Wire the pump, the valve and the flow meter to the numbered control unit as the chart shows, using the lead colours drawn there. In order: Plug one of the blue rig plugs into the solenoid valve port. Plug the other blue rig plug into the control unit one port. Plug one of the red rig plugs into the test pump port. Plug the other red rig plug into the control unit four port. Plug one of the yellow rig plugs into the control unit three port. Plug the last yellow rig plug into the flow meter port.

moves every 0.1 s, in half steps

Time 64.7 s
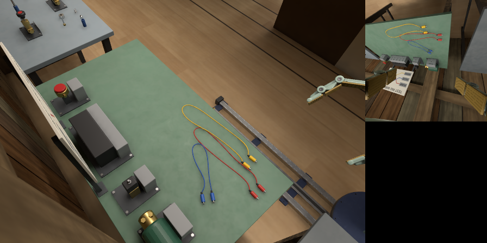C557 R599643334421558479536516408176e729497329

hold
B501500501
B503500502
B506500505
B510500508
B514500511
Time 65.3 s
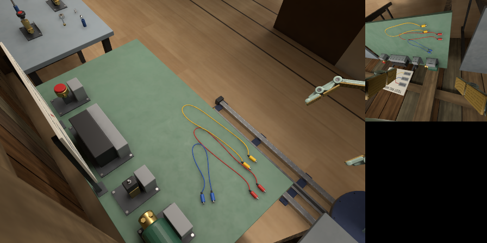C557 R597643333422558478537516409176e727497330

B517500513
B520500515
B524499518
B528498521
B531498523
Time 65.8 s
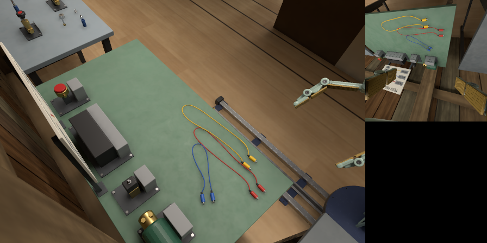C557 R589643331423558474542516411176e719497335

B534498525
B537497527
B541496530
B544494531
B548492534
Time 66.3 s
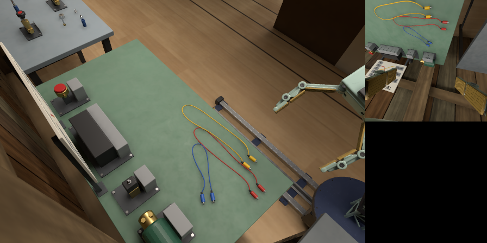C557 R575643327426558466551516416176e704497345

B551491535
B554490537
B557487539
B559485541
B561483542
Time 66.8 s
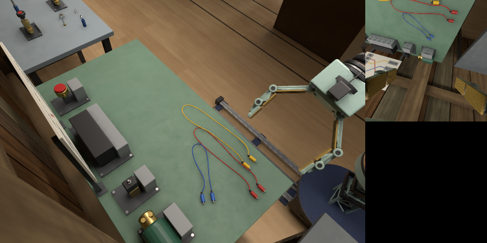C557 R559642324431558456562516423176e684497359

B563479543
B565476544
B566474545
B567472547
B567469547
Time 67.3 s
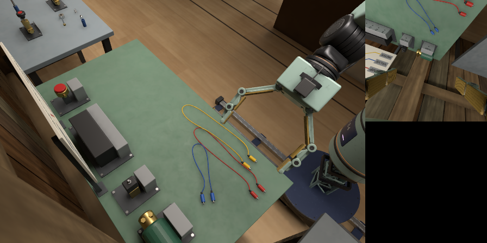C557 R543643322440558446574516435176e661497377

B568465548
B568462548
B567459549
B566457549
B564455549
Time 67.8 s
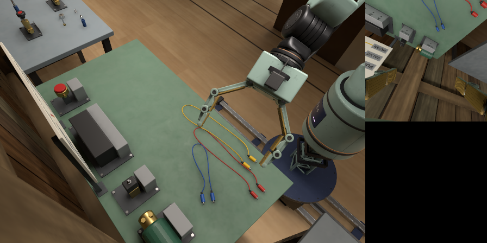C557 R531642322450558436584516449176e637497398

B562452549
B560450549
B558449548
B555447547
B552447547
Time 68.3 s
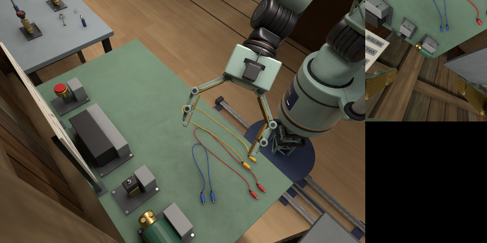C557 R523643326462559428592516465176e615497420

B549447546
B546446546
B542446544
B539447543
B536448541
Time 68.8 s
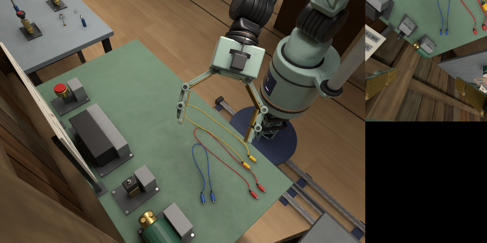C557 R522643332475558423597516480176e596497439

B533450540
B530451539
B526453537
B524455535
B521458533
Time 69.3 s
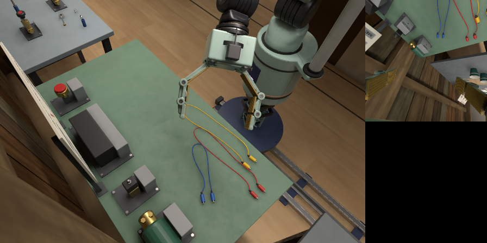C557 R524642339486558420599516494176e583497456

B518460531
B516463529
B515466527
B512469525
B510471523
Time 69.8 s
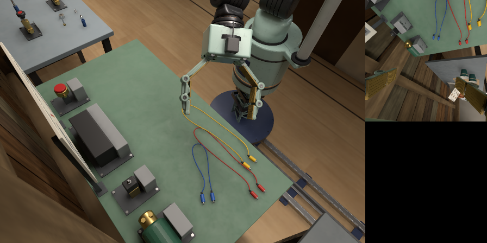C557 R527643345494558419599516504176e574497467

B509475520
B507478517
B505481515
B505485513
B504488510
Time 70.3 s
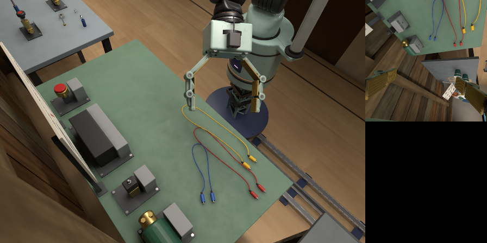C557 R530642349499558419598516511176e569497474

B502491507
B501494504
hold
hold
hold
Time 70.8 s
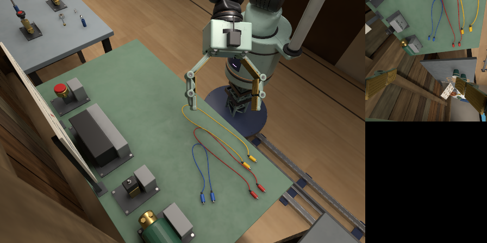C557 R531643350501558419598516512176e568497475

hold
hold
R500512500506490510460
R500524500514480520460
R498536500520470529460
R495542503524464537460
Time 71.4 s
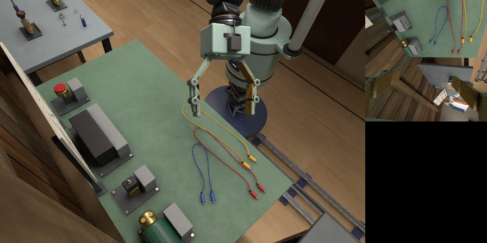C557 R531647350503565424593526526153e567498473

R490548506527460541460
R486550507529460544460
R482548506528458548460
R476544505525458549460
R472542504523458549460
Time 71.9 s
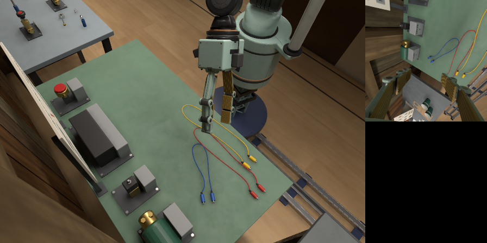C557 R527660352499581441558548566093e566500466

R473542502523460549460
R471540499521460548460
R470536495519458548464
R469538493517456549500
R472536487515456549500
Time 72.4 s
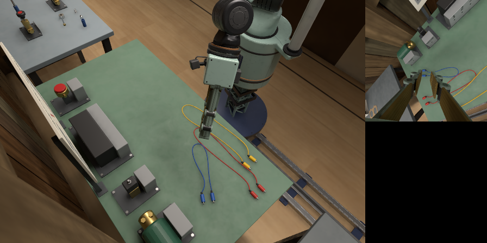C557 R519669350484586452504549587028e566504457

R476532488512460542500
R480530489508466535500
R482526488507468530500
R485526484505466530500
R484530480505462532500
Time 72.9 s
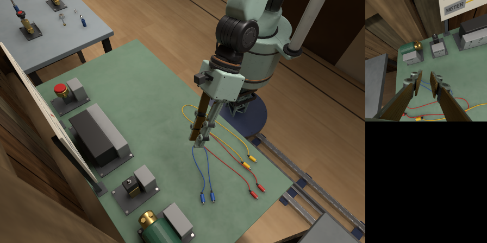C557 R513677346473583452459536584028e564509448

R487528476503458532500
R488532472503454532500
R489536469503452532500
R498540467499450529500
R502540466498448524500
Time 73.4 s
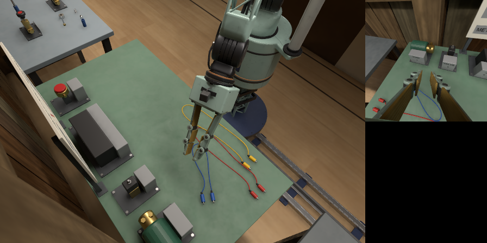C557 R511685338473577442420516558028e558516437

R506542468495446521500
R512548466493444519500
R518552469492442515500
R521554472489440510500
R522556477488444505500
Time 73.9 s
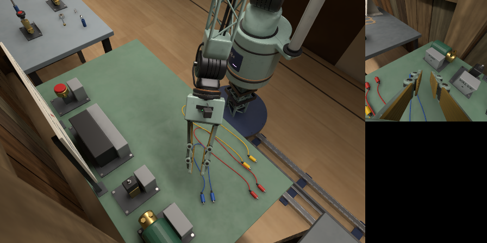C557 R515698329493571430401502511028e543529428

R522558478491452504500
R520554478493464502500
R511546478494480499500
R505538479497492497500
R500528482
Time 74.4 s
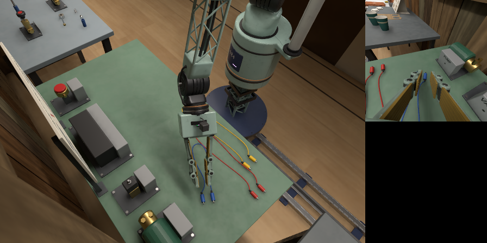C557 R519711323512567427401500484028e531543419

R500518490
R499508496
hold
hold
hold
R502512492
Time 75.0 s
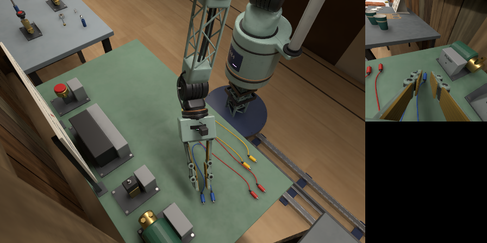C557 R519713322512567427401500484028e531545417

R504526482
R506536477
R505532481
R503528486
R500526490
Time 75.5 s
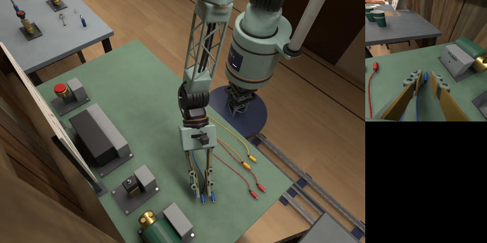C557 R520721317512567427401500484028e530552411

R499520496
R500516500
R500508500
hold
hold
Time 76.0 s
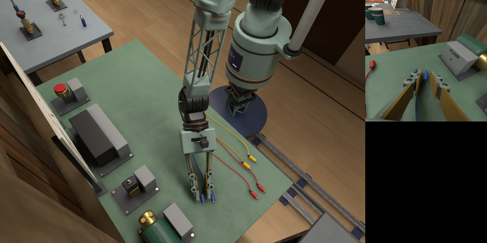C557 R520724317512567426401500484028e529555409

hold
R500500500500500500472
hold
hold
hold
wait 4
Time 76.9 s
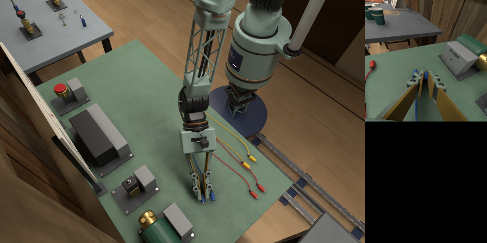C557 R520724317512567426401500484013e529555409

hold
hold
R500484500
R500458502
R496432509500506500500
R489414518502514500500
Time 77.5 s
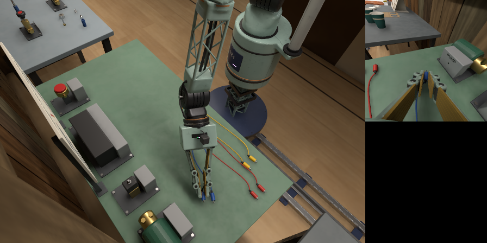C557 R520716317510566426401500486013e532548413

R485420529502524500500
R478442542502532500500
R474470547500538500500
R474482549500540502500
R474488549501540502500
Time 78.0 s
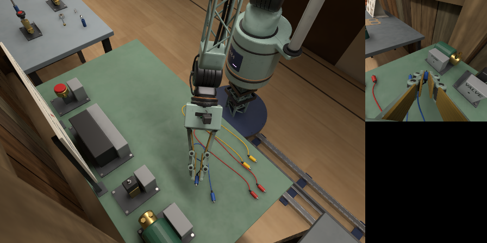C557 R514702328491566426401501513013e541534422

R471494551501542502500
R471500551501542502500
R474504549501542502500
R471508551503542503500
R471516551503542503500
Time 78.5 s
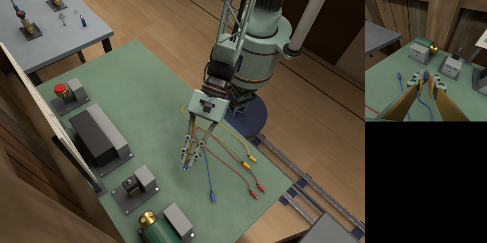C557 R507702341466566433411501546013e548531422

R474520549503542503500
R474522547503540503500
R474524541503536503500
R470528532501532502500
R469536517501526502500
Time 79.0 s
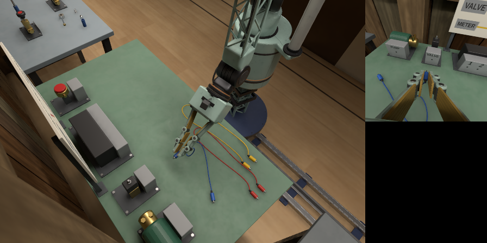C557 R499707352447567447430501571013e552534416

R472540504501518502500
R477536494501510502500
R483526494
R489514493
hold
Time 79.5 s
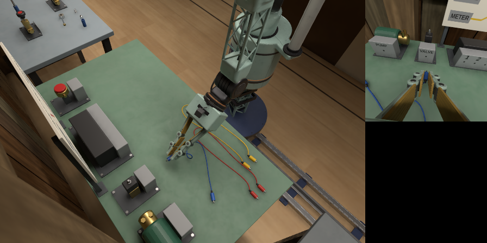C557 R494714351442566452436500577013e550542409

R500504500
hold
hold
R494500492
R485500484
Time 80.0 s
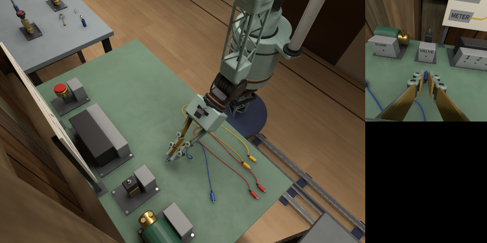C557 R493715351442566452436500577013e550542409

R478500478
R476498474
R476498474
R474500471500500500500
R475500475
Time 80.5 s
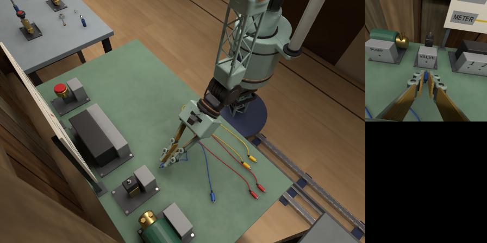C557 R487715344442567453437500577013e547544409

R477500476
R480500481
R483500484
R487500487
R488500489
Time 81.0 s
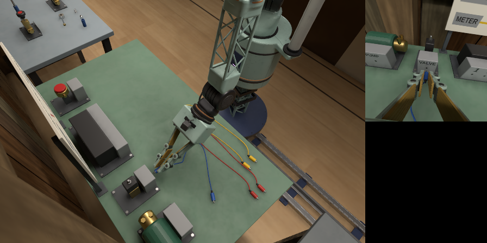C557 R482715339442567453436500577013e545545408

R490500491
R490500491
R490500491
R490500491
R488500491
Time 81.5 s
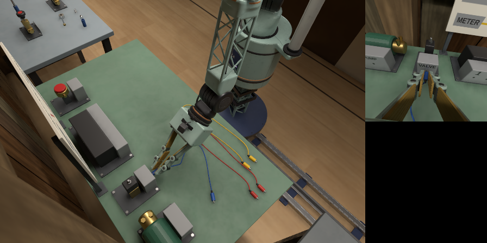C557 R480715337443567453436500577013e544546408

R484500488
R485498486
R483498486
R483498486
R488500491
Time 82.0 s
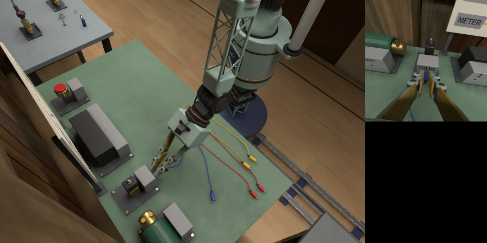C557 R478715335443568453436500577014e543546409

R495500497
R500500500
R501500502
R503500503
R505500505
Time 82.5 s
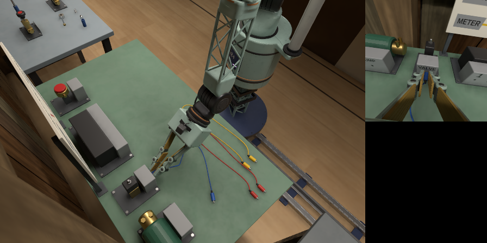C557 R479715336442566452436500577013e543546408

hold
hold
R503500505502500499514
hold
hold
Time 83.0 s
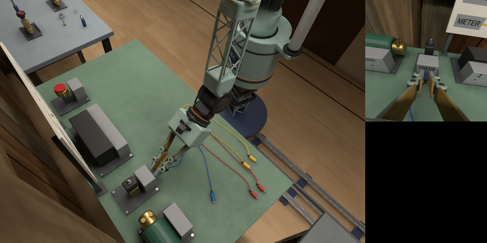C557 R479715336442566452436500577019e543546408

hold
hold
hold
R509490504
R523476514500498500500
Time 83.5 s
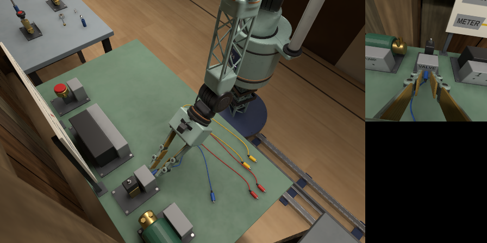C557 R480714337443567453436500577028e544545409

R540462520500492500500
R555456517500484500500
R560458506500474500500
R559468494500466500500
R553480484500462498500
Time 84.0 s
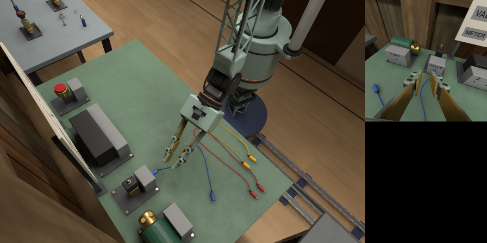C557 R494704339452566442422499563028e549535417

R554482480501460496500
R554484482501458496500
R551490484500458498500
R551494484499458498500
R556498483499458496500
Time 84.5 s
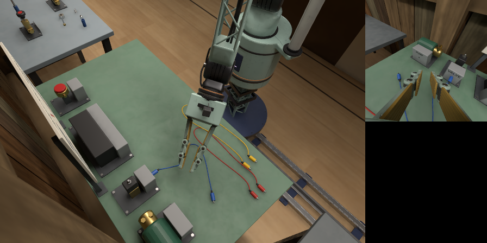C557 R509701334475567430405498532028e546531423

R556506483499458496500
R553512484499458496500
R551514484499460496500
R549514483499462496500
R545518482499464496500
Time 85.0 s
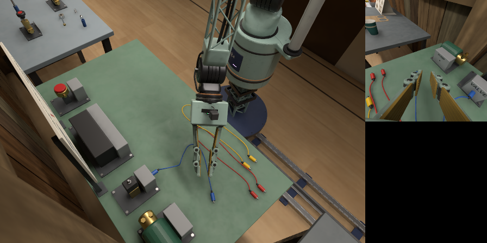C557 R522703330499567426400499500028e541533423

R539528483501468496500
R532534479500474498500
R523536475499484498500
R511532478499490498500
R506524485
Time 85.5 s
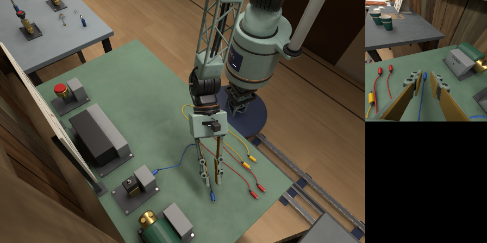C557 R529712325512568427401500484028e537541417

R502514492
hold
R500502498
hold
hold
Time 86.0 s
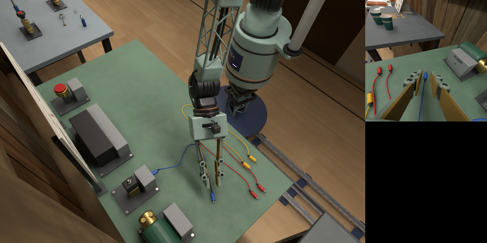C557 R529713324512567427401500484028e536543415

R500512490500502500500
R503526478
R505534472500502500500
R504532476
R504528482498504501500
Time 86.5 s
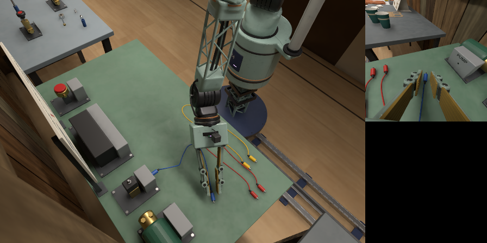C557 R530719318511567427401500485028e536548410

R503528486
R501522494
R499516498
hold
hold
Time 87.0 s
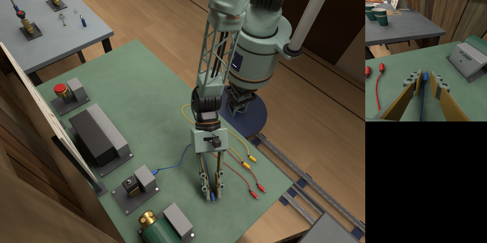C557 R530724317510567426401500486028e536553406

hold
R500500500502500500472
hold
R500500500500500500500
hold
hold
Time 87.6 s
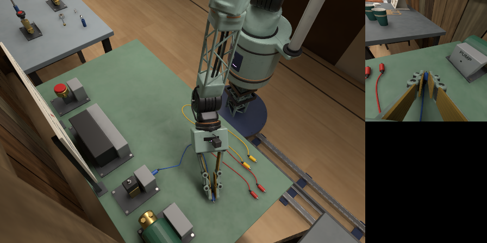C557 R530724317510567426401500486014e536553406

hold
R500496502
R500472502
R497444505500502500500
R485422519502508500500
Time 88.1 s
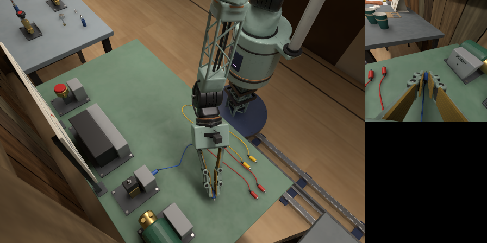C557 R529716318509567426401499488013e538549409

R467418533502514500500
R450434554500524500500
R436456569498530500500
R428474577498534500500
R423482580500536500500
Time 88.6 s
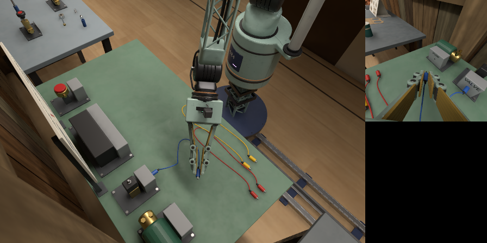C557 R514703334492566426401501511013e539534424

R423488582501538502500
R422494584501538502500
R422498584501540502500
R423502582501540502500
R423508582503540503500
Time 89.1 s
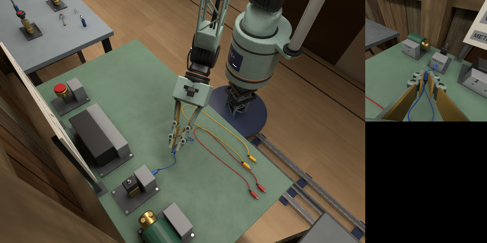C557 R494701356469566431409501542013e534530432

R422512584503540505500
R422516584501540504500
R423520582501540504500
R423524574503538503500
R425526562503534503500
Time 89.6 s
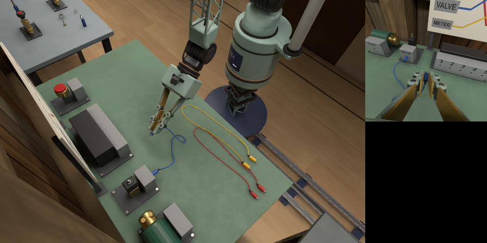C557 R474706376449566444427501568013e527532434

R429530540503528503500
R435534513501520502500
R446534493501514502500
R459528484
R473520483
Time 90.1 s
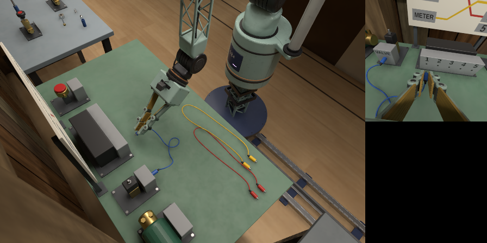C557 R460713377442566452436500577013e519540431

R482514488
R491508494
hold
hold
hold
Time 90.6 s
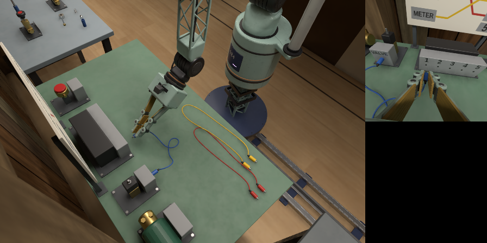C557 R458714376442565452436500577013e518542429

R494500492500502500500
R490500483
R486500480
R486500482500502500500
R487500487
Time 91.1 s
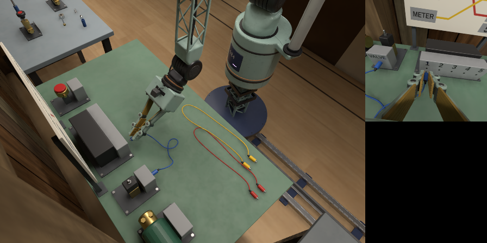C557 R455715372441566453437500578013e518543428

R486500488
R489498493
R489500493
R490500491
R490500491
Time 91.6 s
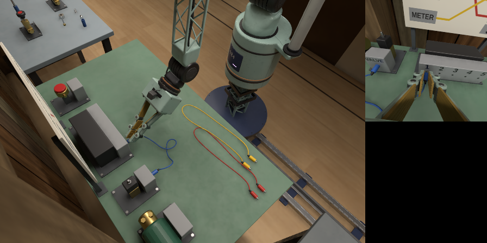C557 R452715370441566453437500578013e518543428

R488500491500500502500
R486500488
R486500488
R484498488
hold
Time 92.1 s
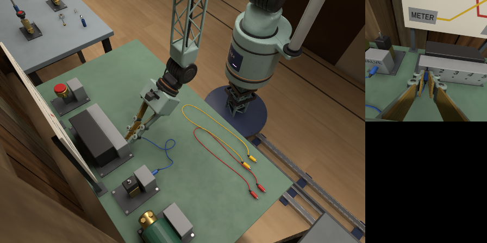C557 R451715369442566453437500578013e517544428

hold
R495498497
R500498500
R503498503
R505498503
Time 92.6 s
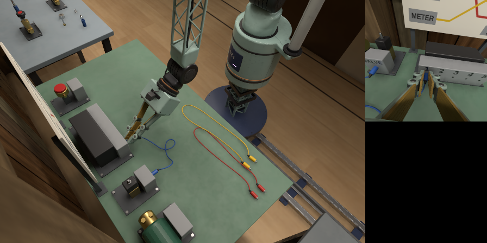C557 R451715369440565452437500578013e517544428

hold
hold
R505500505500500498514
hold
hold
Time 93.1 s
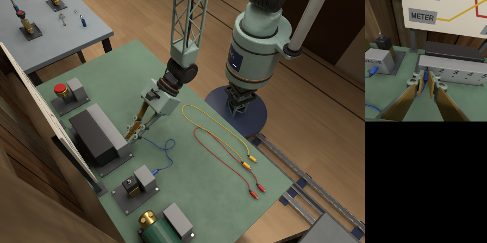C557 R451715369441565452437500578021e517544428

R503498503
hold
hold
R509492504
R523478514500498500500
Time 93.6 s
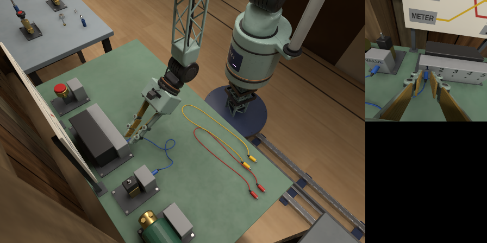C557 R453714370441565453437500578028e518543428

R546464515500492500500
R566460508500484500500
R580466491500474500500
R587476472502466499500
R586484459500462498500
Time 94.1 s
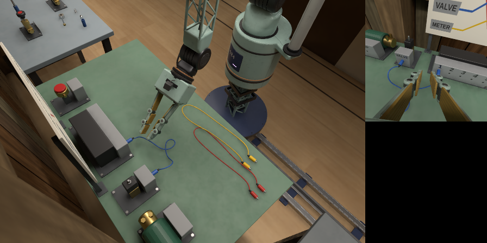C557 R471705368451565443423499564028e526534433

R587486455500460498500
R586488457500458498500
R587488455499458496500
R585490457499458496500
R586492457499456496500
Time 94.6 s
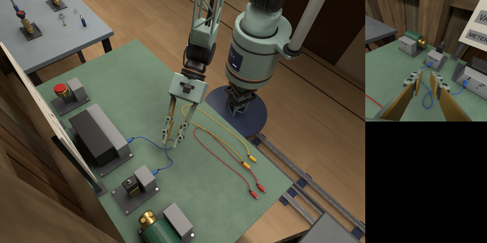C557 R494702358473566430406498535028e531530434

R586494457499456496500
R586496457499458496500
R586498457499458496500
R586500457501456496500
R585502457501456496500
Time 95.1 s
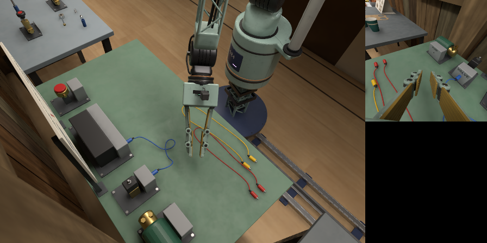C557 R517701347499567426400498500028e534529433

R586504457499458498500
R586506459499458498500
R586510459499458496500
R586512459501458496500
R586512459500458498500
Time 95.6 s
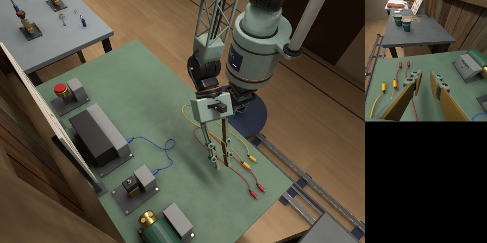C557 R539703336525568431406499465028e538532426

R584510459500458498500
R580512460500462498500
R573518462499466496500
R566522464499472498500
R551528469499480498500
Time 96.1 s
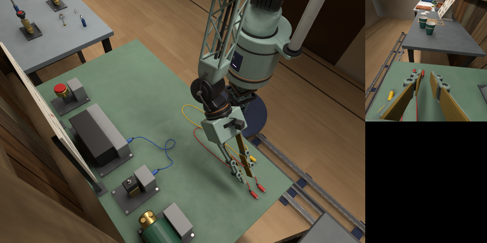C557 R558707327544569442420499439028e542539416

R539530474499488498500
R524530479499494498500
R516524485
R506514491
hold
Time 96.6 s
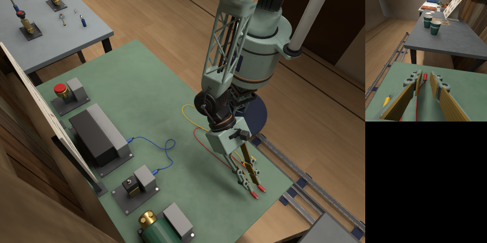C557 R564713323547568444423500436028e543545409

R500502500500500500500
R500500500
hold
R503506497
R508518492
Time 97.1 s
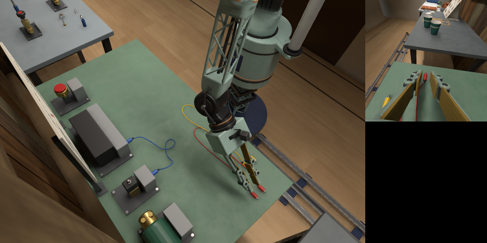C557 R564714322547568444423500436028e543546409

R512530486
R512534484
R511532488
R508528492
R505522495
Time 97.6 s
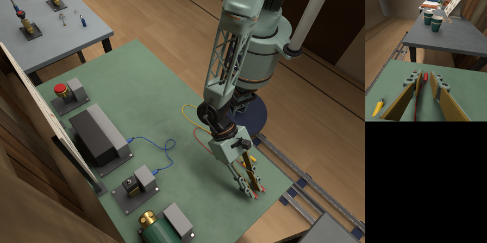C557 R567722319547568444423500436028e543553403

R502518499
R500512500
R498504500
R498500500500500502500
hold
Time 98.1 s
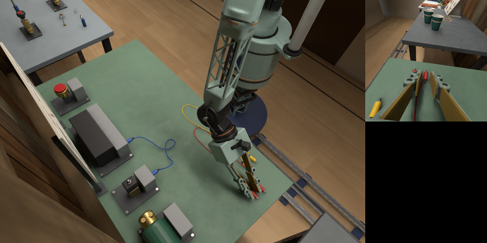C557 R567724319547568444423500436028e543555401

hold
R500500500500500500472
hold
hold
hold
hold
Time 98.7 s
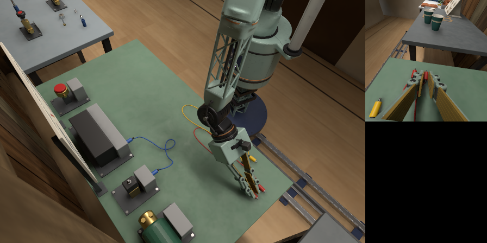C557 R567724319547568444423500436013e543555401

hold
R500484500
R500458500500502500500
R496432501500508500500
R488416499500516500500
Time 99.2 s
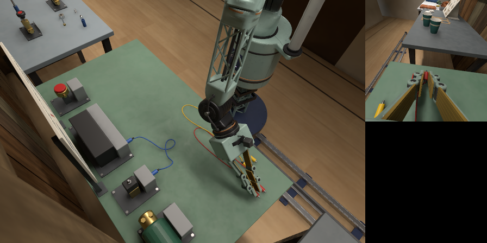C557 R566716319545568442421499438013e545548406

R478422497500524500500
R470448495502532500500
R466474494500536500500
R465486494498538500500
R464490495500540502500
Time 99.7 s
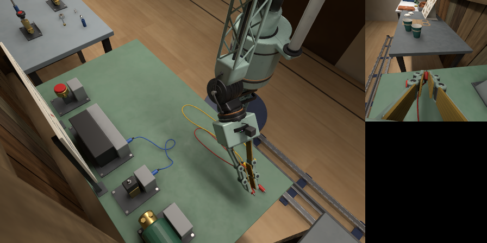C557 R559703318528568432407501462013e552536414

R466492496501540502500
R466490496501542502500
R464492497501542502500
R464496495499542504500
R464498495499542504500
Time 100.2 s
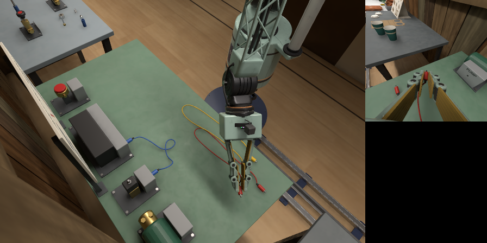C557 R549701317503568427400501496013e560532415

R466502496501542504500
R464504497501542502500
R464506495501542502500
R464506495501542504500
R466508496501542504500
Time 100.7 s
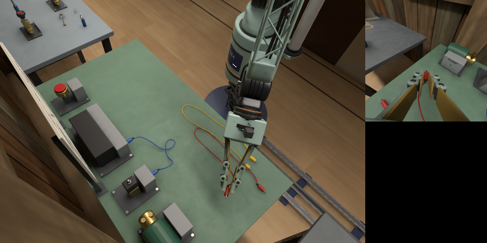C557 R540702316478568430405502531013e569533412

R466512496501542504500
R464516495501542504500
R464516495501542504500
R464516495501542502500
R463516493501540502500
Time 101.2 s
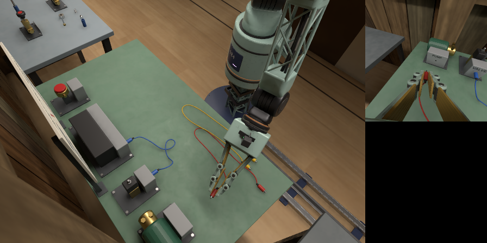C557 R530705314455568442422501562013e576537406

R460524488501534502500
R454532479501526502500
R451534472501516502500
R458532471501508502500
R468524478
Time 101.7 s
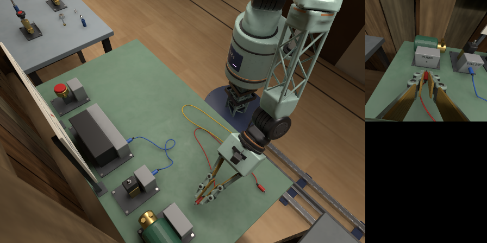C557 R519712309444569454436500577013e576547397

R478518482498500501500
R486510488498500501500
hold
hold
hold
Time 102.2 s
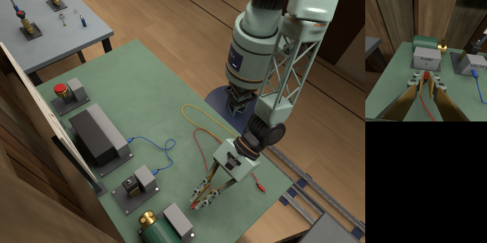C557 R516714306443568454437500577013e574550395

R494500492
R489500485
R486502482
R486500482
R487498487
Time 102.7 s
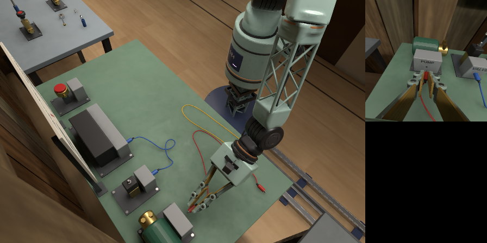C557 R513715303443568454437500577013e572551394

R488500489
R490500491
R490500491
R489498493
R489500493
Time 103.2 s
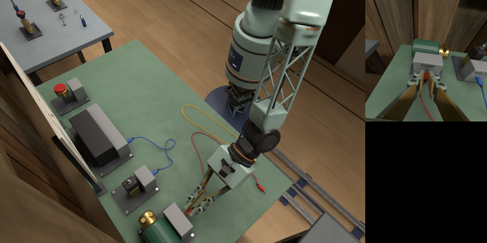C557 R511714300443568454437500577013e570552394

R488502491
R486502488
R486500488
R484500488
hold
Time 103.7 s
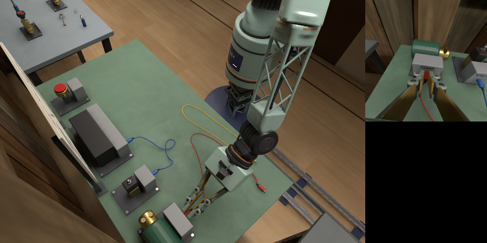C557 R509715299444569454436500577013e569553394

hold
R497498497
R500498500
R503498503
R505500505
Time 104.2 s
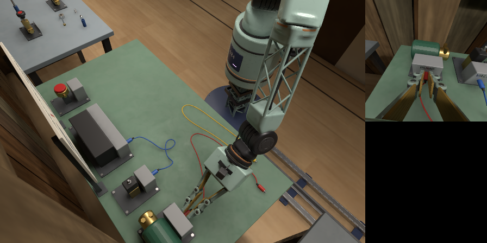C557 R509715299444568453436500577013e569553393

hold
hold
R505500505502500499514
hold
hold
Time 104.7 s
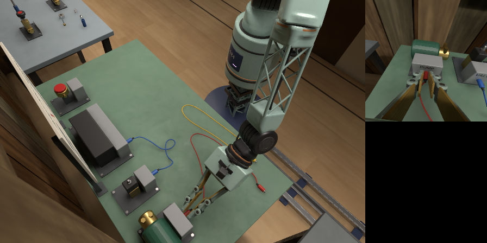C557 R509715300444568453436500577022e569553393

hold
R502498500
R514484510
R530468522500498500500
R545458534500488500500
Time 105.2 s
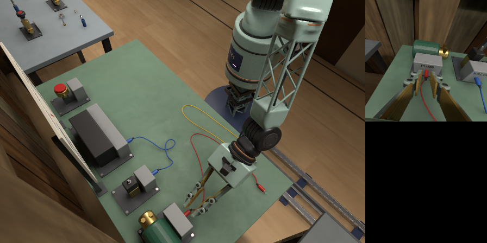C557 R513711302444568453436500576027e572549396

R551458537500478500500
R548468532500470500500
R545480525500464500500
R542488522500462498500
R542490522500460498500
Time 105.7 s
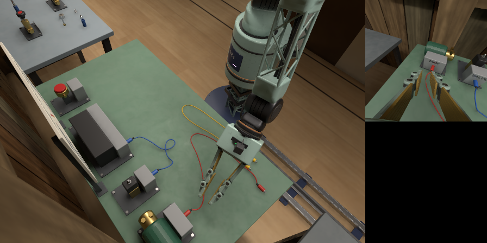C557 R525704310457567439418499557027e572538406

R542488522500460498500
R542490522501460496500
R544490523501460496500
R544492523501458496500
R544498523501458496500
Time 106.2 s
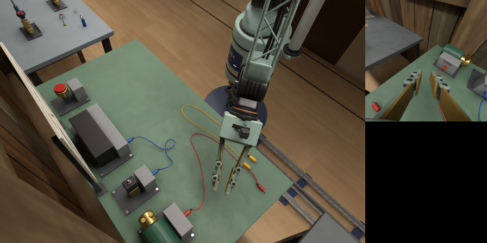C557 R536701316480568429403498526027e565532413

R542498522501458496500
R544498523501458496500
R542500522501458496500
R544504523501458496500
R544508523501458496500
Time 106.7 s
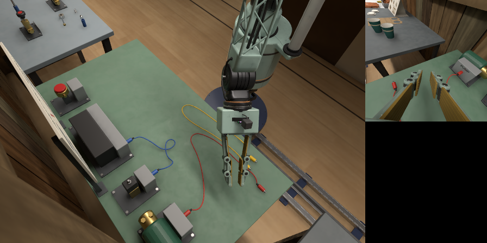C557 R548700322505568427400498491027e557531418

R543510525499458496500
R543512525499458496500
R541512524501458496500
R543512525500458498500
R540512524500460498500
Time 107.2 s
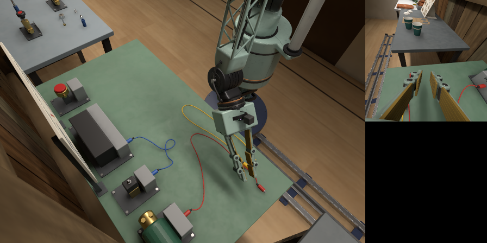C557 R559703328530568433409498458027e550533419

R538514520501462496500
R537518515501466496500
R535524508501472496500
R529532499500480498500
R525536492500486498500
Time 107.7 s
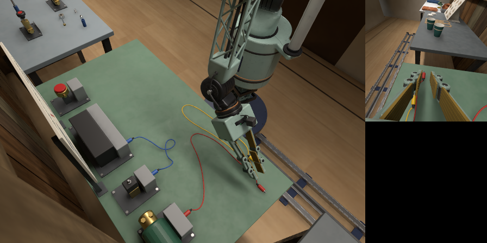C557 R568708332546568444423499436027e546539414

R519530488
R512520493
R505510497
hold
hold
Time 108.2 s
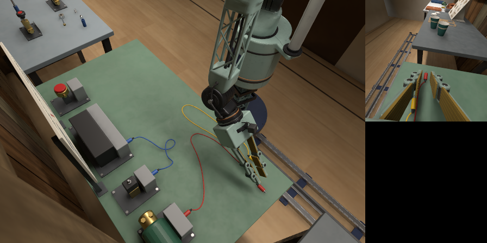C557 R571713330549568445425500433027e546543410

R504512493
R510526484
R515534481500502500500
R512532484500504502500
R509528488
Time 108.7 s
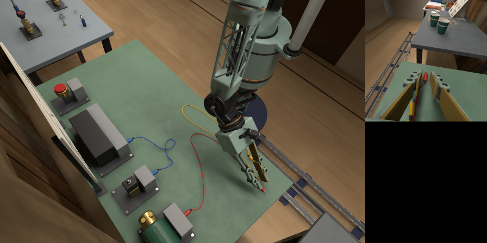C557 R574719327548568445425500434027e547548405

R506526491
R503522497
R502514500
R500506500
R500502500
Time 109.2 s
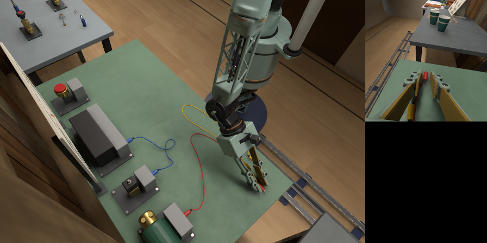C557 R575724325547568444424499435027e547552401

hold
hold
R500500500500500500473
hold
hold
hold
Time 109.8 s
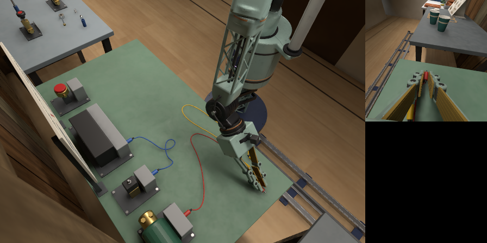C557 R574724325547568444424499435013e547552401

hold
hold
R500496500
R500472502
R495444505502502500500
R477422517502508500500
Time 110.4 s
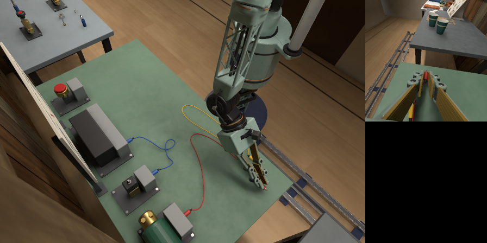C557 R574716326546569444423499436013e548547405

R456420529502516500500
R434438544500522498500
R417464554500528498500
R407482562500532498500
R404488565500534500500
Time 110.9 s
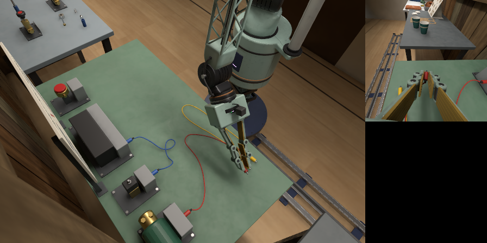C557 R554704339532568434410500456013e544533422

R404492565501534502500
R405492563501534502500
R404492565502534500500
R404494565502536500500
R403496563502536500500
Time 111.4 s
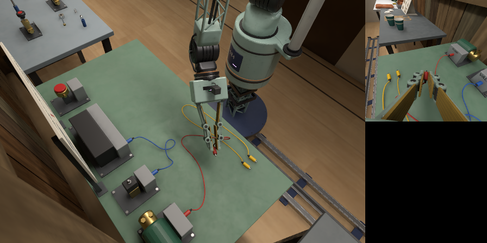C557 R529701356512568427401501485013e534528434

R404496565503536503500
R402500565503536503500
R402500565503536503500
R402504565501536502500
R402504565501536502500
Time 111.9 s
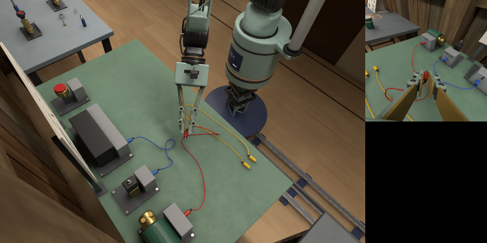C557 R503701373490568428401501515013e525526445

R402506565503538503500
R402508565503538503500
R402508567503538503500
R402510565503538503500
R404512565503538503500
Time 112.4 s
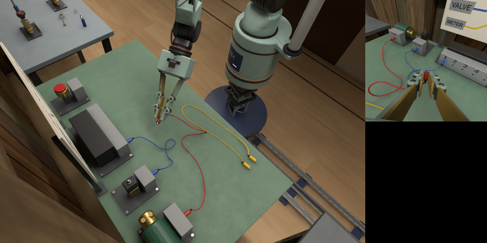C557 R478702390469569435410502545013e516527453

R404514565503538503500
R402514565503538503500
R402512565503536503500
R403514559503536503500
R406518549503534503500
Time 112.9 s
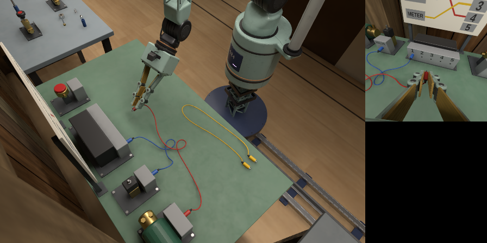C557 R453706406451569447427502569013e508530459

R415524527503526505500
R426530507503520505500
R441530488
R457528481501508502500
R470520480
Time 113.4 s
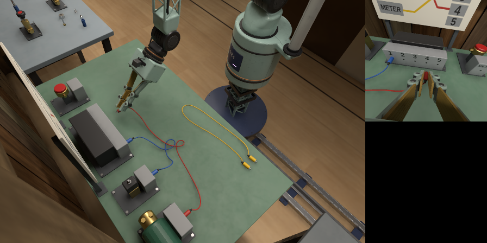C557 R437713406444569454436500577013e501537456

R479516485
R492508492
hold
hold
hold
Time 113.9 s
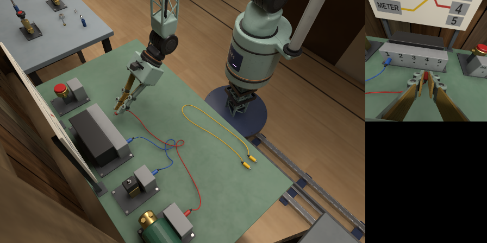C557 R435714404444569454437499577013e499539454

R492500492
R487500485500498500500
R484502480
R486500482
R487500485498500500500
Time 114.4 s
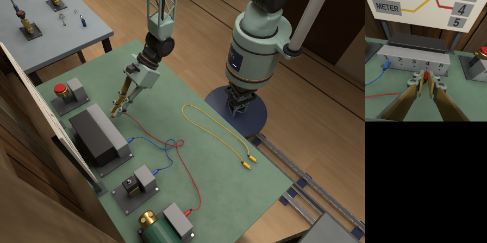C557 R432714400444569454436500577013e499540453

R488500489
R490500491
R489500493
R489500493
R490500491
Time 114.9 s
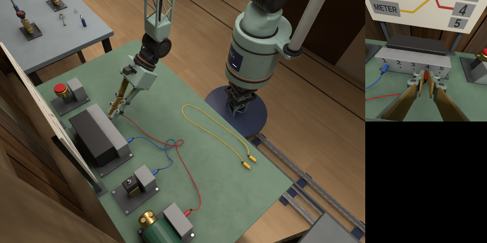C557 R430714398445569453436500577013e499541453

R488500489
R486500488
R484500488
R483500486
R486500488
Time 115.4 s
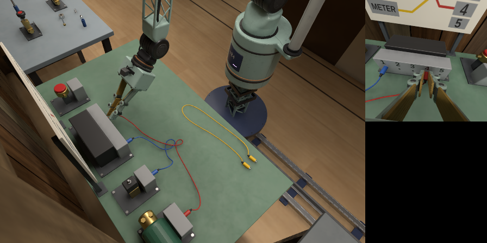C557 R428714397445570454436500577013e499541453

R490498491
R493498494
R499498498
R500498500
R503498503
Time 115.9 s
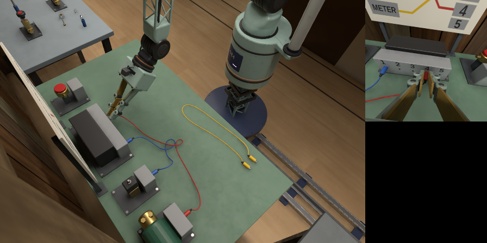C557 R428714397444569454436500577013e499541452

hold
hold
hold
R504500501500498500514
hold
hold
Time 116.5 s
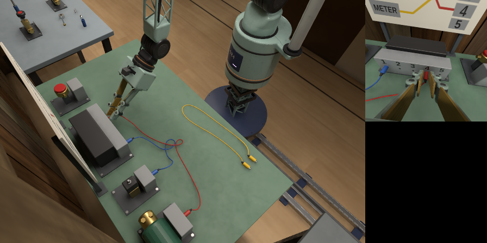C557 R429714397445569453435500576026e498542453

hold
hold
hold
R507492506
R521476515
R545462519500494500500
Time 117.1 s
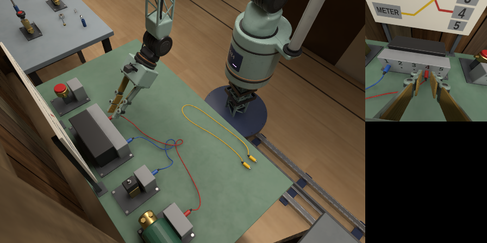C557 R432711399445569453435500576028e500539454

R567458512500486500500
R585466496500476498500
R595476480500468498500
R600486469500462498500
R599488464500458498500
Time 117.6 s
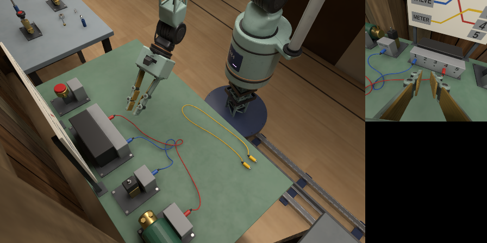C557 R455704396457569442419499558028e508530458

R601488467499458498500
R601488467499458496500
R601490465499458496500
R601492465499458496500
R603494467499458496500
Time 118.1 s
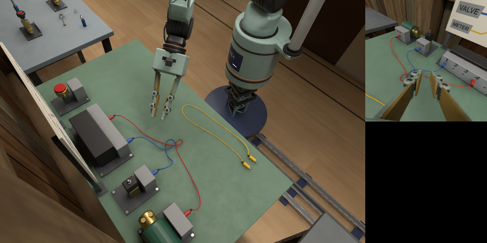C557 R481701388479570432404498528028e514526458

R601494467499456498500
R601496467499456498500
R601498467499458496500
R601500467497458495500
R601502465497458495500
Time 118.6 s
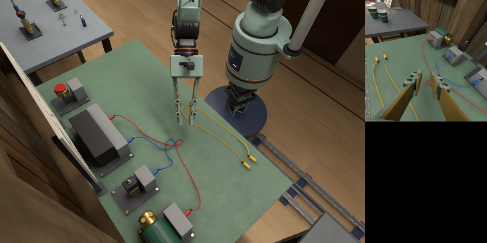C557 R508700380504570429400498493028e519524454

R599506466499458496500
R603506467499456496500
R600508469499458498500
R600510469499458498500
R603510467500458498500
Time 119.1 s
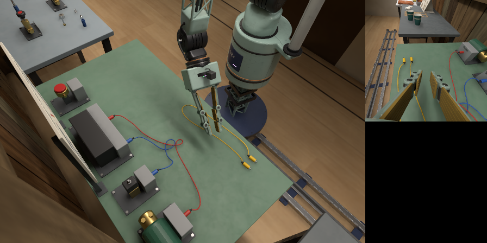C557 R534702372529570435409499458028e525526445

R601512467501460496500
R598512468501460496500
R593512471499462498500
R585516471499466498500
R573522472499474498500
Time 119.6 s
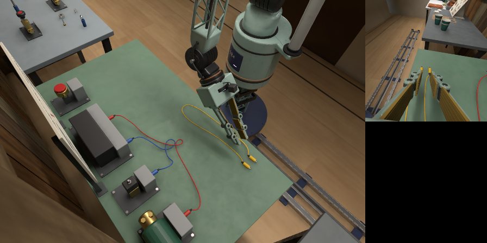C557 R558705364548570448426499432028e533530432

R556528474500482498500
R540530479499488498500
R527528484
R515524487
R510514492500498500500
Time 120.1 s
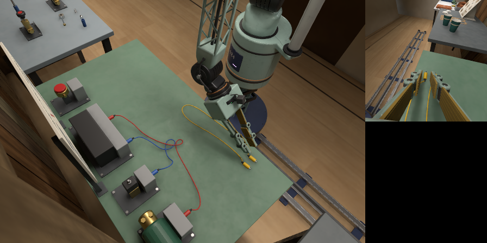C557 R566712360552570451432500427028e535537422

hold
hold
hold
R506514493498502500500
R513528489498504500500
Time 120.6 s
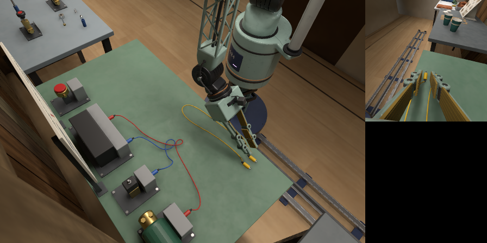C557 R567714359552570451432500427028e535539420

R516536485
R513532487500502500500
R511530490500502502500
R508526492500502502500
R505520497
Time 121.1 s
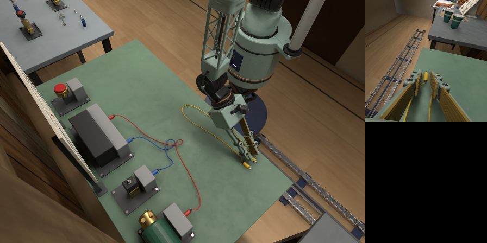C557 R571722356551570450431500428028e536546413

R500516498500502500500
R500508500
hold
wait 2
R500500500500500500472
hold
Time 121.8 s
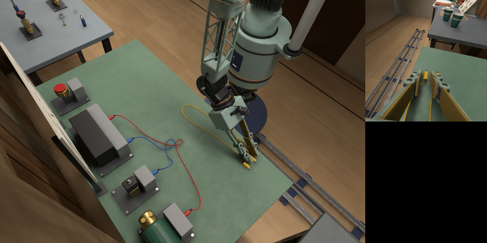C557 R571724356551570450430500429028e535548411

hold
hold
hold
hold
R498484501
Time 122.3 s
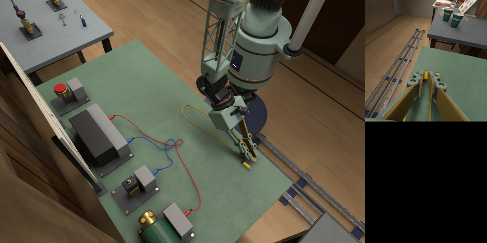C557 R571724356551570450430500429013e535548411

R498458501
R486432507500506500500
R470420513502512500500
R445426522500522500500
R425448531500530500500
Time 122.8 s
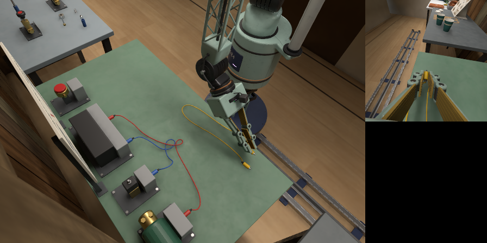C557 R564708358546570445424499435013e538533425

R409472536500536498500
R404486539500538498500
R404490539500540500500
R406490539500540502500
R407490537501540502500
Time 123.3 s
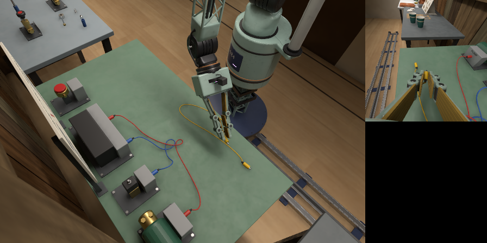C557 R540702368526569432407500464013e530527439

R407494537501540502500
R404496539501540502500
R402498538501542502500
R402498538503542503500
R404500539503542503500
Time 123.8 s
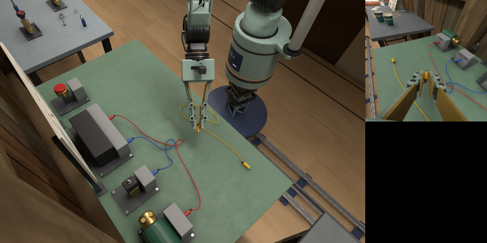C557 R514701378502569428400501499013e523525449

R406502539503542503500
R404506539501542504500
R404508539501542504500
R402510540501542502500
R402510538503542503500
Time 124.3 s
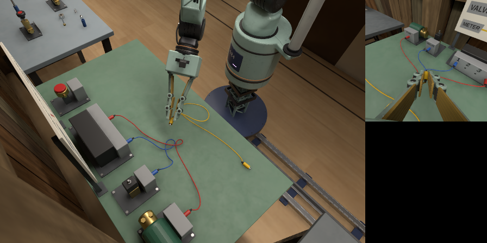C557 R490702388477569432406502533013e518526453

R402512538503544503500
R404512539503544503500
R404514539503544503500
R405516537503542503500
R405518528503540505500
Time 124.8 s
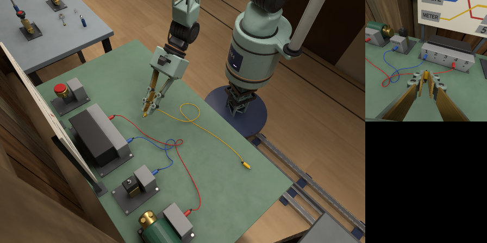C557 R464705398456570444423502564013e513529454

R414524516503532505500
R424528500503524503500
R437530487503516503500
R454528479501510502500
R468522478
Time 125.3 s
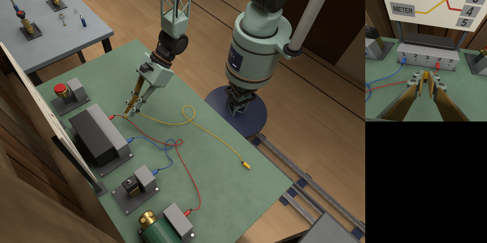C557 R446712398446571454436501577013e508536449

R478516482
R488510491
R495506495
hold
hold
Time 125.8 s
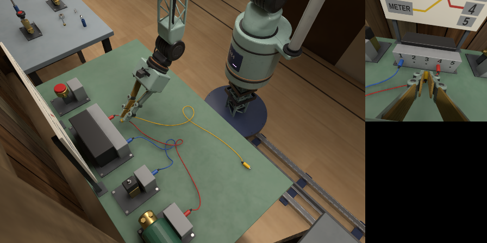C557 R443714395445570454436500577013e506539447

hold
R494500492
R487502485
R484502480
R486500482
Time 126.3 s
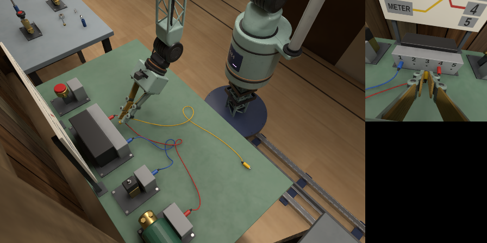C557 R441715392445570454436500577013e506539446

R487500485
R488500489
R490500491
R489500493
R490500491
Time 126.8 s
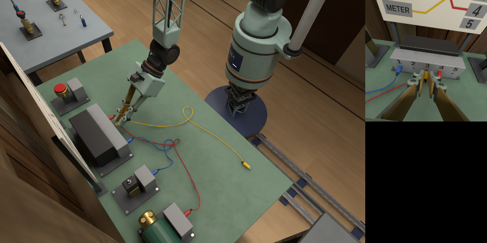C557 R438715389445570455436500577013e505540445

R490500491
R486500488
R484500488
R485500486
R483500486
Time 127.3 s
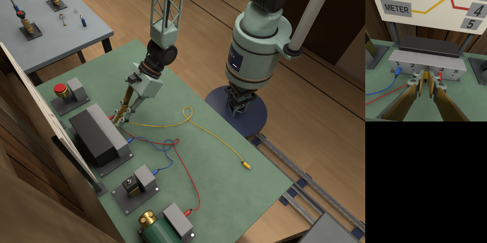C557 R436714388446571455436500577013e505540445

hold
hold
R493500494
R499500498
R500500500
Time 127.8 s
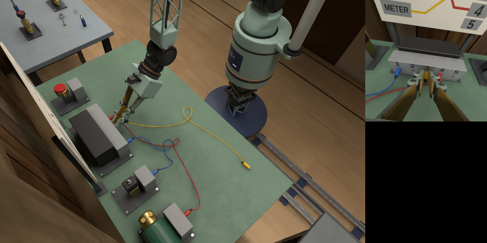C557 R436715388445570455436500577013e505541445

R501500502
R503500503
hold
hold
R504500501502500500514
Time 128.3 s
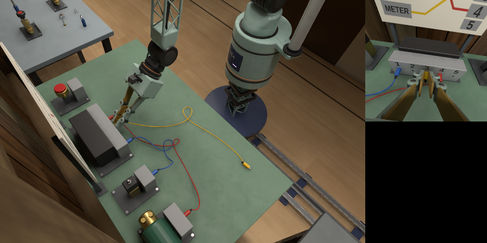C557 R436715388445570454436500577013e505541445

hold
hold
hold
R500500502
hold
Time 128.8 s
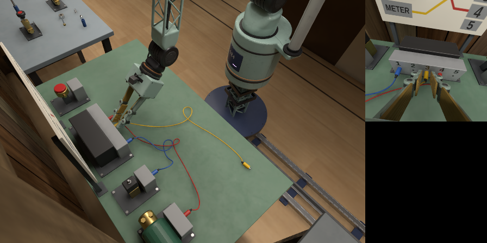C557 R436715388445570455436499577028e505541444

R507490506
R523474514
R548460516500492500500
R570456509500482500500
R586466494500472498500
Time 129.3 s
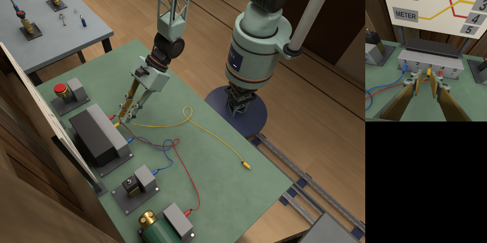C557 R445708391447570452432499573028e511534448

R593476479499464498500
R594486469499460498500
R595490465499458498500
R597488466499458498500
R594488467499456496500
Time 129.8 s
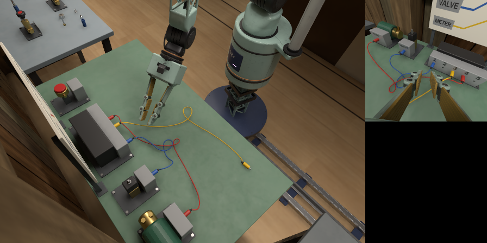C557 R470703384464570438412498548028e517528451

R597490466499456496500
R597492466499456496500
R595494465499456498500
R594496467497456497500
R594498467497456495500
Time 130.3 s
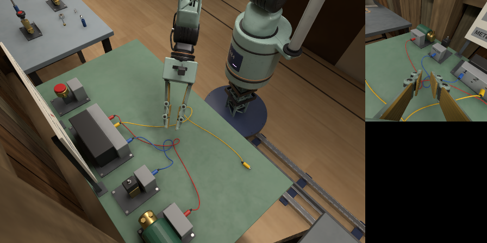C557 R495700376488570430401498514028e521525450

R597500466499456496500
R597502466499456496500
R594506467499456496500
R594508467499456496500
R596510468499456496500
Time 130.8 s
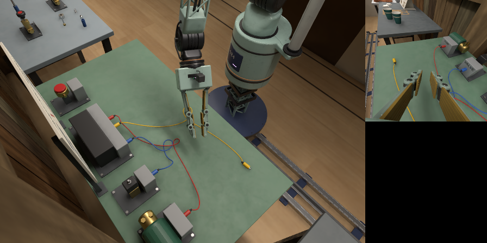C557 R520701367515571431402499478028e525526445

R596510468499456498500
R594512469499456498500
R594512469499458496500
R588514470499460496500
R583516471499464498500
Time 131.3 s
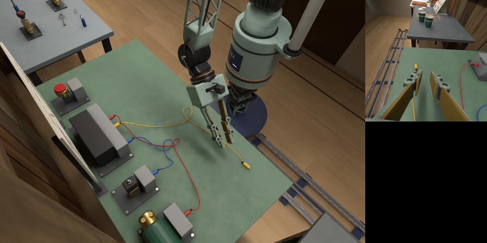C557 R544704359539570441417499445028e530530434

R575522471499470498500
R560528471499478498500
R543534475499486498500
R527530482499492498500
R515524487
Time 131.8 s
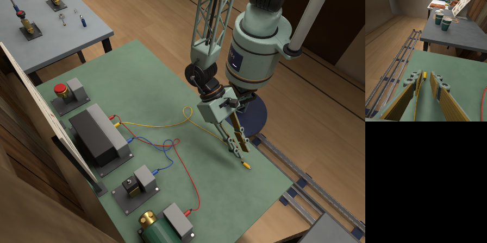C557 R558711353549570448428500431028e534538422

R510516494
hold
hold
hold
R506512493500498500500
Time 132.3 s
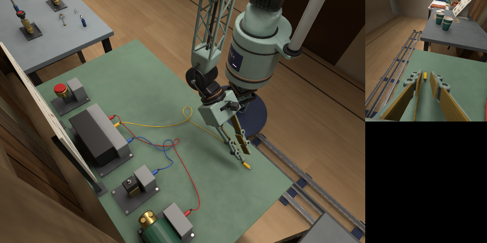C557 R559713352550569448428500431028e533540420

R512526486500496500500
R515534481
R514532485500498500500
R511528490500498502500
R506526493
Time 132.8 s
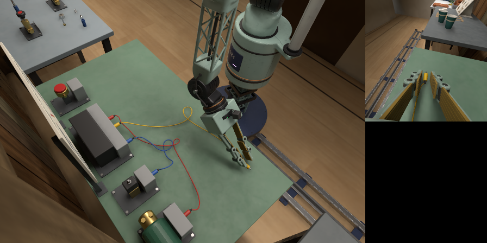C557 R563721349551570450430500428028e533546414

R503520497
R502514499
R500508500500500500500
hold
R500500500
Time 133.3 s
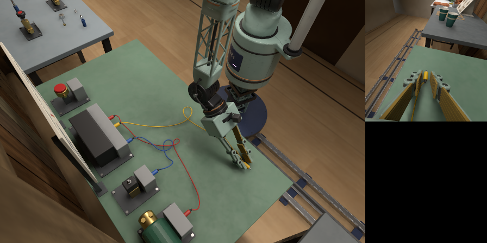C557 R563724348551570450430500428028e532549411

hold
hold
hold
R500500500500500500472
hold
hold
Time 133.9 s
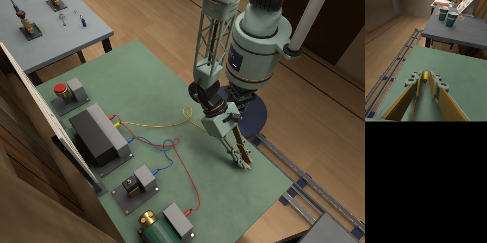C557 R563724348551570450430500428016e533549411

hold
hold
hold
R498486500
R498458501
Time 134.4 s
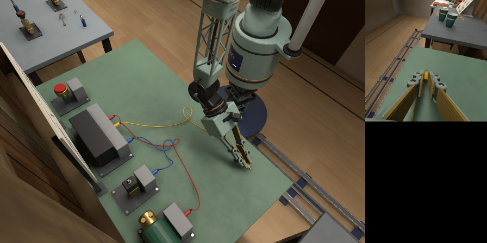C557 R563722348551570450430500429013e533549412

R487432511500504500500
R470418524500510500500
R447428539500516500500
R426452552500520498500
R412476559500526498500
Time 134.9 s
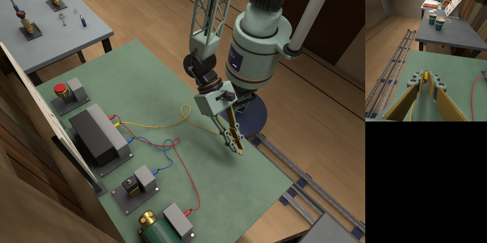C557 R550705357543570443421499439013e533533429

R406488564500528498500
R406492566500528500500
R406494566502528500500
R406494566502528500500
R406494566501530502500
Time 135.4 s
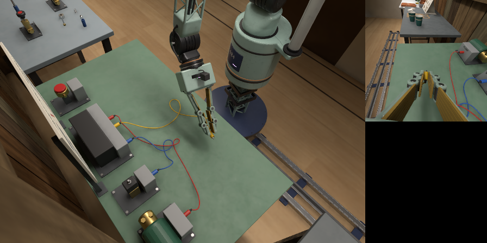C557 R526703374528569433408500461013e520529445

R406494566501530502500
R406494566502530500500
R406496566504530501500
R406496566503530503500
R406498566501530502500
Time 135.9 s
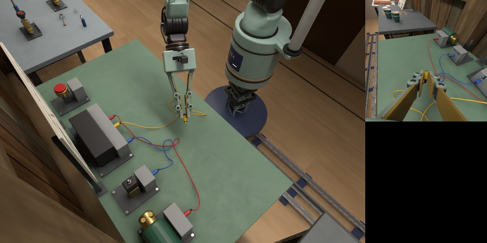C557 R501701391510569428401500486013e511526462

R404498565502532500500
R404500565502532500500
R406502566501530502500
R404504565501530502500
R404504565501532502500
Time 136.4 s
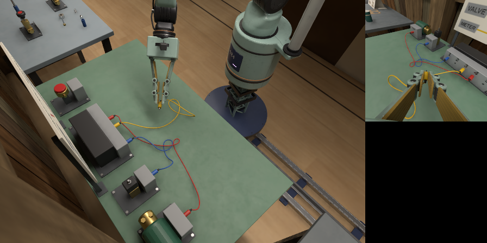C557 R476701408492569428401501512013e503526476

R406504568503532503500
R406506568503532503500
R404510567503532503500
R404510565501532502500
R404510565501532502500
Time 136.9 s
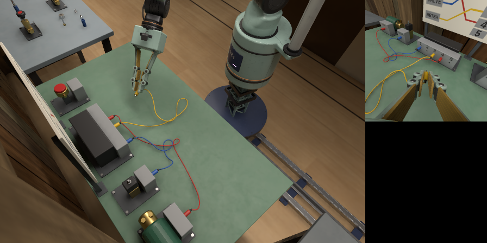C557 R452702425473569433407501538013e496528488

R406510568502532500500
R406512566504532501500
R404510565503532503500
R404510565503534503500
R406510568501534502500
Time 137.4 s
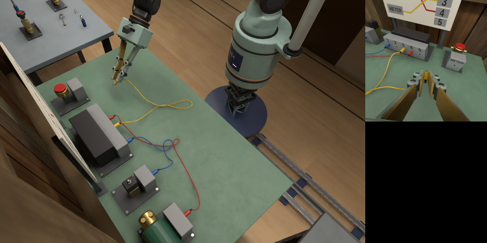C557 R427705443457569442421502561013e490531496

R406512564503532503500
R406514556503530503500
R413520539503526503500
R420526516501520502500
R433528494501514502500
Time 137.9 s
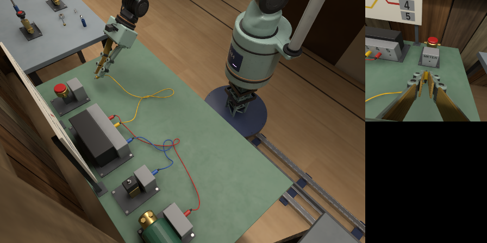C557 R405710452447570452434502575013e483537500

R449528482
R466522479
R475518484
R486510488501502502500
R493506494
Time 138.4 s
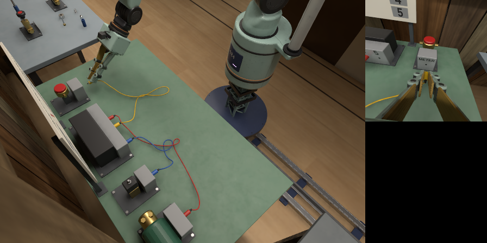C557 R397715448445570454436500577013e479543495

hold
hold
hold
R496500493
R489500485
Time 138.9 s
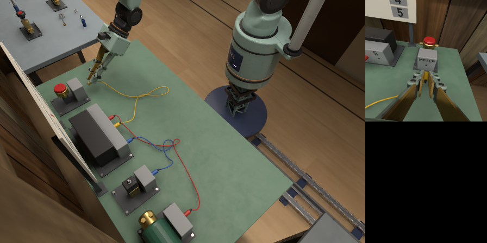C557 R397715447445569454436500577013e479543494

R486500482500502500500
R487500485
R489500487
R488500489
R490500491
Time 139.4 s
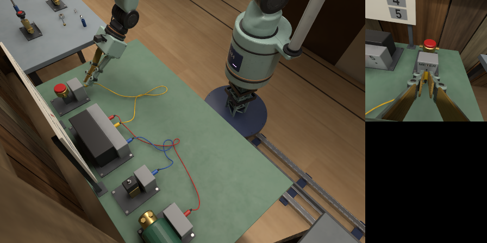C557 R394714444444569455437500578013e478544491

R492500492
R490500491
R488500489
R486500488
R485500486
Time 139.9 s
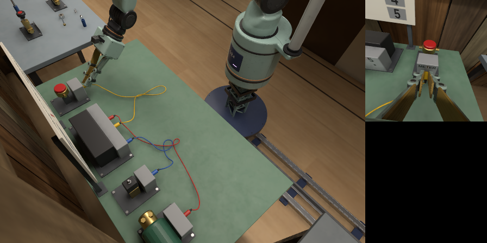C557 R392715442445570455437500578013e479544490

R483500486
R483500486
hold
hold
R491500494
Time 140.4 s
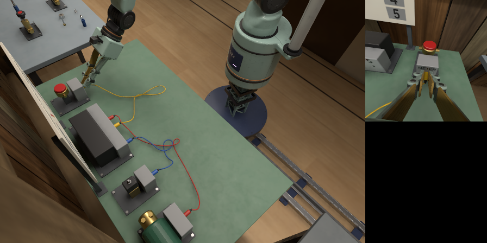C557 R391715442445571456437500578013e479545489

R497500497
R500500500
R502500500
R502500500
hold
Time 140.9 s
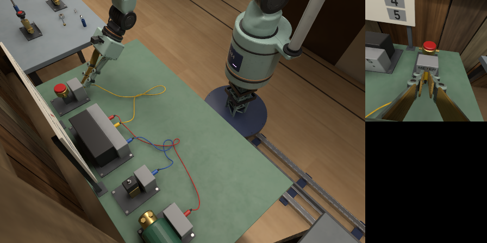C557 R391715442444569455437500578013e478545490

hold
R502500500500500500514
hold
hold
hold
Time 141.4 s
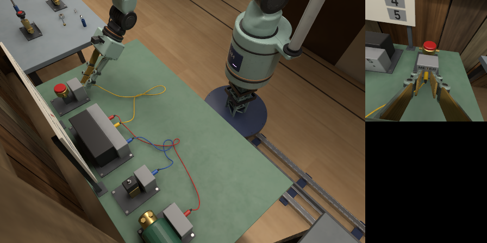C557 R391715442444569455437500578027e478545490

hold
hold
R507494504
R518480512
R531464524
R542456533
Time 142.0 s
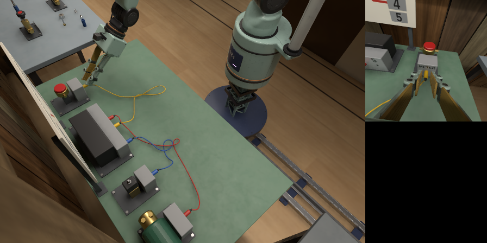C557 R395711444444569455437500578027e481541492

R546456538
R548458540
R546464538
R542470533
R533476526
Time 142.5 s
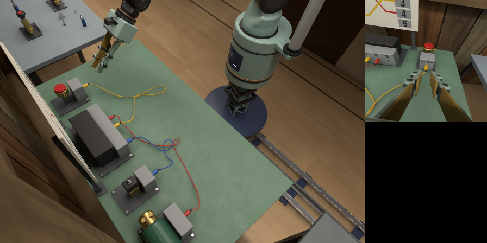C557 R407700454443569455437499578028e491530499

R527480523
R517486514
R509494506
hold
hold
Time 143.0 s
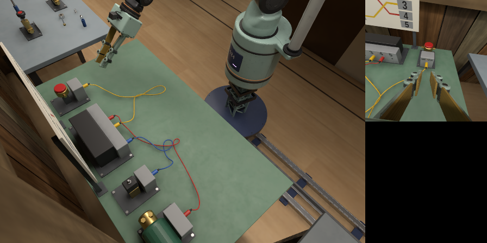C557 R411697458444569455437500578028e494526502

hold
hold
hold
hold
hold
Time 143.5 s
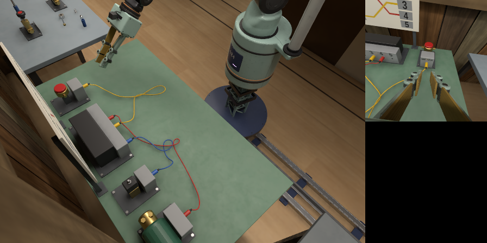C557 R411697458444569455437500578028e494526502

hold
hold
hold
hold
hold
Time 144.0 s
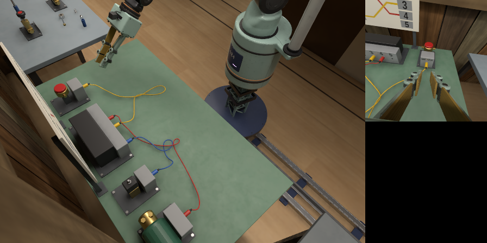C557 R411697458444569455437500578028e494526502

done
